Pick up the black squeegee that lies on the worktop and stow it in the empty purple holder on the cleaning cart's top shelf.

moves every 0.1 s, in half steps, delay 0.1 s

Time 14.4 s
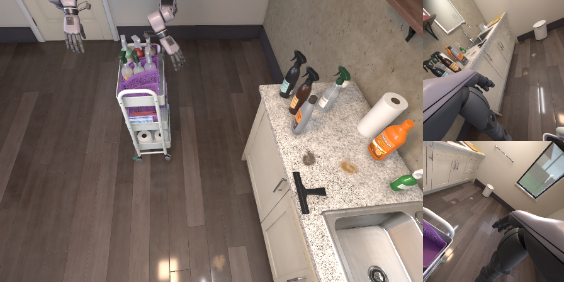C556 R343716540500600500512500401096t515488623i526605624m505606625r484606622l460602603e301706623 L459732529500600498427502568096t515512623i526395624m505394625r484394622l460398603e448710626

hold
R500496500 L500496500
R500482500e500482500 L500482500e500482500
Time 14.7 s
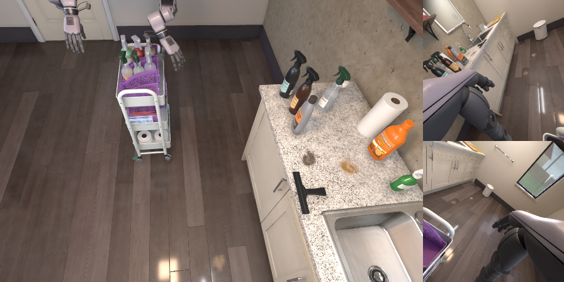C556 R344716540500600500512500401096t515488623i526605624m505606625r484606622l460602603e301706623 L459732529500600498427502568096t515512623i526395624m505394625r484394622l460398603e448710626

R500466500e501464501 L500466500e500464500
R499454499e500454500 L499454499e500454500
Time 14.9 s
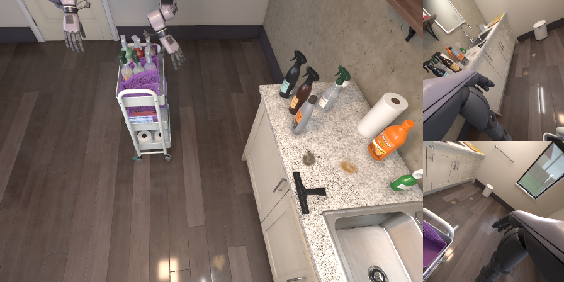C556 R344713540500600500512500401096t515488623i526605624m505606625r484606622l460602603e301705623 L459729529500600498427502568096t515512623i526395624m505394625r484394622l460398603e448708626

R500446500e499454496 L500446500e500454497
R500448500e500456494 L500448500e500456497
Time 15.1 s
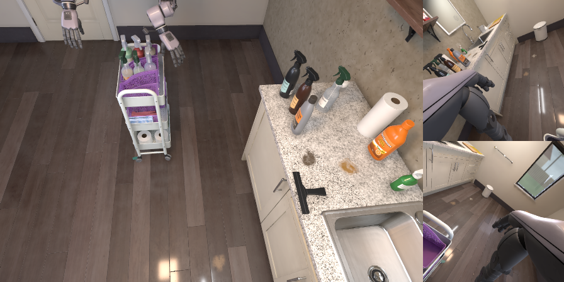C556 R343708540500600500512500401096t515488623i526605624m505606625r484606622l460602603e301700623 L459724529500600498427502568096t515512623i526395624m505394625r484394622l460398603e448703626

R500456500e500458497 L500456500e501458499
R500460500e500458500 L500462500e500458500
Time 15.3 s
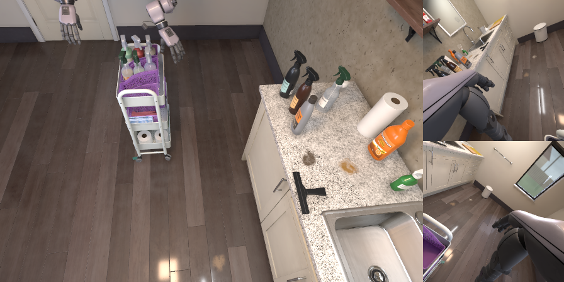C556 R344702539500600500512500401096t515488623i526605624m505606625r484606622l460602603e301695622 L459718529500600498427502568096t515512623i526395624m505394625r484394622l460398603e448698626

R500460500e500458500 L500460500e500458500
R500460500e500458503 L500458500e500458500
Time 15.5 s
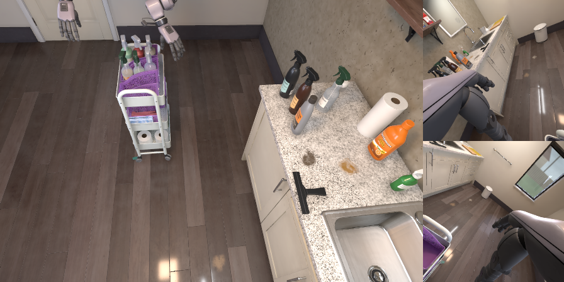C556 R343698539500600500512500401096t515488623i526605624m505606625r484606622l460602603e301691622 L459714529500600498427502568096t515512623i526395624m505394625r484394622l460398603e448694626

R500470500e501462507 L500470500e500460503
R500484500e502476509 L500486500e501474504
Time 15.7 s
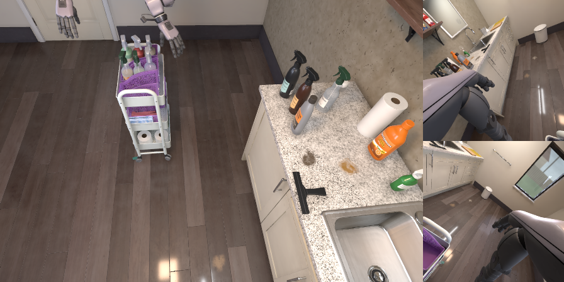C556 R343693539500600500512500401096t515488623i526605624m505606625r484606622l460602603e301686622 L459709529500600498427502568096t515512623i526395624m505394625r484394622l460398603e448689626

hold
hold
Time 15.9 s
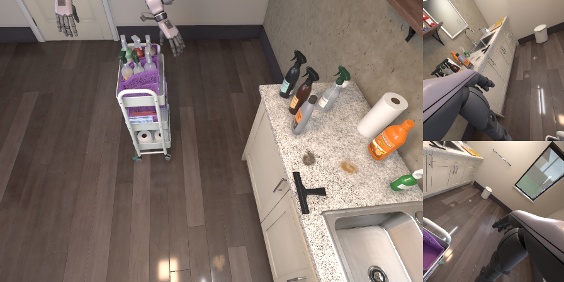C556 R343692539500600500512500401096t515488623i526605624m505606625r484606622l460602603e301683623 L459709529500600498427502568096t515512623i526395624m505394625r484394622l460398603e448686626

R500498500
hold
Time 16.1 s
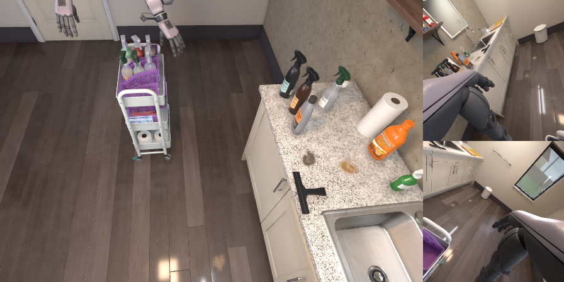C556 R344692540500600500512500401096t515488623i526605624m505606625r484606622l460602603e301683623 L459709529500600498427502568096t515512623i526395624m505394625r484394622l460398603e448686626

L500498500
hold
Lr501516501l501505502
Lr504544492l506528506
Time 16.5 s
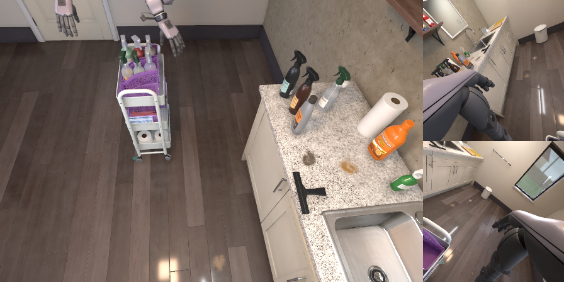C556 R344692540500600500512500401096t515488623i526605624m505606625r484606622l460602603e301683623 L459708529500600498427502568096t515512623i526395624m505394625r484394622l460398603e448686626

Lr505562465l512557491
Lr503549448l512558462
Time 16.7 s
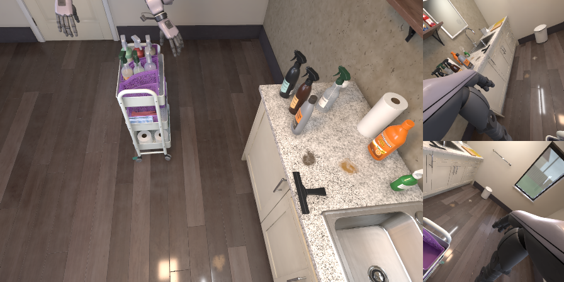C556 R344692540500600500512500401096t515488623i526605624m505606625r484606622l460602603e301683623 L459708529500600498427502568096t515512623i526395624m505394625r487424620l464415609e448686626

Lr501523456l506535453
Ll501508467
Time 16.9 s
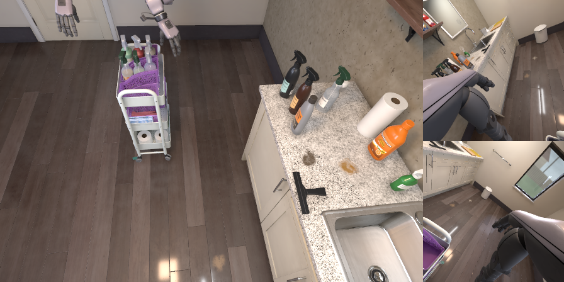C556 R344692540500600500512500401096t515488623i526605624m505606625r484606622l460602603e301683623 L459708529500600498427502568096t515512623i526395624m505394625r489459581l473461584e448686626

Lr500501493l499498487
Lr500500496l500500495
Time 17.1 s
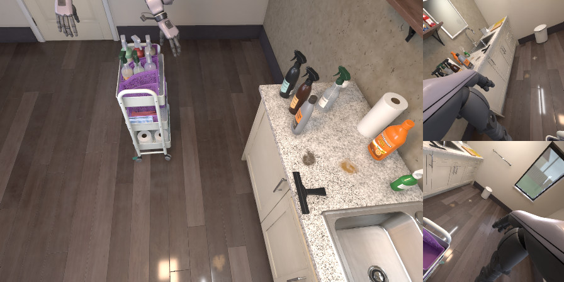C556 R344692540500600500512500401096t515488623i526605624m505606625r484606622l460602603e301683623 L459708529500600498427502568096t515512623i526395624m505394625r489460570l473462563e448686626

L504500499499500499500
L513498494494496497500
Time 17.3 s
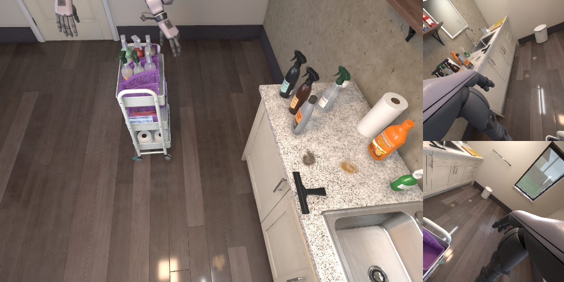C556 R344692540500600500512500401096t515488623i526605624m505606625r484606622l460602603e301683623 L459708529500600498427502568096t515512623i526395624m505394625r489460567l473462560e448686626

L529496487489492494500
L546492479481488491500
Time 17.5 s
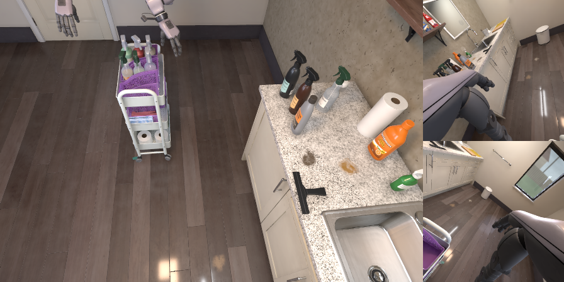C556 R343692540500600500512500401096t515488623i526605624m505606625r484606622l460602603e301683623 L461708528502600495425505566096t515512623i526395624m505394625r489460566l473463559e448686626

L565488473474484489500
L581480470465482486500
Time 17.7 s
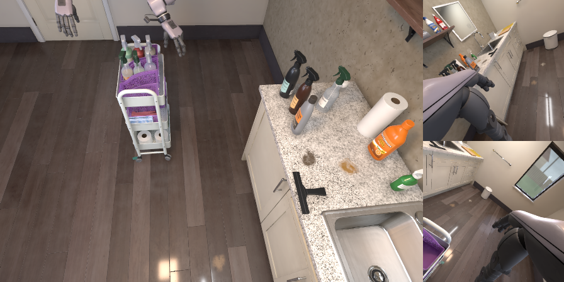C556 R343692540500600500512500401096t515488623i526605624m505606625r484606622l460602603e301683623 L467707525506599487422513562096t515512623i526395624m505394625r489460566l473463559e450686627

L592470465458482481500
L599462463453484481500
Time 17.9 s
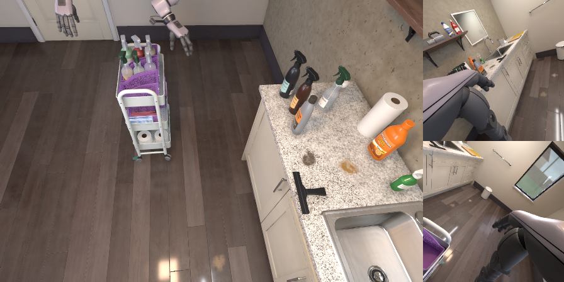C556 R344692540500600500512500401096t515488623i526605624m505606625r484606622l460602603e301683623 L477704521513596474420525554096t515512623i526395624m505394625r489460566l473463559e455686627

L605450461446488479500
L605436464442494478500
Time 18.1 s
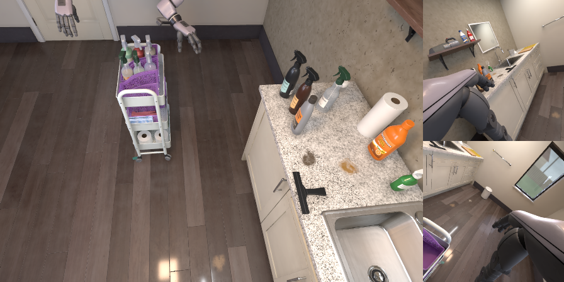C556 R343692540500600500512500401096t515488623i526605624m505606625r484606622l460602603e301683623 L488700517522588458419540543096t515512623i526395624m505394625r489460566l473463559e460686629

L599426469439502477500
L590418472437512476500
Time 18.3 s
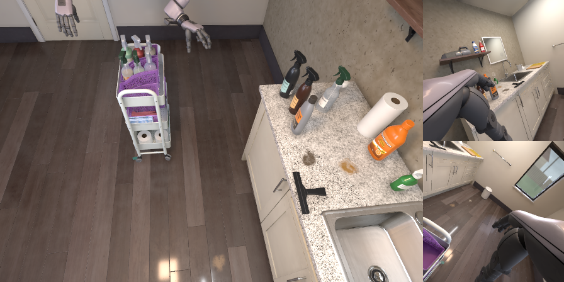C556 R343692540500600500512500401096t515488623i526605624m505606625r484606622l460602603e301683623 L500692512529575441423555532096t515512623i526395624m505394625r489460566l473463559e466685630

L575418478440524479500
L559418484444534480500
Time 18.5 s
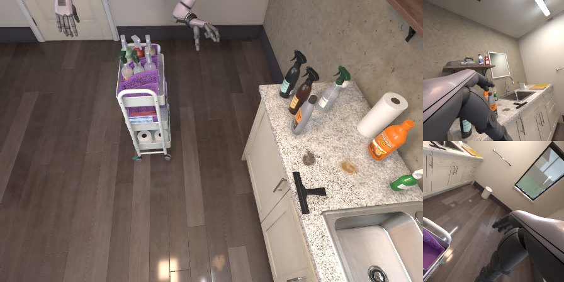C556 R343692540500600500512500401096t515488623i526605624m505606625r484606622l460602603e301683623 L509682509531557424430568522096t515512623i526395624m505394625r489460566l473463559e473684632

L541426492455544484500
L524440500467552487500
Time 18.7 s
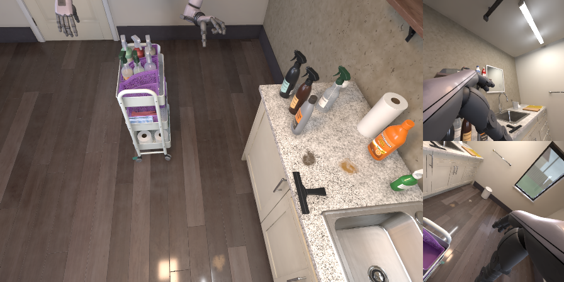C556 R344692540500600500512500401096t515488623i526605624m505606625r484606622l460602603e301683623 L515673507523539411438576517096t515512623i526395624m505394625r489460566l473463559e481682635

L515454508478560491500
L506474519493564495500
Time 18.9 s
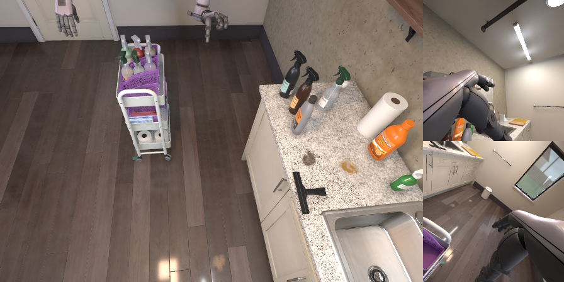C556 R344692540500600500512500401096t515488623i526605624m505606625r484606622l460602603e301683623 L516666507506528404445581521096t515512623i526395624m505394625r489460566l473463559e489679638

L504490529507564499500e567458528
L507506537520558504500
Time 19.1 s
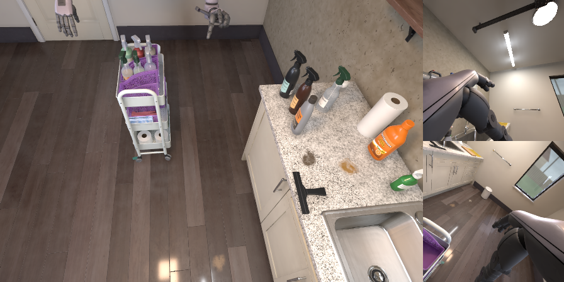C556 R344692540500600500512500401096t515488623i526605624m505606625r484606622l460602603e301683623 L516664509483528406453582533096t515512623i526395624m505394625r489460566l473463559e497675641

L509520546532554506500
L517530555542548508500
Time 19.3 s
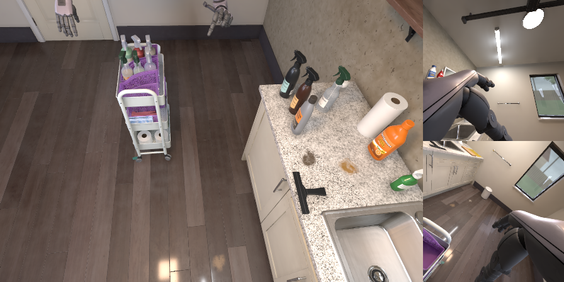C556 R343692540500600500512500401096t515488623i526605624m505606625r484606622l460602603e301683623 L516666514463536414461578549096t515512623i526395624m505394625r489460566l473463559e503670644

L526534561549538509500
L531536564552528509500
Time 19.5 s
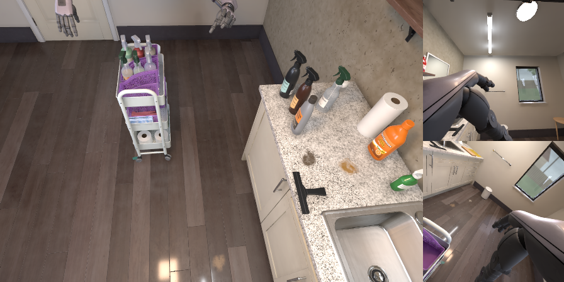C556 R344692540500600500512500401096t515488623i526605624m505606625r484606622l460602603e301683623 L517670520449548428469567567096t515512623i526395624m505394625r489460566l473463559e509665647

L538532565553520508500
L541528566553514508500
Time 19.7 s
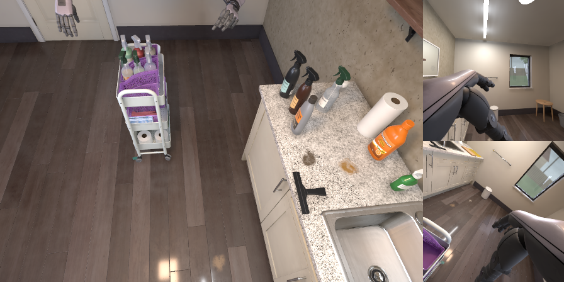C556 R344692540500600500512500401096t515488623i526605624m505606625r484606622l460602603e301683623 L521674528441558444473551582096t515512623i526395624m505394625r489460566l473463559e514660650

L540522561549508506500
L537518555542502505500
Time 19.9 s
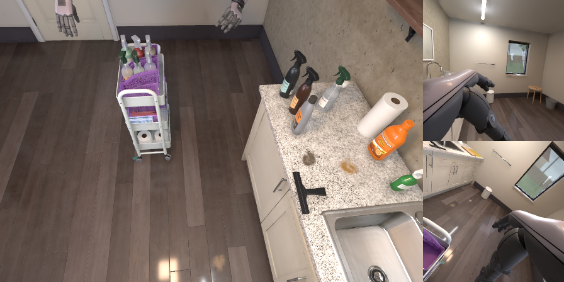C556 R344692540500600500512500401096t515488623i526605624m505606625r484606622l460602603e301683623 L525677536437566459476534591096t515512623i526395624m505394625r489460566l473463559e517656652

L532512547535500503500
L527508538530498503500
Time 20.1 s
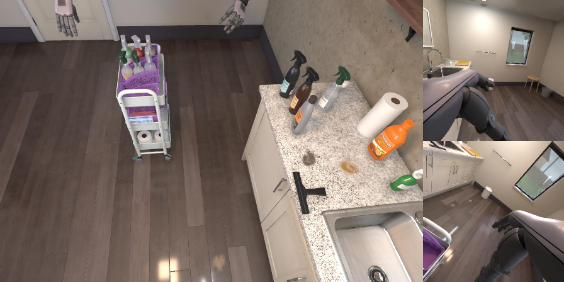C556 R344692540500600500512500401096t515488623i526605624m505606625r484606622l460602603e301683623 L529679542436570469475520595096t515512623i526395624m505394625r489460566l473463559e520653654

L519504526520498501500
L509504513510500499500
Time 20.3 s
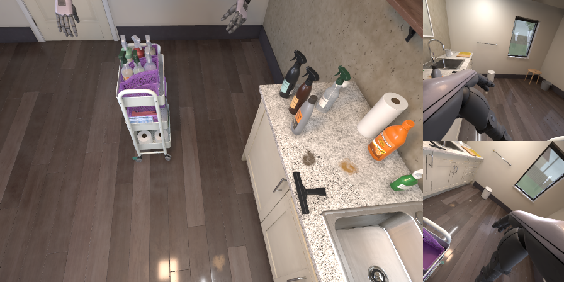C556 R344692540500600500512500401096t515488623i526605624m505606625r484606622l460602603e301683623 L531680546435572475474510596096t515512623i526395624m505394625r489460566l473463559e521650655

hold
L500500500501500501500
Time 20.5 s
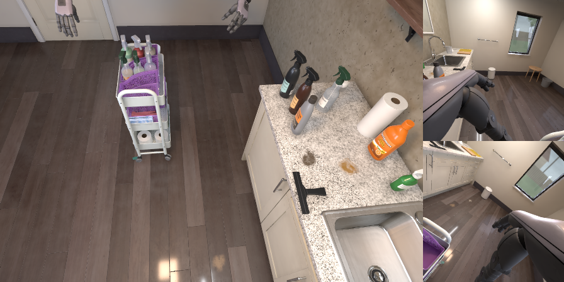C556 R344692540500600500512500401096t515488623i526605624m505606625r484606622l460602603e301683623 L532680547436573478474507596096t515512623i526395624m505394625r489460566l473463559e522649655

hold
hold
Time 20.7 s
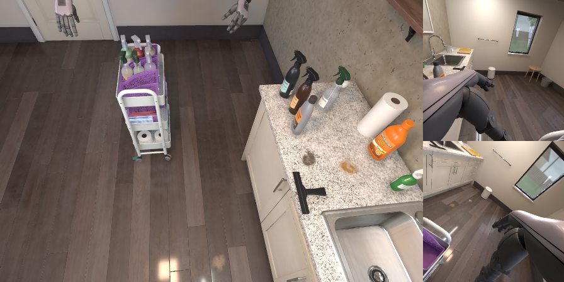C556 R343692540500600500512500401096t515488623i526605624m505606625r484606622l460602603e301683623 L532680547435573478474507596096t515512623i526395624m505394625r489460566l473463559e522649655

hold
B502502499
B505505499
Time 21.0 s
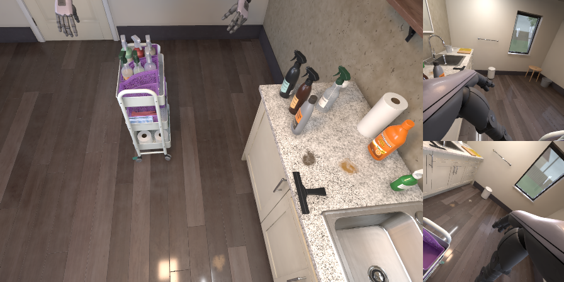C556 R343692540500600500512500401096t515488623i526605624m505606625r484606622l460602603e301683623 L532680547435573478474507596096t515512623i526395624m505394625r489460566l473463559e522649655

B509509498
B513513497
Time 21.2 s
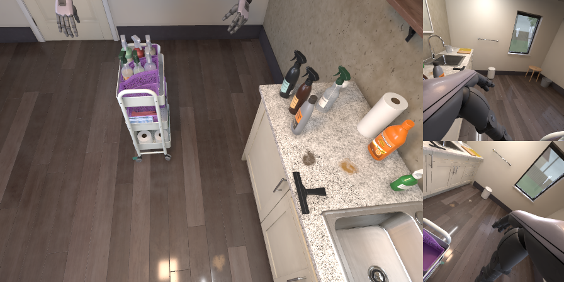C556 R345692539500600500512500401096t515488623i526605624m505606625r484606622l460602603e302683623 L533680546435573478474507596096t515512623i526395624m505394625r489460566l473463559e523649654

B517516495
B521519494
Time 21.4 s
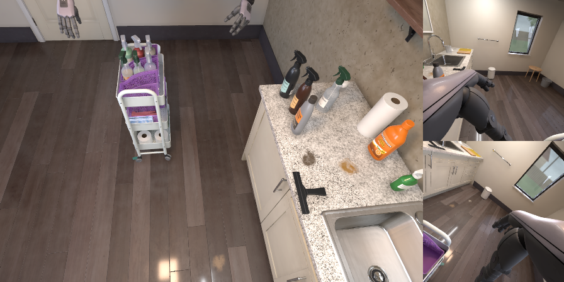C556 R347692536500600500511500401096t515488623i526605624m505606625r484606622l460602603e305683621 L536680542435573478475507597096t515512623i526395624m505394625r489460566l473463559e526649651

B524522493
B527525493
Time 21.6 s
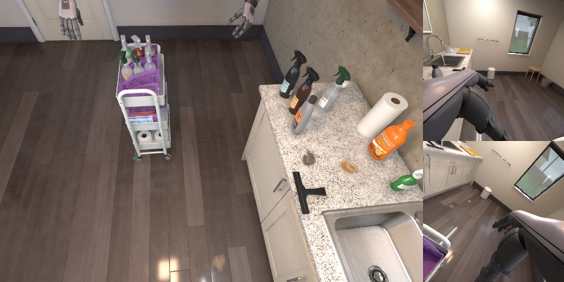C556 R351692532500600500510500401096t515488623i526605624m505606625r484606622l460602603e309683618 L540680536435573479476507597096t515512623i526395624m505394625r489460566l473463559e530649646

B530528492
B533531491
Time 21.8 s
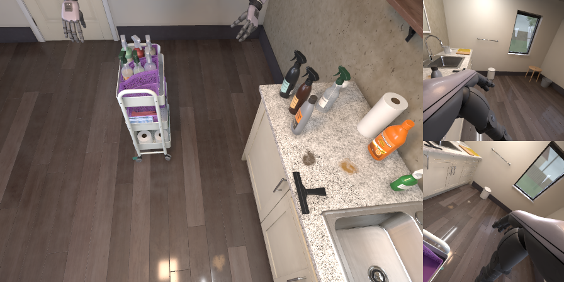C556 R356692528500600500509500400096t515488623i526605624m505606625r484606622l460602603e314683614 L544680530435573480477507597096t515512623i526395624m505394625r489460566l473463559e536649639

B536534490
B539537490
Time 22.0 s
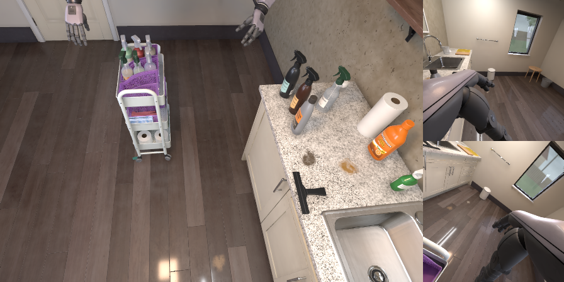C556 R361692522500600500508500400096t515488623i526605624m505606625r484606622l460602603e321683608 L550680521434573480478507597096t515512623i526395624m505394625r489460566l473463559e543649631

B542539489
B544541488
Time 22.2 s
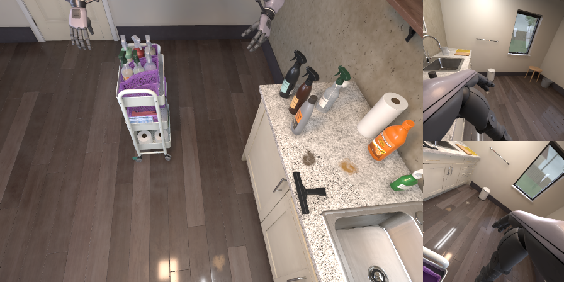C556 R368692514500600500506500400096t515488623i526605624m505606625r484606622l460602603e329683602 L557680511434573482480507598096t515512623i526395624m505394625r489460566l473463559e551649621

B545542488
B547544488
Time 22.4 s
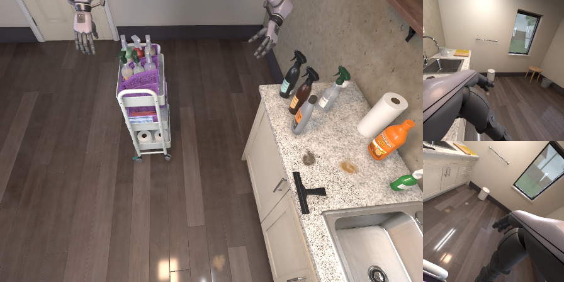C556 R376692506500600500504500400096t515488623i526605624m505606625r484606622l460602603e338683595 L564680499434573483482507598096t515512623i526395624m505394625r489460566l473463559e560649610

B550546487
B552548486
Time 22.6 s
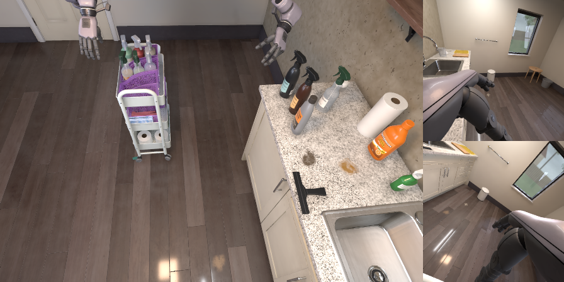C556 R383692498500600500502500400096t515488623i526605624m505606625r484606622l460602603e347683587 L572681487433573484484507598096t515512623i526395624m505394625r489460566l473463559e569649598

B553549486
B553550486
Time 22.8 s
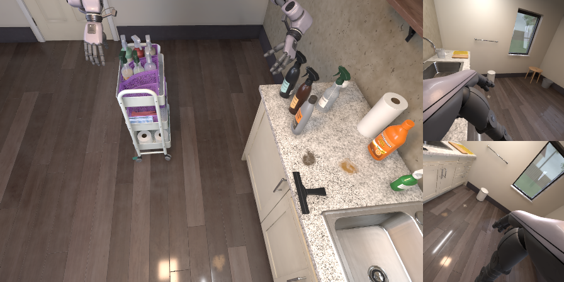C556 R392692487500600500500500400096t515488623i526605624m505606625r484606622l460602603e357683578 L580680473433573485486507599096t515512623i526395624m505394625r489460566l473463559e580649584

B554550485
B555551485
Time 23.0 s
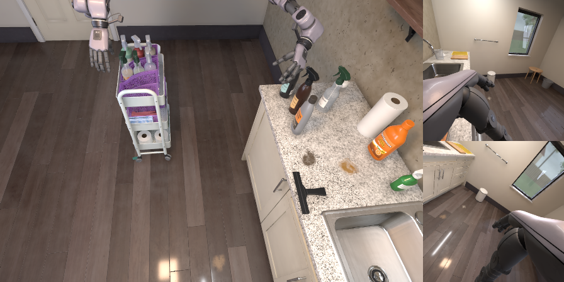C556 R400692477500600500498500400096t515488623i526605624m505606625r484606622l460602603e367683568 L588680458433573487488507599096t515512623i526395624m505394625r489460566l473463559e590649570

B554550486
B555551486
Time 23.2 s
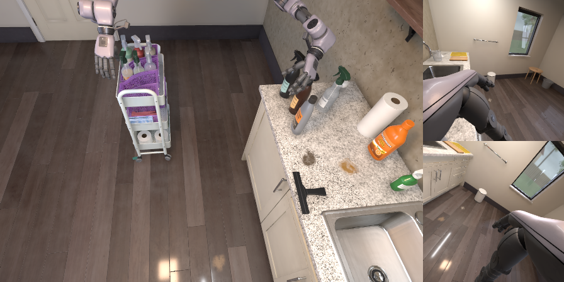C556 R408692467500600500496500400096t515488623i526605624m505606625r484606622l460602603e377683558 L596680444432573488490507599096t515512623i526395624m505394625r489460566l473463559e600649555

B556552485
B554550485
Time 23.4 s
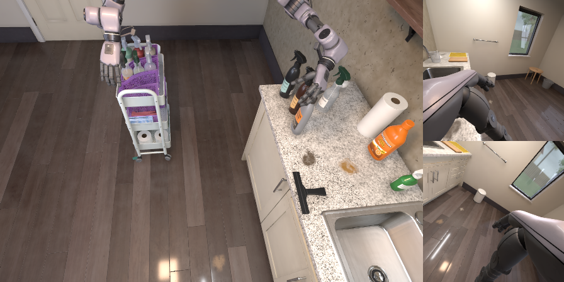C556 R417692455500600500494500400096t515488623i526605624m505606625r484606622l460602603e387683548 L603680428432573490492507599096t515512623i526395624m505394625r489460566l473463559e610649540

B554550485
B553549486
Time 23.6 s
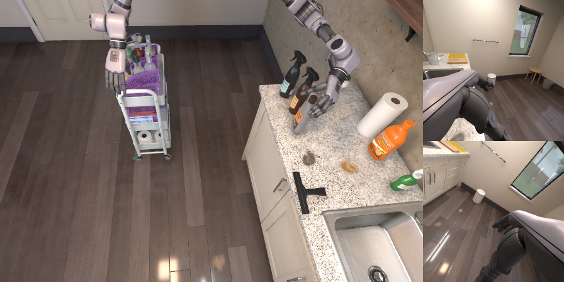C556 R424692445500600500491500400096t515488623i526605624m505606625r484606622l460602603e397683538 L610680414432573492495507600096t515512623i526395624m505394625r489460566l473463559e619649525

B551548487
B549546487
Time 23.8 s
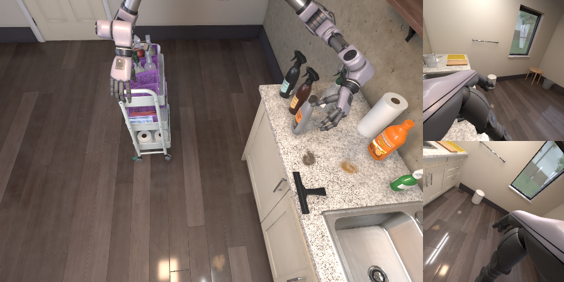C556 R431692434500600500489500401096t515488623i526605624m505606625r484606622l460602603e406683528 L617680399432573493497507600096t515512623i526395624m505394625r489460566l473463559e628649510

B549545487
B547543487
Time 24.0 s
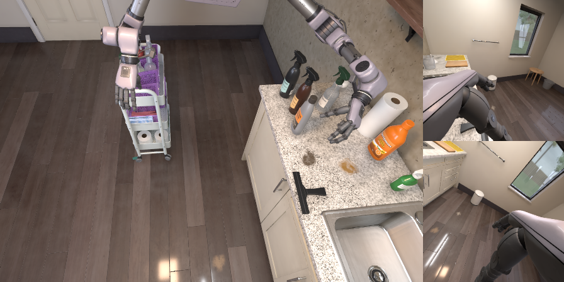C556 R438692424500600500487500401096t515488623i526605624m505606625r484606622l460602603e415683518 L623680385432573494499507600096t515512623i526395624m505394625r489460566l473463559e637649496

B544541488
B541539489
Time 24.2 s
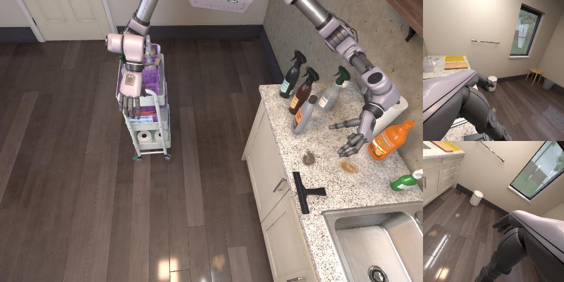C556 R444692414500600500485500401096t515488623i526605624m505606625r484606622l460602603e423683508 L628680372432573495501507600096t515512623i526395624m505394625r489460566l473463559e644649482

L499502501 B538536490
B537534490
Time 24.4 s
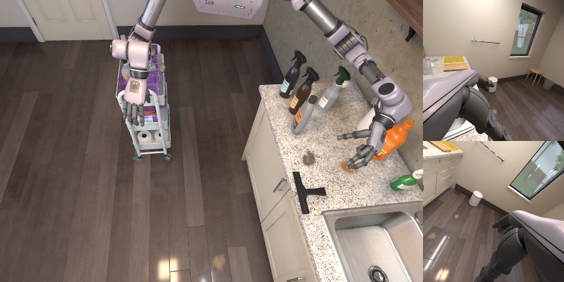C556 R448692406500600500484500401096t515488623i526605624m505606625r484606622l460602603e429683500 L632680361432573497502507600096t515512623i526395624m505394625r489460566l473463559e650649470

B533531491
B530528492
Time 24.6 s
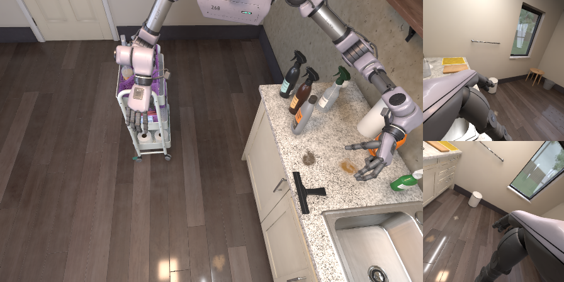C556 R453692398500600500482500402096t515488623i526605624m505606625r484606622l460602603e435683492 L635680350432573498504507600096t515512623i526395624m505394625r489460566l473463559e656649459

B527526493
B524522494
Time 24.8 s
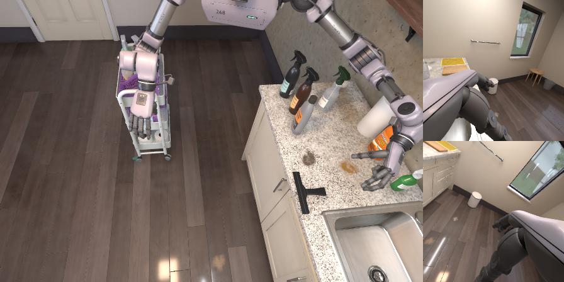C556 R456692392500600500481500402096t515488623i526605624m505606625r484606622l460602603e440683486 L638680342432573498505507600096t515512623i526395624m505394625r489460566l473463559e660649450

B520519494
B516516495
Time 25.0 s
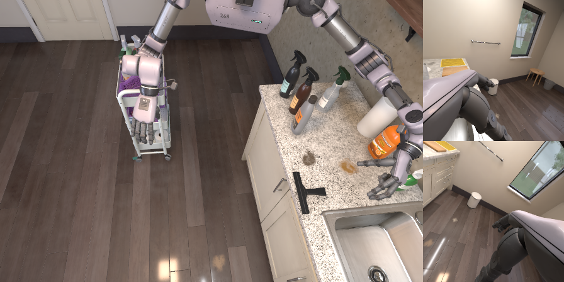C556 R459692387500600500480500402096t515488623i526605624m505606625r484606622l460602603e444683481 L641680335432573499506507600096t515512623i526395624m505394625r489460566l473463559e663649442

B513513496
B509509498
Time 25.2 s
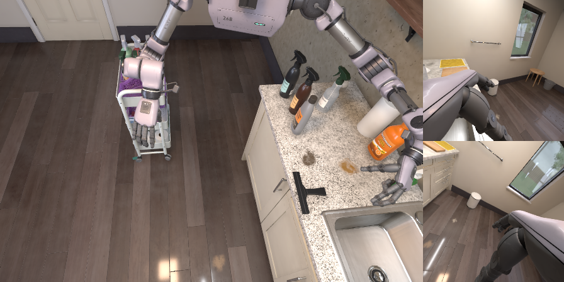C556 R461692384500600500480500402096t515488623i526605624m505606625r484606622l460602603e447683477 L642680331431573500506507600096t515512623i526395624m505394625r489460566l473463559e666649437

B506505499
hold
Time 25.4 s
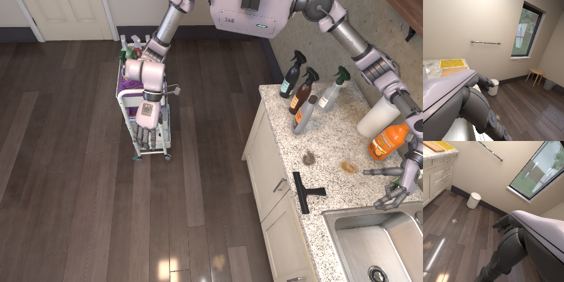C556 R462692382500600500479500402096t515488623i526605624m505606625r484606622l460602603e448683475 L643680328432573500507507600096t515512623i526395624m505394625r489460566l473463559e667649434

hold
hold
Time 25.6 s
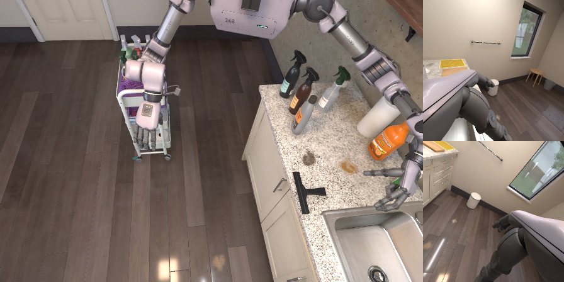C556 R462692381500600500479500402096t515488623i526605624m505606625r484606622l460602603e449683474 L643680328431573500507507600096t515512623i526395624m505394625r489460566l473463559e668649433

hold
L501504501
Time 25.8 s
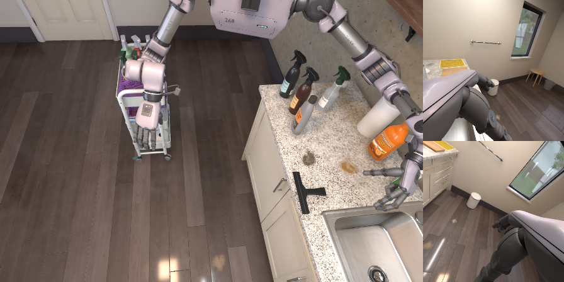C556 R462692382500600500479500402096t515488623i526605624m505606625r484606622l460602603e449683474 L643680328431573500507507600096t515512623i526395624m505394625r489460566l473463559e667649433

L502526511500498500500t500497501i500503501m500504500
L505552523t500493501i499507501m500507500
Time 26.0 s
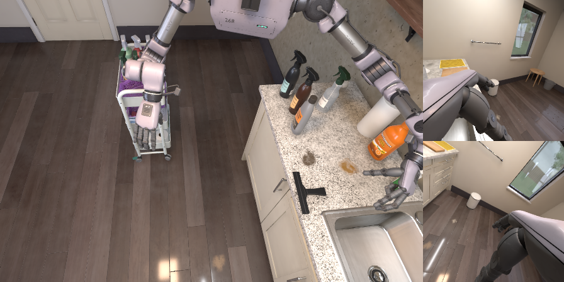C556 R462692381500600500479500402096t515488623i526605624m505606625r484606622l460602603e449683474 L643681328432573500507507600096t515512623i526395624m505394625r489460566l473463559e667649433

L507578534500496500500t500490501i499510501m500510500
L508592539500496500500t500489501i499511500m500511500
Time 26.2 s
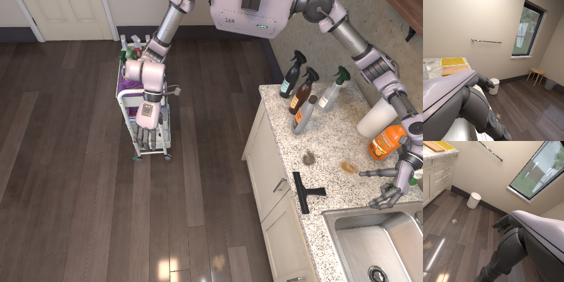C556 R462692382500600500479500402096t515488623i526605624m505606625r484606622l460602603e449683474 L644688331432573499506507600093t515508624i525400626m505399625r489460566l473463559e668650436

L508600544500496500500t500489500i499510500m500511500
L508600544500494500500i499505500m500506500
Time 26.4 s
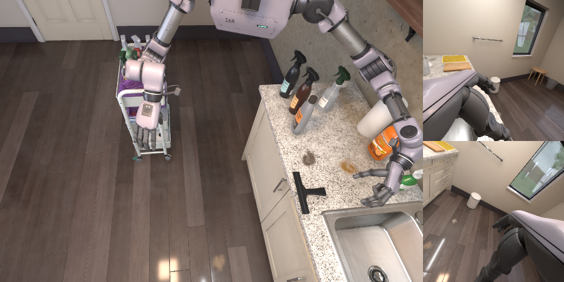C556 R462692382500600500479500402096t515488623i526605624m505606625r484606622l460602603e449683474 L644698336431573498504507600080t515501625i525407626m505406625r489460566l473463559e669652440

L509598543500494500500t500489500i500504500m500505500r500500499l500500499
L509600543500496500500t500499500i500500499m500501500l500500501
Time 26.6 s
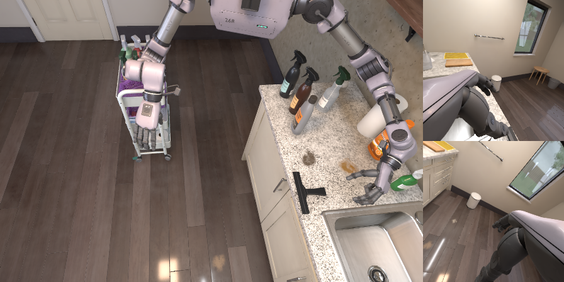C556 R462692381500600500479500402096t515488623i526605624m505606625r484606622l460602603e449683474 L645709340431573496502507600070t515495624i524410626m505410625r489460566l473463559e668655443

L509598543499496499500t500498500i500503500m500504500l500500501
L509598543499494499500t500489499i500505500m500506499l500500499
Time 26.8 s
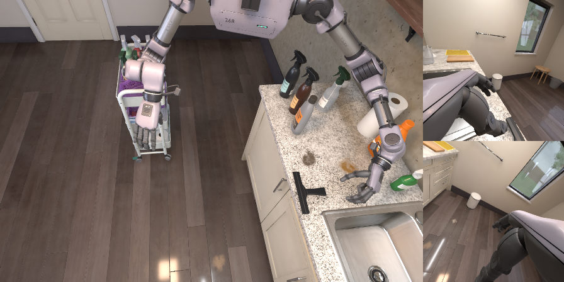C556 R462692381500600500479500402096t515488623i526605624m505606625r484606622l460602603e449683474 L646720345431573495500507600066t515492625i524411625m505411625r489460566l473463559e667658446

L508594541501494499500t501474497i499512500m500513498r500500497l500500497
L508588539t499500500i500501500m500501500r500500501l500500499
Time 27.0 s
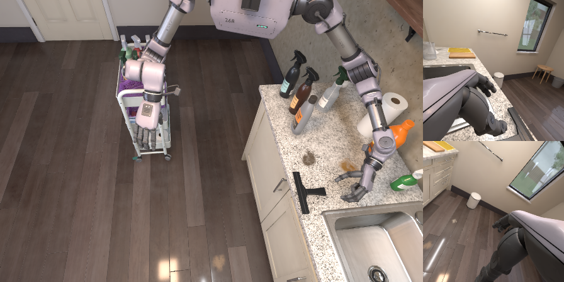C556 R462692381500600500479500402096t515488623i526605624m505606625r484606622l460602603e449683474 L647731350432573493498507600057t515487624i524415625m505415625r489460565l473463559e664662448

L506572530500498500500t500510501m500497501r500500501l500500501
L505556523500496500500
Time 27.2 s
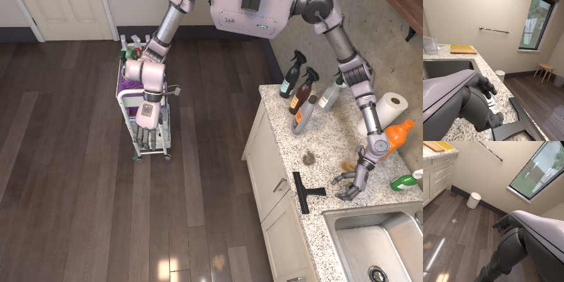C556 R462692382500600500479500402096t515488623i526605624m505606625r484606622l460602603e449683474 L648740353432573493497507600047t515480624i524418625m505419624r489460565l473463558e661666448

L502532514
Lm500499500
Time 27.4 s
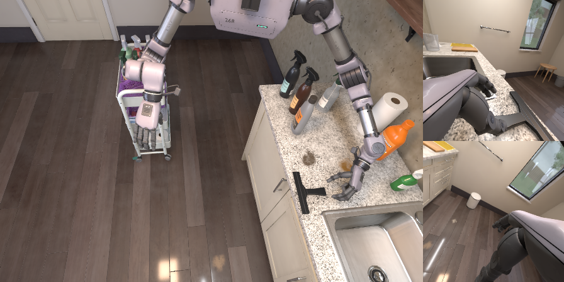C556 R462692382500600500479500402096t515488623i526605624m505606625r484606622l460602603e449683474 L648745356432573492495507600061t515491625i524415625m505415625r489460566l473463559e658668447

hold
hold
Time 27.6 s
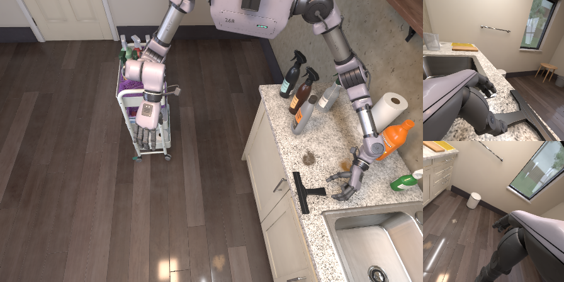C556 R462692381500600500479500402096t515488623i526605624m505606625r484606622l460602603e449683474 L648745356432573492495507600063t515492625i524414625m505415625r489460566l473463559e658669447

L490516504500502500500i500502500m500502500
L480534508t500497499i500505500m500505500
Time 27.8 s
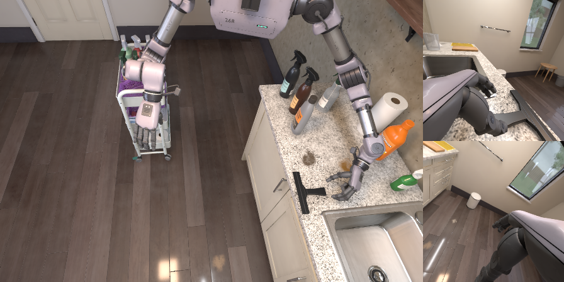C556 R462692382500600500479500402096t515488623i526605624m505606625r484606622l460602603e449683474 L648746356432573492495507600063t515492625i524414625m505414625r489460566l473463559e658669447

L474542507500502500500
L476542506t500497500i500505500m500505500
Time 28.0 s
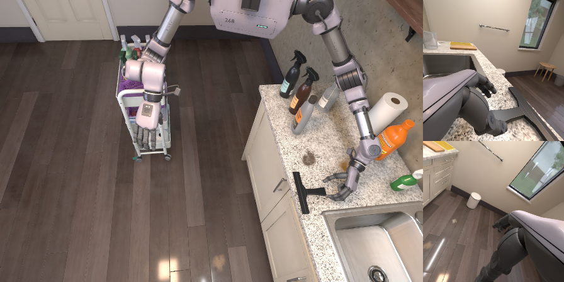C556 R462692382500600500479500402096t515488623i526605624m505606625r484606622l460602603e449683474 L645750357432573492496507600058t515491625i524417625m505417625r489460566l473463559e656671446

L477538502t500495500i500505500m500505500
L479536500t500495500i500505500m500505500
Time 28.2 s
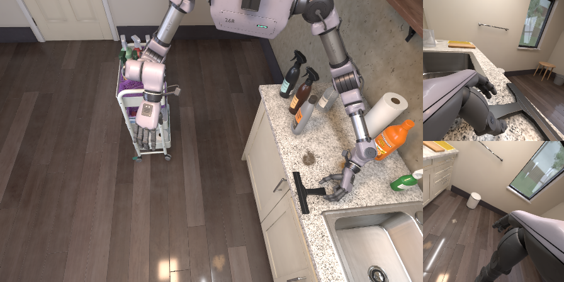C556 R462692381500600500479500402096t515488623i526605624m505606625r484606622l460602603e449683474 L643754357432573493497507600054t515489624i523420625m505420625r489460566l473463559e652673445

L486522499i500505500m500505500
Lt500496500i500505500m500505500
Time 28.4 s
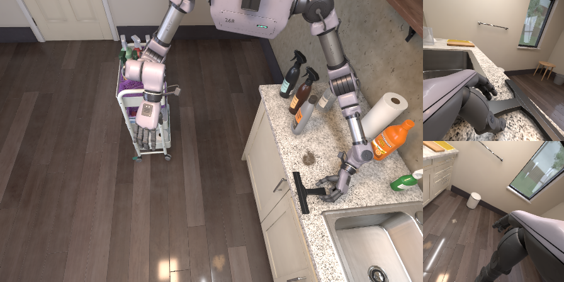C556 R462692381500600500479500402096t515488623i526605624m505606625r484606622l460602603e449683474 L641758357432573492497507600047t515486624i523423625m505424625r489460566l473463559e649675442

Lt500496500i500505500m500504500
L498504504501500499500t500496500i500505500m500505500
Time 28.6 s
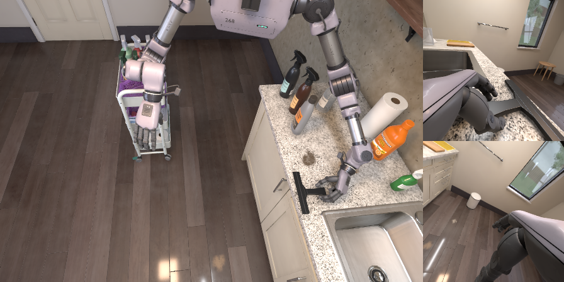C556 R462692381500600500479500402096t515488623i526605624m505606625r484606622l460602603e449683474 L641758357432573492497508600043t515484624i523426625m505425625r489460566l473463559e649675442

Lt500496500i500505500
Lt500496500i500505500m500505500
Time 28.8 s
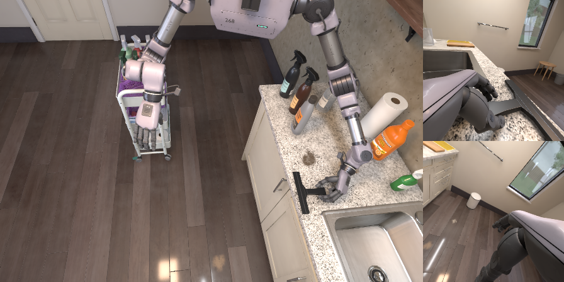C556 R462692381500600500479500402096t515488623i526605624m505606625r484606622l460602603e449683474 L641758357432573492497508600039t515482624i523429625m505426625r489460566l473463559e649675442

L498506504t500496500i500505500m500505500
Lt500496500i499505500m500505500
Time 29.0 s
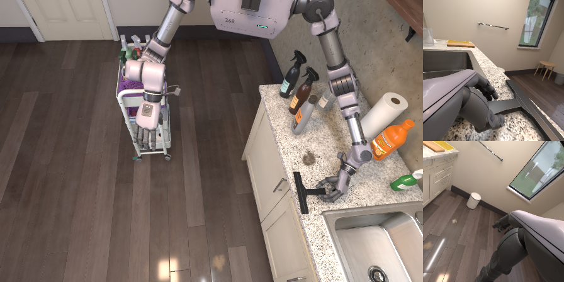C556 R462692381500600500479500402096t515488623i526605624m505606625r484606622l460602603e449683474 L641758357432573492497508600035t515479624i522432625m505426625r489460566l473463559e649675442

Lt499500500i500501500m500505500
Lt500501500m500505500
L498506507m500506500
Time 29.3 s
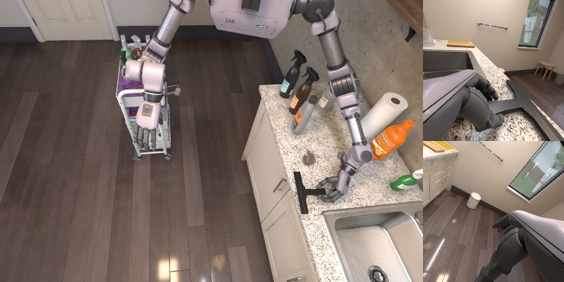C556 R462692381500600500479500402096t515488623i526605624m505606625r484606622l460602603e449683474 L641758356432573492497508600034t515479625i522433626m505427626r489460566l473463559e649675442

hold
Lm500506500
Lm500507499
Lm500507499
Lm500507499
Lm500507499
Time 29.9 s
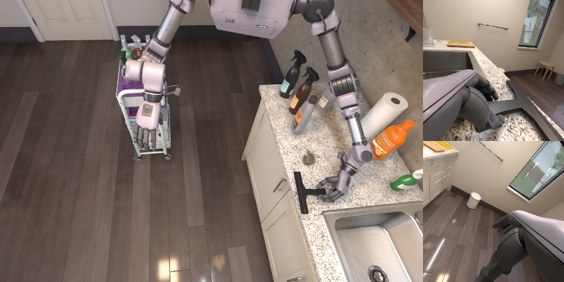C556 R462692381500600500479500402096t515488623i526605624m505606625r484606622l460602603e449683474 L641757356432573492497508600033t515480625i522433626m505430626r489460566l473463559e649675442

Lm500507499
Lm500507499
Lm500507499
Lm500507499
Lt500497500i500502500m500503499
Lt501482496i499509497m500509496r500500499l500500499
Lt503468490i499516495m500516493r500500497l500500497
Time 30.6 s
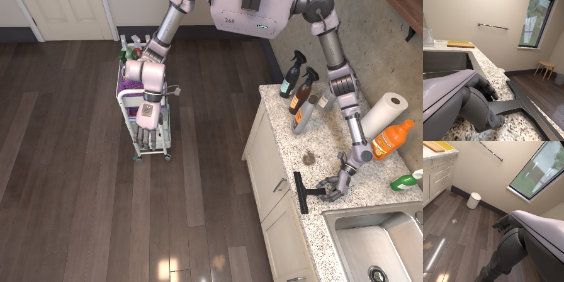C556 R462692381500600500479500402096t515488623i526605624m505606625r484606622l460602603e449683474 L641757356432573492497508600033t515480625i522434626m505432626r489460566l473463559e649675442

Lt504460484i498520492m500522490
Lr500500497
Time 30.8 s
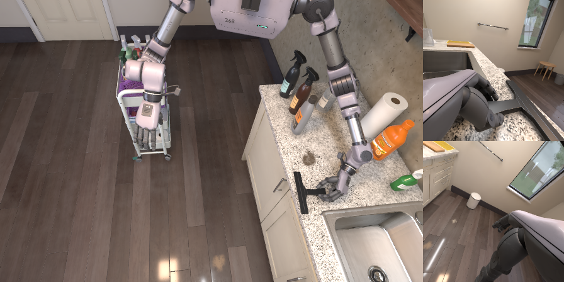C556 R462692381500600500479500402096t515488623i526605624m505606625r484606622l460602603e449683474 L641758356432573492497508600028t515477624i522436625m505432625r489460565l473463558e649675442

Lt504462485i499517494m500523490r500500497l500500498
Ll500500498
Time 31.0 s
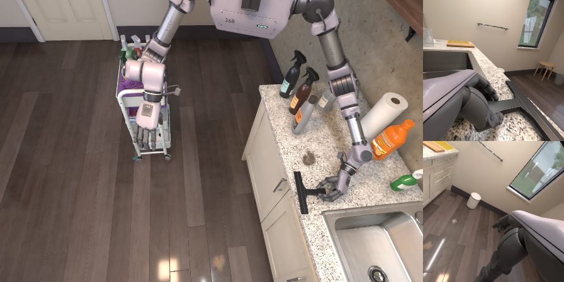C556 R462692381500600500479500402096t515488623i526605624m505606625r484606622l460602603e449683474 L641757356432573492497508600026t515476624i522438624m505432625r489460563l473463557e649675442

Lr500500497l500500498
Lr500499497l500499498
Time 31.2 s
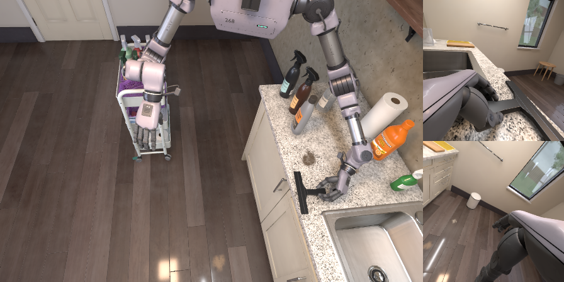C556 R462692381500600500479500402096t515488623i526605624m505606625r484606622l460602603e449683474 L641757356432573492497508600026t515476624i522438624m505432626r489460561l473463555e649675442

hold
Lr500499498l500499498
L500504506
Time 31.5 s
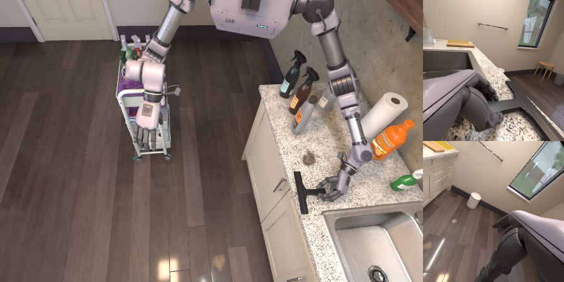C556 R462692381500600500479500402096t515488623i526605624m505606625r484606622l460602603e449683474 L641757356432573492497508600026t515476624i522438624m505432626r488459558l473462553e649675442

L500486506r500499498l500499498
L500460503
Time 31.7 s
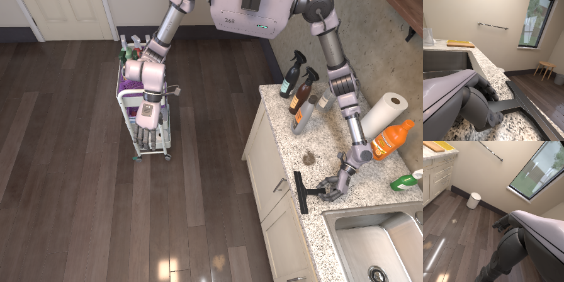C556 R462692381500600500479500402096t515488623i526605624m505606625r484606622l460602603e449683474 L641757357432573492497507600026t515476624i522438625m505432626r488459557l473461552e649675442

L495428494500502500500t504465486i499515494m500522490r500499499
L484408485500506500500t503471490i499512496m500519492r500499499l500499499
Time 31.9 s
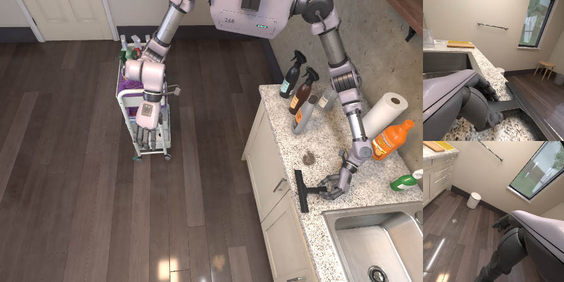C556 R462692382500600500479500402096t515488623i526605624m505606625r484606622l460602603e448683474 L640752357432573493497507600025t515476624i522438625m505432626r488458556l472461551e652674447

L466404474501510501500t504468488i499514495m500521491
L453410464501512501500t504464486i499516494m500523490
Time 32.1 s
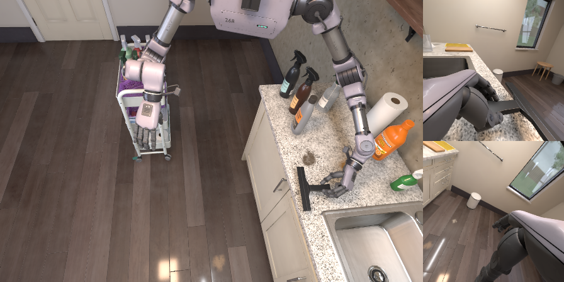C556 R462692382500600500479500402096t515488623i526605624m505606625r484606622l460602603e448683474 L638741355433574495500507600026t515476624i522438625m505432626r488458556l472460551e657671451

L443418455499514501500t504462484m500524489
L436424450499518501500
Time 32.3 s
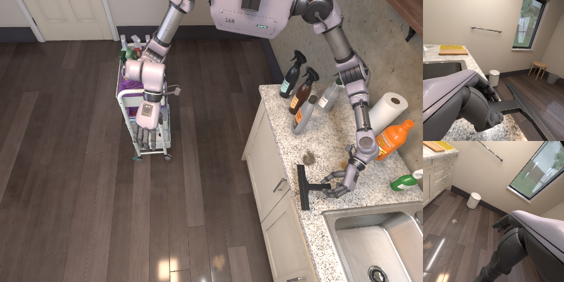C556 R462692382500600500479500402096t515488623i526605624m505606625r484606622l460602603e449683474 L633732351432574498504506600025t515476624i522438625m505432626r488457555l472460551e659669451

L432430446501520501500
L432430446501518501500
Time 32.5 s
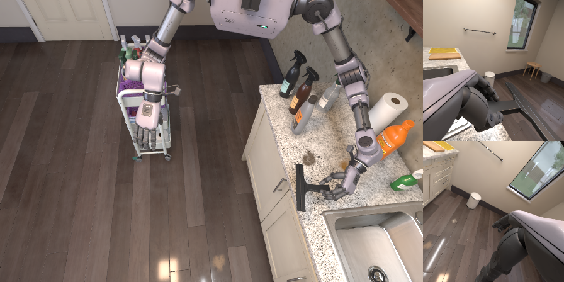C556 R462692382500600500479500402096t515488623i526605624m505606625r484606622l460602603e449683474 L625724345432573503512507599025t515475624i522438625m505432626r488457555l472460551e658669448

L432430446501518501500
L432430446500520500500
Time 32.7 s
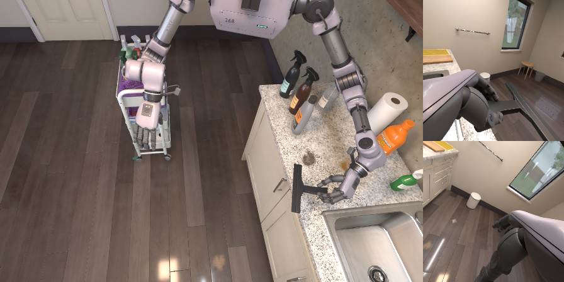C556 R462692382500600500479500402096t515488623i526605624m505606625r484606622l460602603e449683474 L618716340432573508518506598025t515475624i522438625m505432626r488457555l472460551e654671442

L432430446499520501500
L433430447500518500500
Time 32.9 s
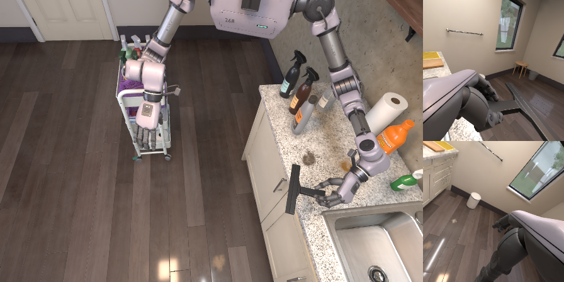C556 R462692381500600500479500402096t515488623i526605624m505606625r484606622l460602603e449683474 L611709334433573513526506596025t515475624i522438625m505432626r488457555l472460551e648672434

L433430447500518500500
L437436449500516500500
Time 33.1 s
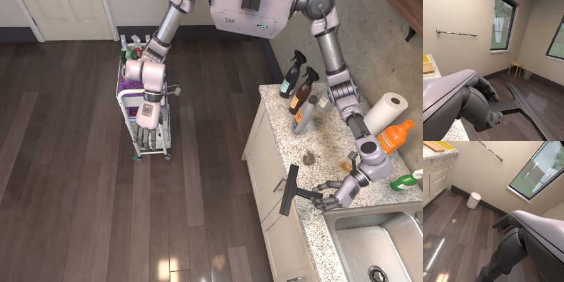C556 R462692382500600500479500402096t515488623i526605624m505606625r484606622l460602603e449683474 L603701328434573518532506595025t515475624i522438625m505432626r488457555l472460551e642672426

L445444458500514500500
L456454467500512500500
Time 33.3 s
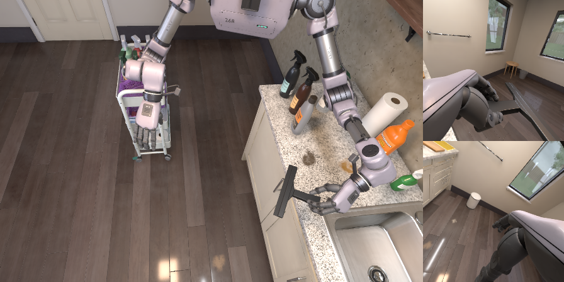C556 R462692382500600500479500402096t515488623i526605624m505606625r484606622l460602603e449683474 L597694323435573521538506592025t515475624i522438625m505432626r488457555l472460551e635670418

L478476482
L493494493500502500500
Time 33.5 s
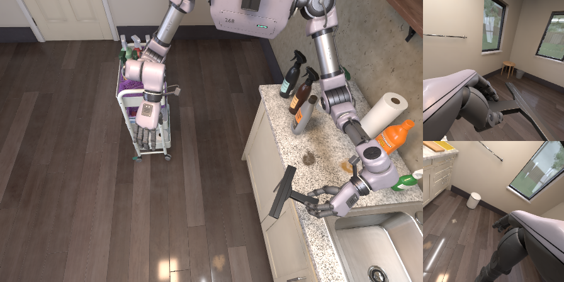C556 R462692381500600500479500402096t515488623i526605624m505606625r484606622l460602603e449683474 L593690320436573524541506591025t515475624i522438625m505432626r488457555l472460551e630667412

hold
L500500500
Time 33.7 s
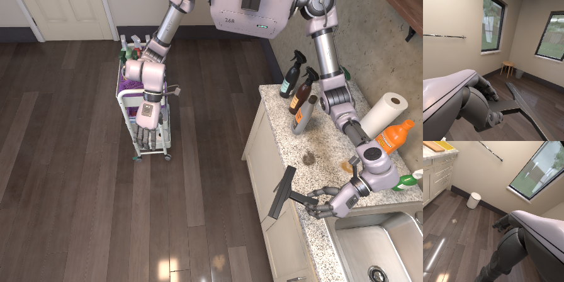C556 R462692382500600500479500402096t515488623i526605624m505606625r484606622l460602603e449683474 L593690320436573524542506591025t515475624i522438625m505432626r488457555l472460551e628667410

hold
B499498502
B497494505
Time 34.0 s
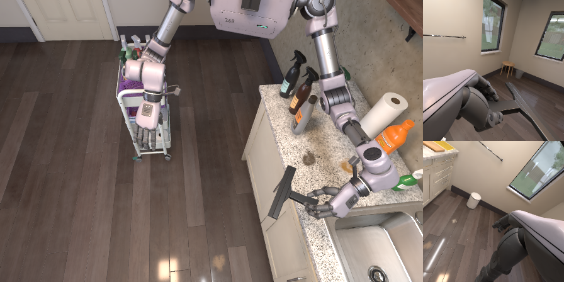C556 R462692382500600500479500402096t515488623i526605624m505606625r484606622l460602603e449683474 L593690320436573524542506591025t515475624i522438625m505432626r488457555l472460551e628667410

B495489508
B494485512
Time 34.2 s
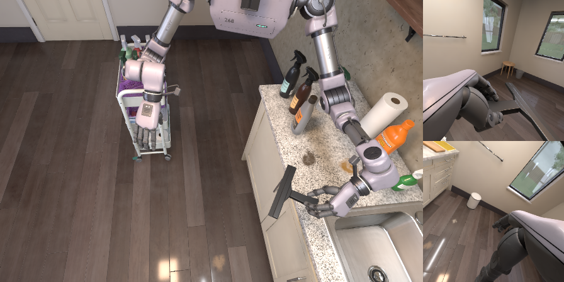C556 R462692382500600500480500402096t515488623i526605624m505606625r484606622l460602603e448683474 L593690321436573524541506591025t515475624i522438625m505432626r488457555l472460551e628667411

B492481516
B490477519
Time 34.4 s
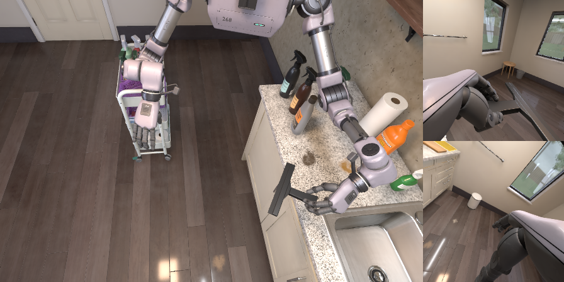C556 R461692382500600500482500402096t515488623i526605624m505606625r484606622l460602603e445683475 L593690324436573523540506592025t515475624i522438625m505432626r488457555l472460551e627667415

B488473522
B487469525
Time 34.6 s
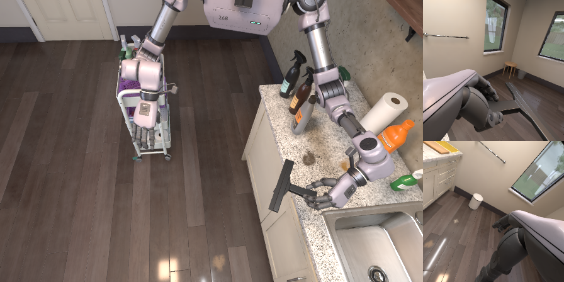C556 R459692383500600500484500401096t515488623i526605624m505606625r484606622l460602603e441683475 L593690328435573521537506593025t515475624i522438625m505432626r488457555l472460551e624667420

B486465528
B484461532
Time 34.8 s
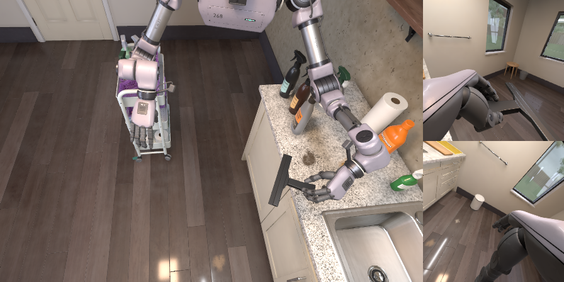C556 R458692384500600500488500401096t515488623i526605624m505606625r484606622l460602603e436683475 L593690334434573518533506594025t515475624i522438625m505432626r488457555l472460551e621667427

B483458534
B481454538
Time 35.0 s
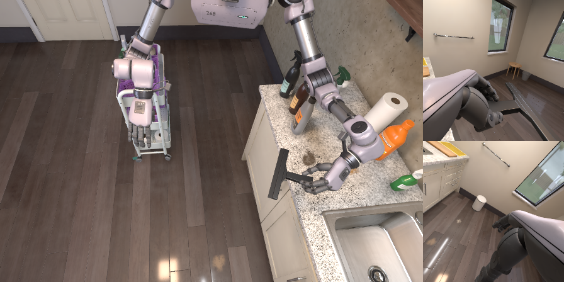C556 R455692385500600500493500400096t515488623i526605624m505606625r484606622l460602603e430683475 L593690341434573515529506596025t515475624i522438625m505432626r488457555l472460551e616667436

B480450540
B479448542
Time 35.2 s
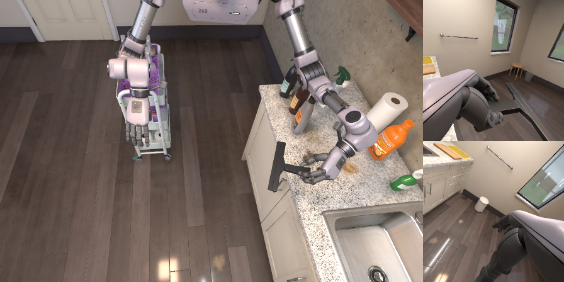C556 R452692386500600500498500400096t515488623i526605624m505606625r484606622l460602603e422683474 L593690350433573512523506597025t515475624i522438625m505432626r488457555l472460551e610667446

B478444545
B478443546
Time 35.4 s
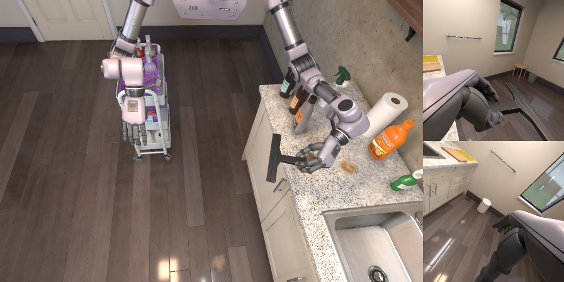C556 R449692387500600500505500400096t515488623i526605624m505606625r484606622l460602603e413683473 L591690360432573507517506598025t515475624i522438625m505432626r488457555l472460551e603667457

B477440548
B475437551
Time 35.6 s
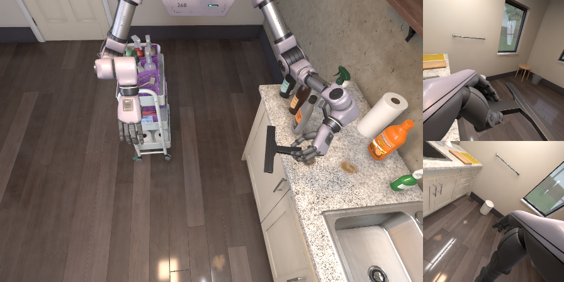C556 R445692388500600500512500401096t515488623i526605624m505606625r484606622l460602603e403683471 L589690371432573503511506599025t515475624i522438625m505432626r488457555l472460551e594667468

B475435552
B475434553
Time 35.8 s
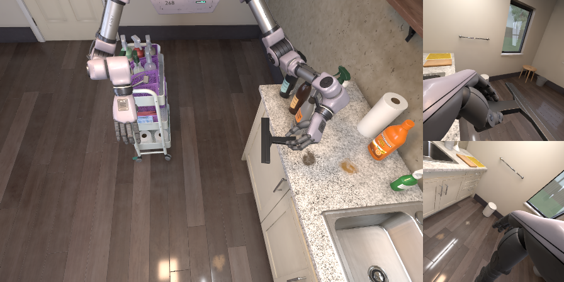C556 R441692388500600500519500402096t515488623i526605624m505606625r484606622l460602603e393683468 L585690383432573497503506600025t515475624i522438625m505432626r488457555l472460551e583667480

B474432555
B474433555
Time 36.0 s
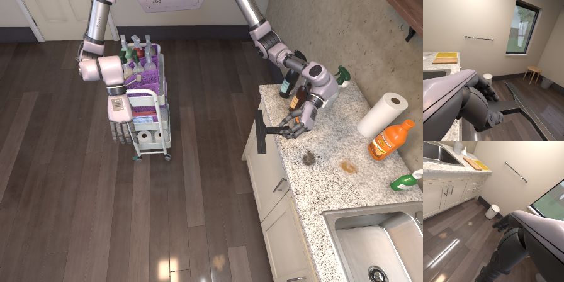C556 R437692388500600500527500404096t515488623i526605624m505606625r484606622l460602603e382683464 L581690395432573492495506600025t515475624i522438625m505432626r488457555l472460551e571667491

B473432555
B473430556
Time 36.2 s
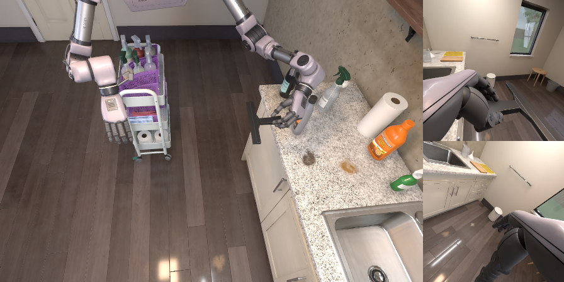C556 R432692388500600500535500406096t515488623i526605624m505606625r484606622l460602603e371683460 L576690407433573486486506599025t515475624i522438625m505432626r488457555l472460551e557667502

B473429556
B473429557
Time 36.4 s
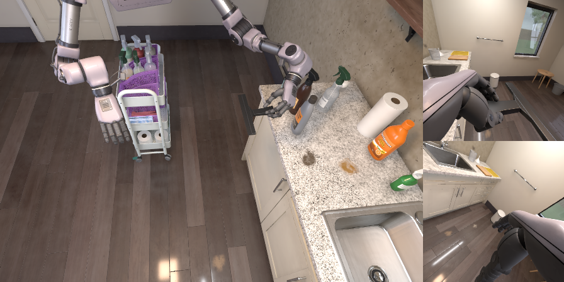C556 R427692388500600500543500410096t515488623i526605624m505606625r484606622l460602603e361683454 L569690418435573481478506597025t515475624i522438625m505432626r488457555l472460551e542667512

B473429557
B473431556
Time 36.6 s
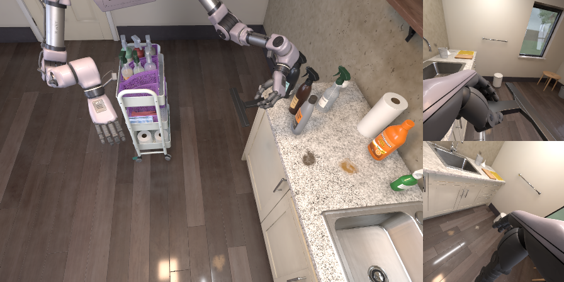C556 R423692387500600500551500414096t515488623i526605624m505606625r484606622l460602603e350683447 L561690429437573475470506595025t515475624i522438625m505432626r488457555l472460551e527667520

B474432555
B474432555
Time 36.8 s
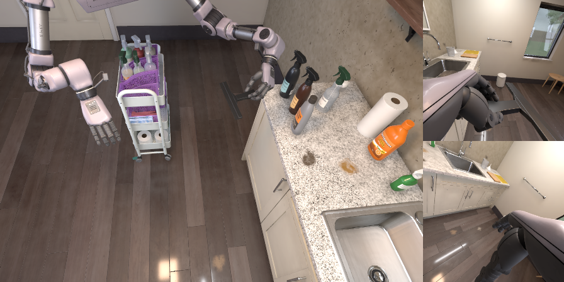C556 R418692386500600500558500418096t515488623i526605624m505606625r484606622l460602603e341683439 L552690440439573470462506592025t515475624i522438625m505432626r488457555l472460551e510667528

B475434553
Lt505463485 B475434553
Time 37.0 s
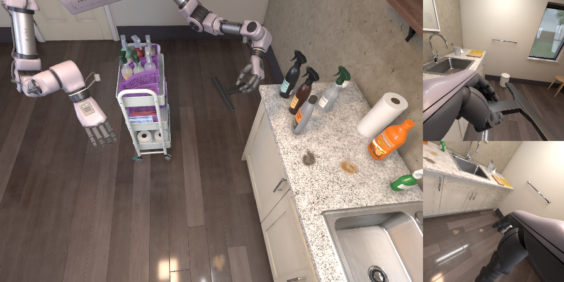C556 R414692384500600500564500423096t515488623i526605624m505606625r484606622l460602603e333683431 L543690449442573465454506589025t515475624i522438625m505432626r488457555l472460551e494667533

B475435552
B476439550
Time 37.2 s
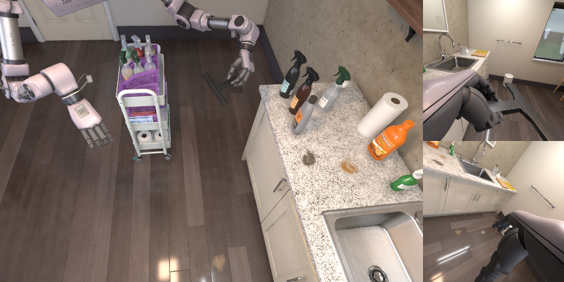C556 R410692382500600500570500429096t515488623i526605624m505606625r484606622l460602603e325683422 L533690458445573460447506585025t515475624i522438625m505432626r488457555l472460551e478667537

B477442547
B478445545
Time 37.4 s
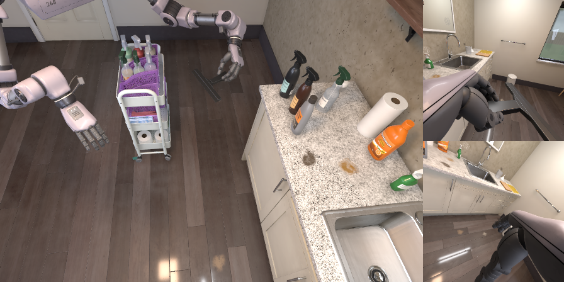C556 R406692380500600500576500434096t515488623i526605624m505606625r484606622l460602603e319683414 L523690465448573456441506580025t515475624i522438625m505432626r488457555l472460551e462667540

B479447543
B480450541
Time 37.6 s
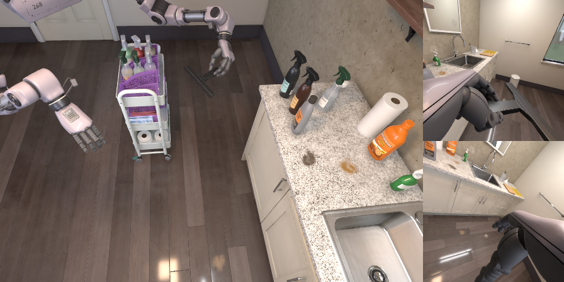C556 R403692378500600500580500440096t515488623i526605624m505606625r484606622l460602603e313683405 L514690470451573452435506576025t515475624i522438625m505432626r488457555l472460551e448667541

B481452538
B482455536
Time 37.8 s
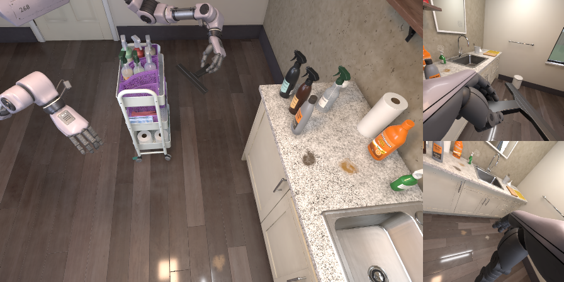C556 R400692376500600500583500445096t515488623i526605624m505606625r484606622l460602603e309683398 L506690475454573450431506572025t515475624i522438625m505432626r488457555l472460551e435667542

B483459534
B485464529
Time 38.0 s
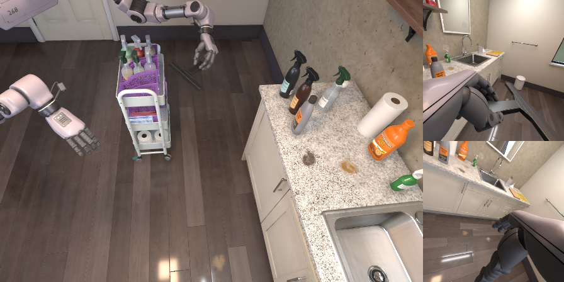C556 R398692374500600500586500450096t515488623i526605624m505606625r484606622l460602603e306683390 L497690479457573447427506568025t515475624i522438625m505432626r488457555l472460551e423667541

B486467527
B487471524
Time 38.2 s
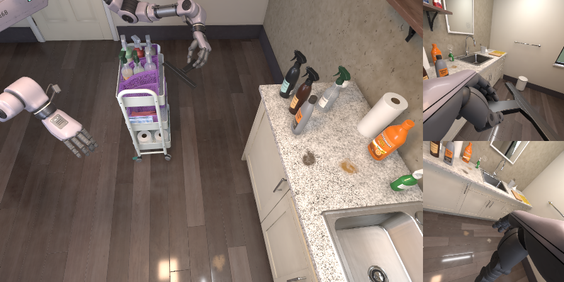C556 R396692372500600500589500454096t515488623i526605624m505606625r484606622l460602603e303683385 L491690482460573445424506565025t515475624i522438625m505432626r488457555l472460551e414667540

B489475520
L501498501 B492479517
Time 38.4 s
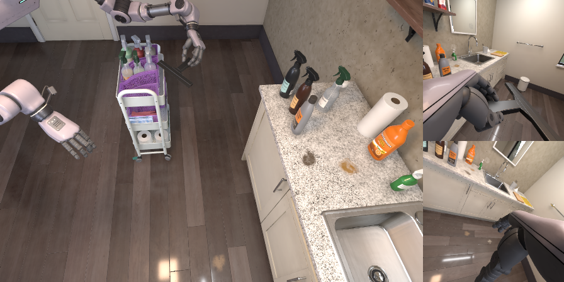C556 R394692371500600500590500457096t515488623i526605624m505606625r484606622l460602603e301683380 L485690483462573444421506562025t515475624i522438625m505432626r488457555l472460551e406667539

B493483514
B495488510
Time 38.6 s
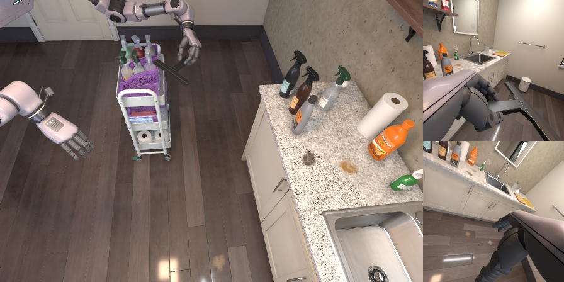C556 R394692369500600500591500459096t515488623i526605624m505606625r484606622l460602603e300683376 L481690485463573443420506559025t515475624i522438625m505432626r488457555l472460551e400667539

B496492506
B498496503
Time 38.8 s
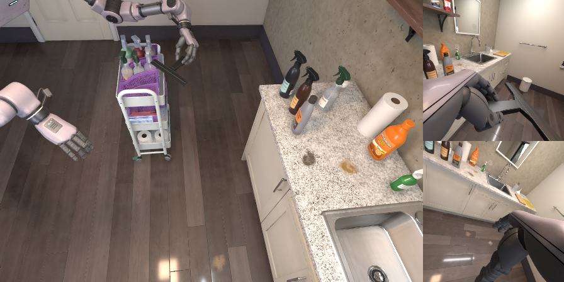C556 R393692369500600500592500461096t515488623i526605624m505606625r484606622l460602603e300683374 L478690485464573442419506558025t515475624i522438625m505432626r488457555l472460551e397667538

hold
hold
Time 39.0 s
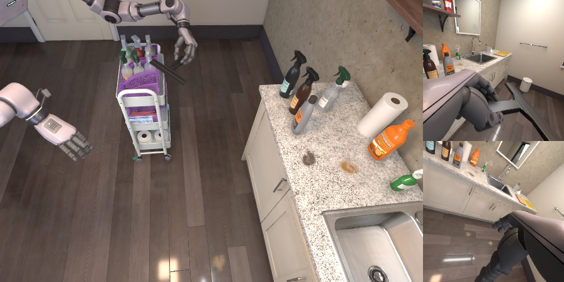C556 R393692368500600500592500461096t515488623i526605624m505606625r484606622l460602603e299683373 L478690486464573442419506558025t515475624i522438625m505432626r488457555l472460551e396667538

hold
hold
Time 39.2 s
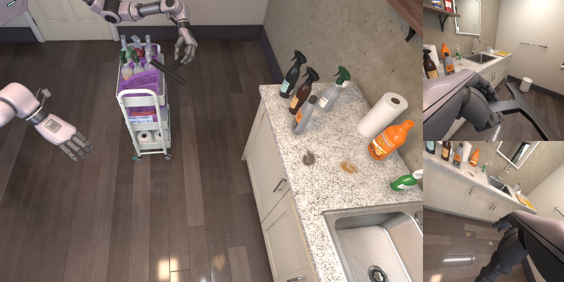C556 R393692369500600500592500461096t515488623i526605624m505606625r484606622l460602603e299683373 L478690486464573442419506558025t515475624i522438625m505432626r488457555l472460551e396667538

L481512515509494498500
L458526531517488495500
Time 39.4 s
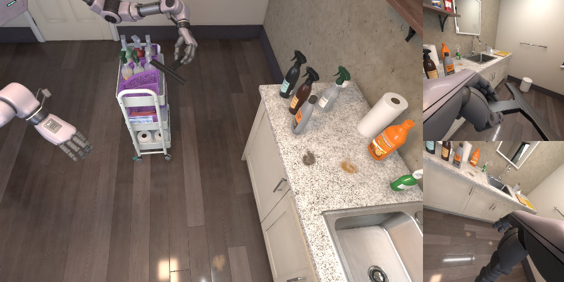C556 R393692369500600500592500461096t515488623i526605624m505606625r484606622l460602603e299683373 L478690486464573442419506558025t515475624i522438625m505432626r488457555l472460551e396667538

L436540545523484495500
L428542549526482493500
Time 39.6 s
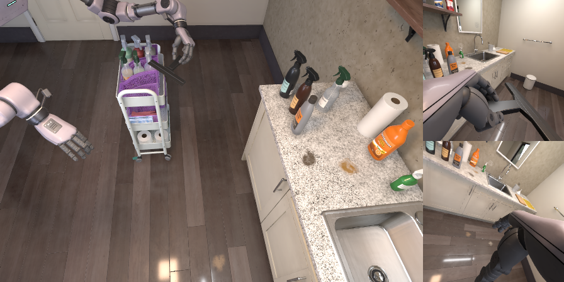C556 R393692369500600500592500461096t515488623i526605624m505606625r484606622l460602603e299683373 L474693489468578446416504555025t516475624i522438625m505432626r488457555l472460551e390671542

L423544555529480490500
L421546553529480490500
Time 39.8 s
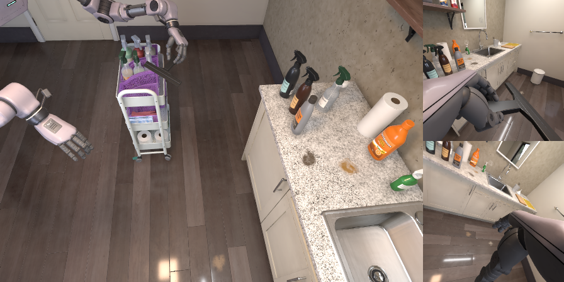C556 R393692369500600500592500461096t515488623i526605624m505606625r484606622l460602603e299683373 L466698495474583452413501549025t516475624i522438625m505432626r488457555l472460551e380675550

L424546550529482493500
L424546550529482493500
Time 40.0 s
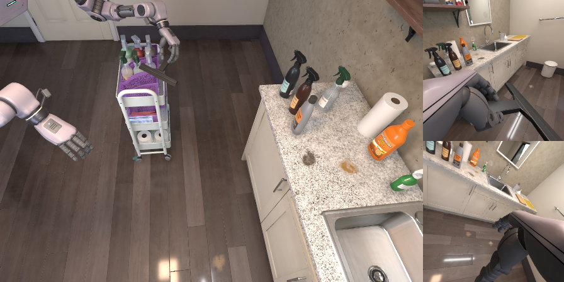C556 R393692369500600500592500461096t515488623i526605624m505606625r484606622l460602603e299683373 L458703501481589459409500542025t516475624i522438625m505432626r488457555l472460551e370678558

L424546553529480493500
L421548553530480491500
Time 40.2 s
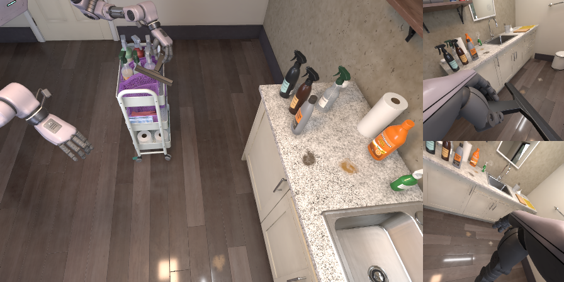C556 R393692369500600500592500461096t515488623i526605624m505606625r484606622l460602603e299683373 L450708507486594468406498535025t516475624i522438625m505432626r488457555l472460551e360679563

L423548552530480491500
L424550553529480493500t503463485m500524488
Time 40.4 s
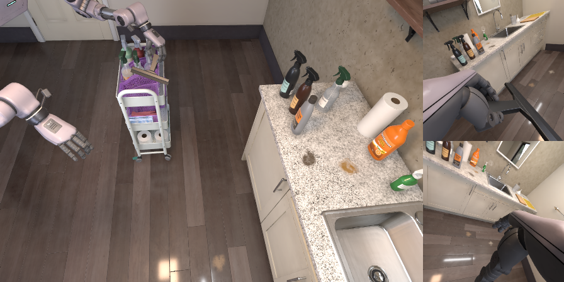C556 R393692369500600500592500461096t515488623i526605624m505606625r484606622l460602603e299683373 L441713513491597478404498527025t516475624i522438625m505432626r488457555l472460551e349680566

L424550553529480493500
L424550553530480491500
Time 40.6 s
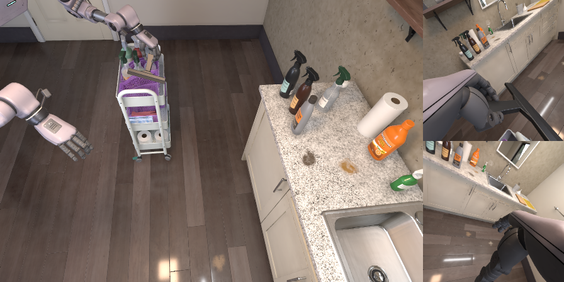C556 R393692369500600500592500461096t515488623i526605624m505606625r484606622l460602603e299683373 L433719519496599488402498519025t516475624i522438625m505432626r488457555l472460551e339681567

L424550550531480493500
L424552553531480493500
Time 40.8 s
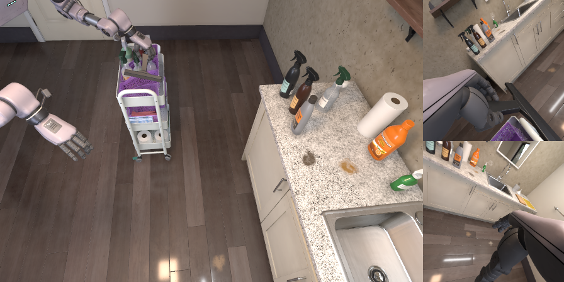C556 R393692369500600500592500461096t515488623i526605624m505606625r484606622l460602603e299683373 L425724525499600499401500512025t515475624i522438625m505432626r488457555l472460551e328682564

L425552552530480491500
L430548548529482493500
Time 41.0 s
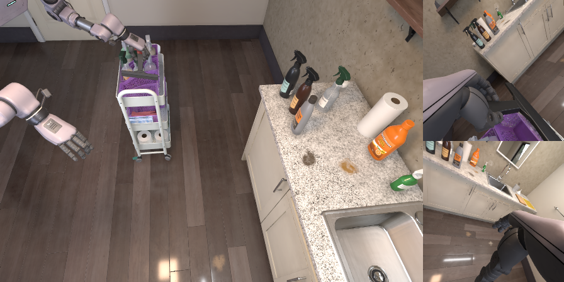C556 R393692369500600500592500461096t515488623i526605624m505606625r484606622l460602603e299683373 L417729531502599510400501504025t515475624i522438625m505432626r488457555l472460551e317683560

L442540540524484494500
L456532532519488494500
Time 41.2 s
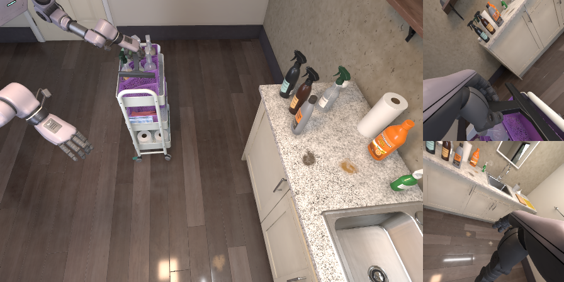C556 R393692369500600500592500461096t515488623i526605624m505606625r484606622l460602603e299683373 L409734537503598521400504497025t515475624i522438625m505432626r488457555l472460551e307682556

L475518517511494498500
L491506505
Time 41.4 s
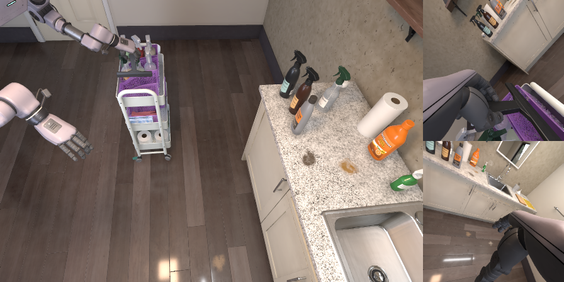C556 R393692369500600500592500461096t515488623i526605624m505606625r484606622l460602603e299683373 L404738541505596528400507493025t515475624i522438625m505432626r488457555l472460551e302681553

hold
hold
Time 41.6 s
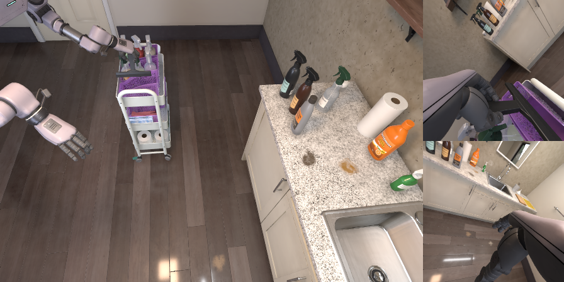C556 R393692369500600500592500461096t515488623i526605624m505606625r484606622l460602603e299683373 L403739541504595530401507492025t515475624i522438625m505432626r488457555l472460551e301681552

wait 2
L501498501
hold
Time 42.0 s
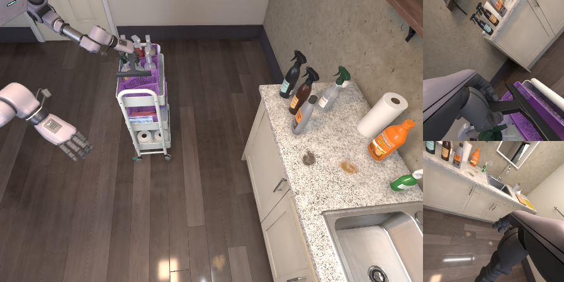C556 R393692369500600500592500461096t515488623i526605624m505606625r484606622l460602603e299683373 L403739541504595530401507492025t515475624i522438625m505432626r488457555l472460551e301681552

hold
L500500500501498499500
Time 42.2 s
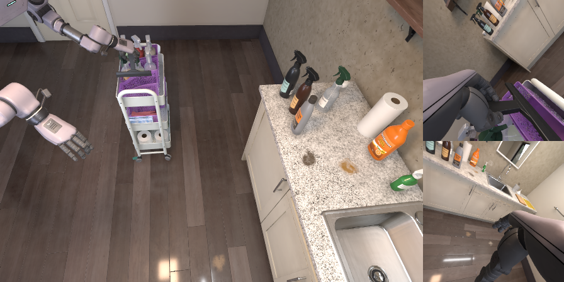C556 R393692369500600500592500461096t515488623i526605624m505606625r484606622l460602603e299683373 L403738541504595530401507492025t515475624i522438625m505432626r488457555l472460551e301681553

hold
L501500499500500500500
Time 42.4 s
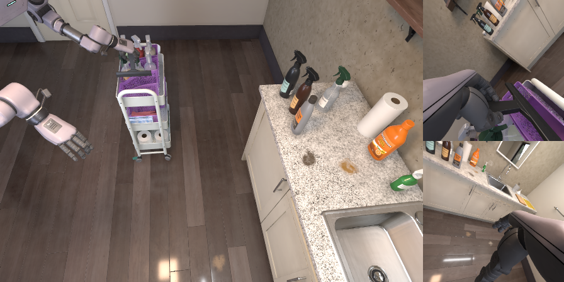C556 R393692369500600500592500461096t515488623i526605624m505606625r484606622l460602603e299683373 L403738542504595530401507492025t515475624i522438625m505432626r488457555l472460551e301681552

L500514503499502499500
L498540510499504499500
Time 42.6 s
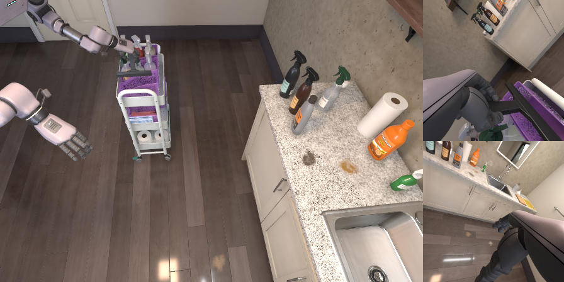C556 R393692369500600500592500461096t515488623i526605624m505606625r484606622l460602603e299683373 L403738541504595530401507492025t515475624i522438625m505432626r488457555l472460551e301681552

L497566514497506497500
L498586513499506496500
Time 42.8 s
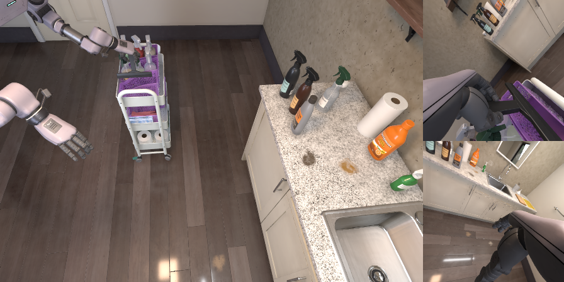C556 R393692369500600500592500461096t515488623i526605624m505606625r484606622l460602603e299683373 L403743542505595530401508493025t515475624i522438625m505432626r488457555l472460551e301681553

L497598508499506496500
L497602506
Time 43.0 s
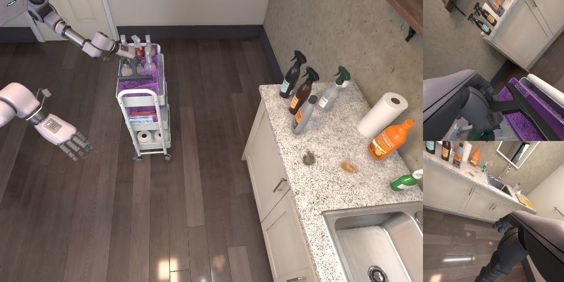C556 R393692369500600500592500461096t515488623i526605624m505606625r484606622l460602603e299683373 L403751544508595529401509495025t515475624i522438625m505432626r488457555l472460551e302681553

L498596504
L501588501
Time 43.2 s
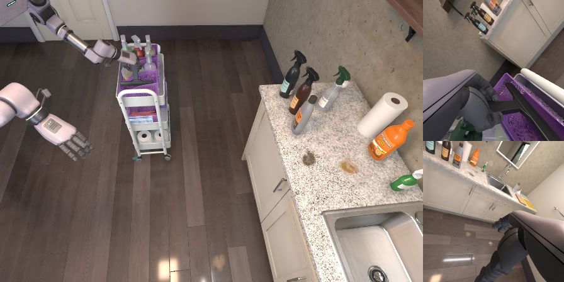C556 R393692369500600500592500461096t515488623i526605624m505606625r484606622l460602603e299683373 L402763544509595529401510497025t515475624i522438625m505432626r488457555l472460551e304683551

L500578500
L499568499
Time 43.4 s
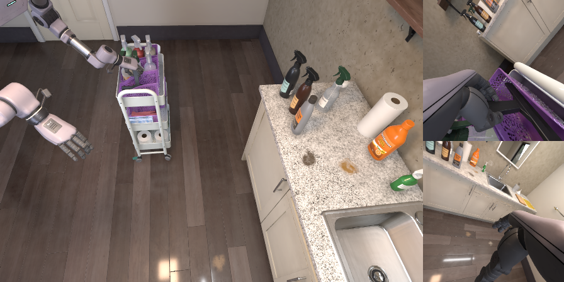C556 R393692369500600500592500461096t515488623i526605624m505606625r484606622l460602603e299683373 L403772545509595529401511497025t515475624i522438625m505432626r488457555l472460551e308686549

L499558499
L500550500
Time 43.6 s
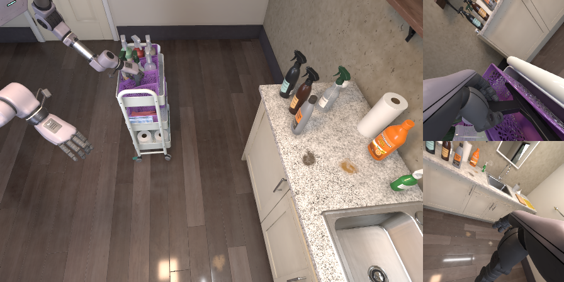C556 R393692369500600500592500461096t515488623i526605624m505606625r484606622l460602603e299683373 L402780545509595529401510497025t515475624i522438625m505432626r488457555l472460551e312688547

L500540503
L499534501
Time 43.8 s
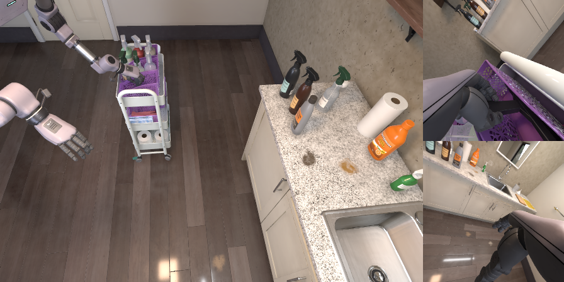C556 R393692369500600500592500461096t515488623i526605624m505606625r484606622l460602603e299683373 L402786544509595529401511497025t515475624i522438625m505432626r488457555l472460551e316689545

L500530500
L503526500t503466487i499514495m500523489
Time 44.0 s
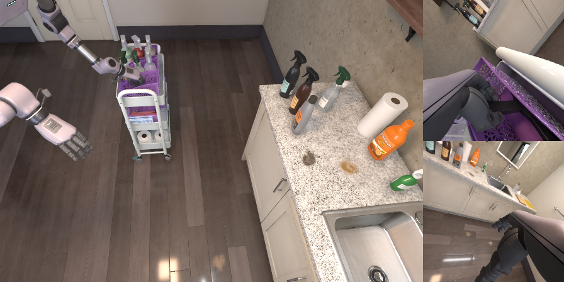C556 R393692369500600500592500461096t515488623i526605624m505606625r484606622l460602603e299683373 L402790545509595529401511497025t515475624i522438625m505432626r488457555l472460551e318690545

L501518501t503465486m500524488
L500508500t502471490i499511496m500521490
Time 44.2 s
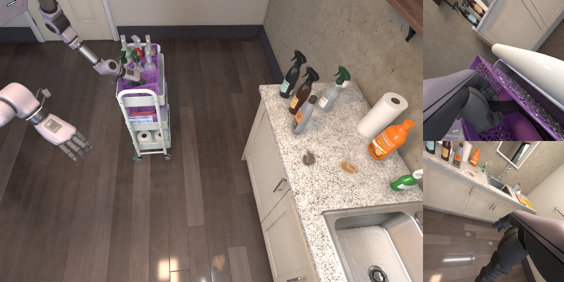C556 R393692369500600500592500461096t515488623i526605624m505606625r484606622l460602603e299683373 L402793544509595529401511497025t515475624i522438625m505432626r488457555l472460551e321690544

L500502500t502474492i500510497m500520492
Lm500520491
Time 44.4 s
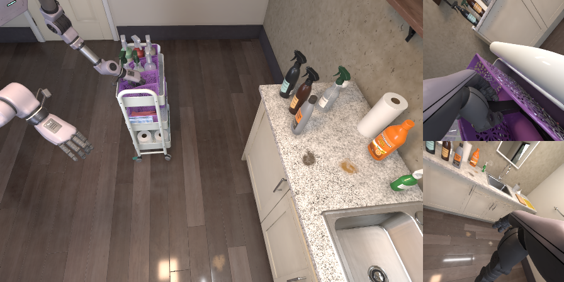C556 R393692369500600500592500461096t515488623i526605624m505606625r484606622l460602603e299683373 L403794545509595529401511497025t515475624i522438625m505432626r488457555l472460551e322691544

hold
Lt501486497i500505499m500510497
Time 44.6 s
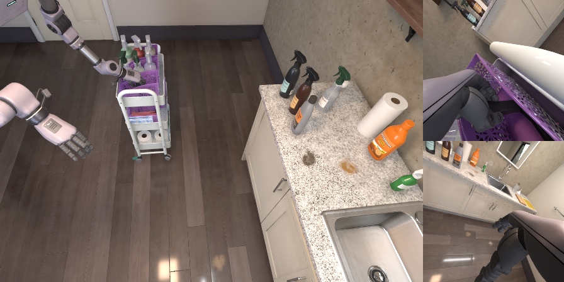C556 R393692369500600500592500461096t515488623i526605624m505606625r484606622l460602603e299683373 L403794545509595529401511497026t515476624i522438625m505432626r488457555l472460551e322691544

Lt500499500i500499500m500500501
Lt500500499m500499500
Lt500500499i500498500
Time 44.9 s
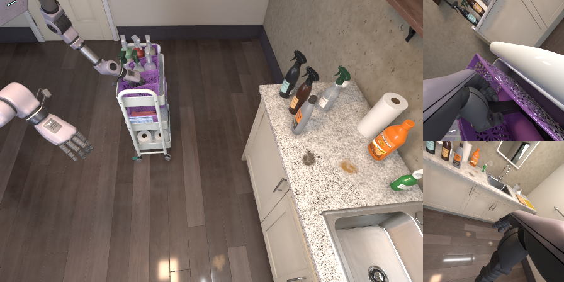C556 R393692369500600500592500461096t515488623i526605624m505606625r484606622l460602603e299683373 L403794545509595529401510497027t515477624i522438625m505431627r488457555l472460551e322691544

Lt500500499m500500499
L500500500t500501500i500498500m500499499
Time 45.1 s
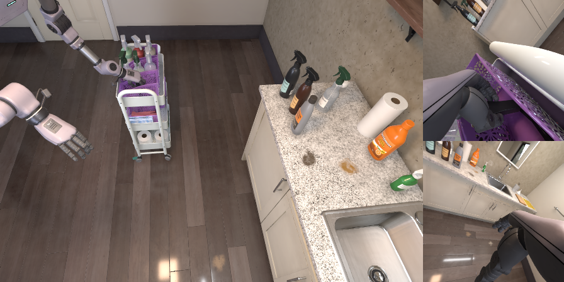C556 R393692369500600500592500461096t515488623i526605624m505606625r484606622l460602603e299683373 L402794545509595529401510497029t515478624i522437625m505430627r488457555l472460551e322691544

Lt500504500i501494500m500496499r500500501
Lt500507501i501489500m500492499r500502505l500501504
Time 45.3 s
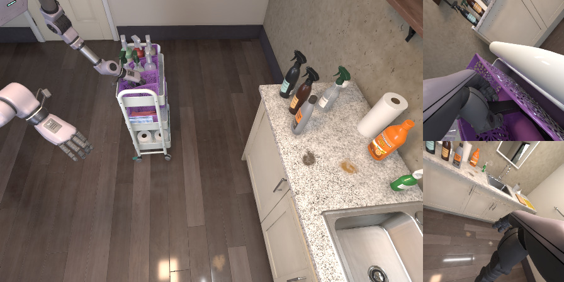C556 R393692369500600500592500461096t515488623i526605624m505606625r484606622l460602603e299683373 L402794545509595529401510497030t515478623i522437625m505430626r488457555l472460551e322691544

Lt500507501i501487501m500491500r500503506l501503505
Lt500506501i501488501m500492500r500503507l501502506
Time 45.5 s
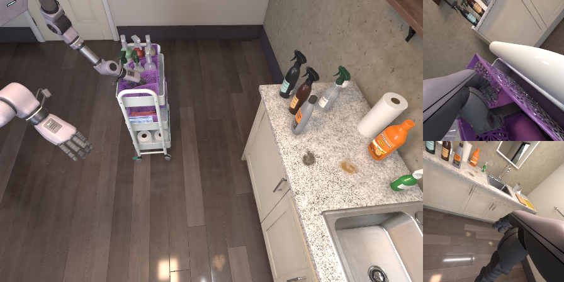C556 R393692369500600500592500461096t515488623i526605624m505606625r484606622l460602603e299683373 L402794545509595529401510497037t515481624i522432625m505426625r488458557l472460551e322691544

Li501493500m500497500r500501506l500501505
Ll500500504
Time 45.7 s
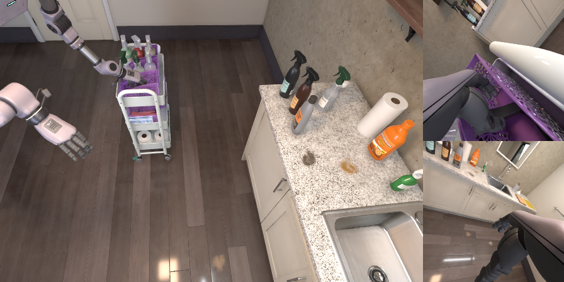C556 R393692369500600500592500461096t515488623i526605624m505606625r484606622l460602603e299683373 L402794545509595529401510497048t515485624i523423626m505421626r489460561l473462555e322691544

hold
hold
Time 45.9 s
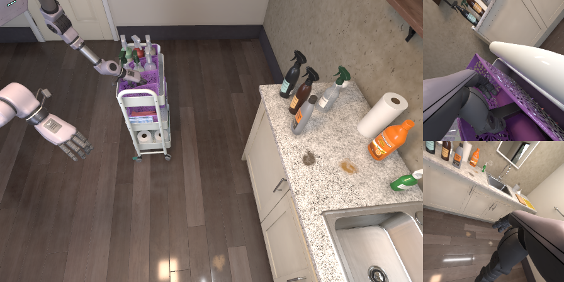C556 R393692369500600500592500461096t515488623i526605624m505606625r484606622l460602603e299683373 L402794545509595529401510497052t515487625i523420625m505419625r489460565l473462558e322691544

L500488500r500500501
L500468500
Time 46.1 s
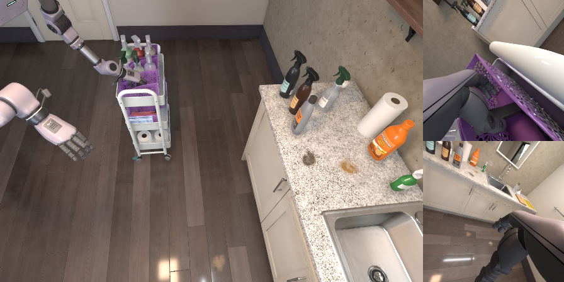C556 R393692369500600500592500461096t515488623i526605624m505606625r484606622l460602603e299683373 L402794545509595529401510497052t514487625i523420625m505420625r489460565l473462559e322691544

L500444500
L500424500
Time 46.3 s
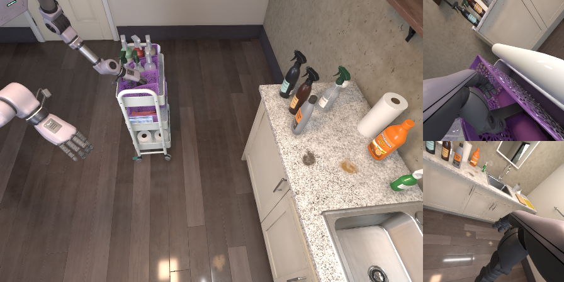C556 R393692369500600500592500461096t515488623i526605624m505606625r484606622l460602603e299683373 L403791545509595528401510497052t514487625i523420625m505420625r489460566l473462559e319690545

L500410500
L500398500
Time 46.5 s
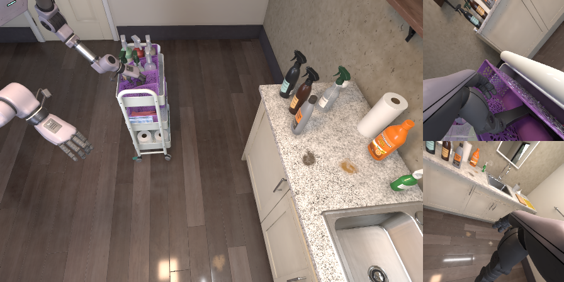C556 R393692369500600500592500461096t515488623i526605624m505606625r484606622l460602603e299683373 L403783545509595528401510497052t514487625i523420625m505420625r489460566l473462559e314688546

L496388498503500497500
L490388495505500493500
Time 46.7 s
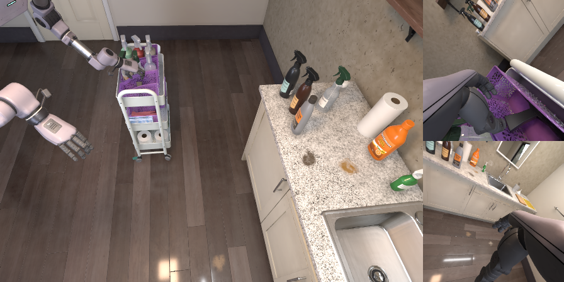C556 R393692369500600500592500461096t515488623i526605624m505606625r484606622l460602603e299683373 L403772545509596528401510497052t514487625i523420625m505420625r489460566l473462559e308685549

L480392493505500487500
L469392490507500480500
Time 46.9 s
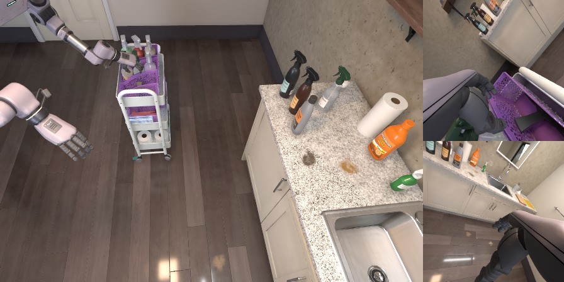C556 R393692369500600500592500461096t515488623i526605624m505606625r484606622l460602603e299683373 L401760544511595529401512497052t514487625i523420625m505420625r489460566l473462559e302682552

L458398487510500475500
L451402482513500469500
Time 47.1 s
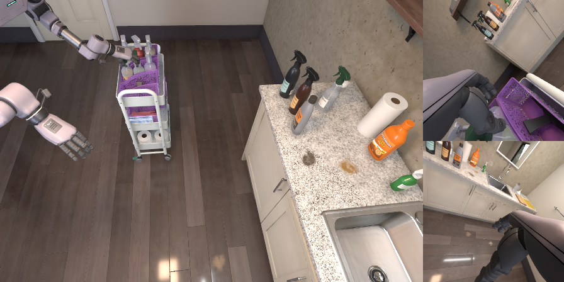C556 R393692369500600500592500461096t515488623i526605624m505606625r484606622l460602603e299683373 L399748543517593531402519498052t514487625i523420625m505420625r489460566l473462559e296678554

L454416482511500471500
L461430484508500473500
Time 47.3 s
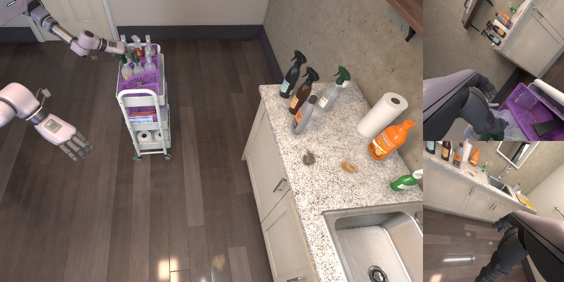C556 R393692369500600500592500461096t515488623i526605624m505606625r484606622l460602603e299683373 L394737541527590535404529499052t514487625i523420625m505420625r489460566l473462559e287672554

L475454490505500482500
L489480497502500490500
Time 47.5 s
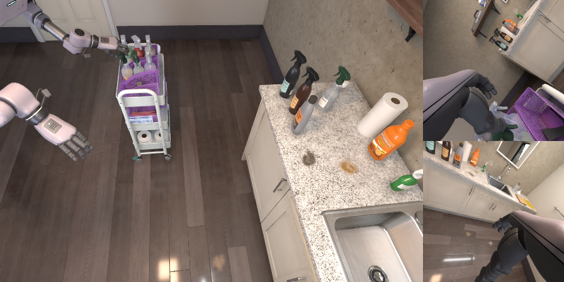C556 R393692369500600500592500461096t515488623i526605624m505606625r484606622l460602603e299683373 L390729540535585538408538500052t514487625i523420625m505420625r489460566l473462559e281668553

L499496499
hold
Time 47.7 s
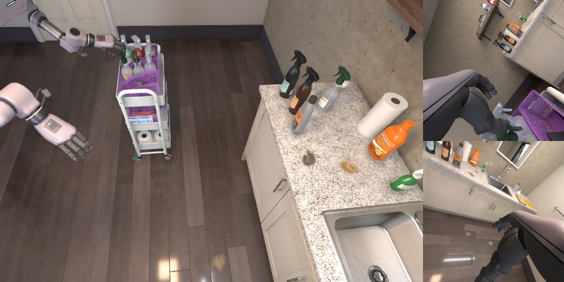C556 R393692369500600500592500461096t515488623i526605624m505606625r484606622l460602603e299683373 L388726539538584539409542500052t515487625i523420625m505420625r489460566l473462559e279666553

hold
hold
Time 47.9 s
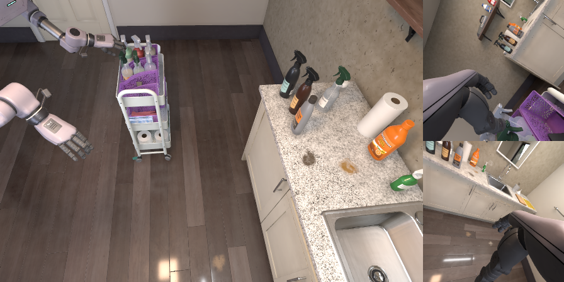C556 R393692369500600500592500461096t515488623i526605624m505606625r484606622l460602603e299683373 L388726539539583539409542500052t514487625i523420625m505420625r489460566l473462559e279666553

hold
hold
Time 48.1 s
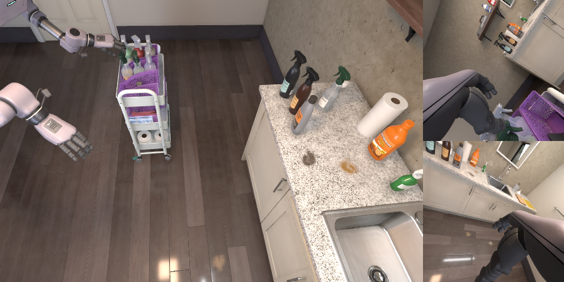C556 R393692369500600500592500461096t515488623i526605624m505606625r484606622l460602603e299683373 L388726539539583539409542500052t515487625i523420625m505420625r489460566l473462559e279666553

hold
hold
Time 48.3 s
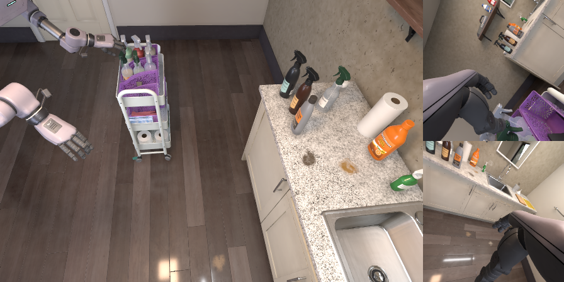C556 R393692369500600500592500461096t515488623i526605624m505606625r484606622l460602603e299683373 L388726539539583539409542500052t515487625i523420625m505420625r489460566l473462559e279666553

hold
hold
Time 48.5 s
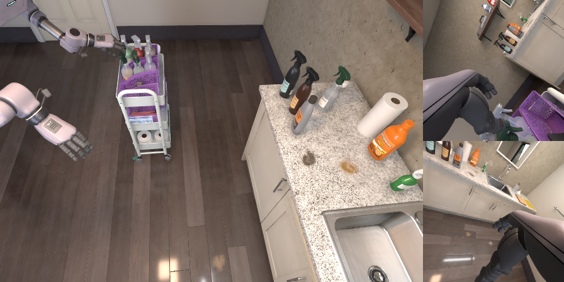C556 R393692369500600500592500461096t515488623i526605624m505606625r484606622l460602603e299683373 L388726539539583539409542500052t515487625i523420625m505420625r489460566l473462559e279666553

done
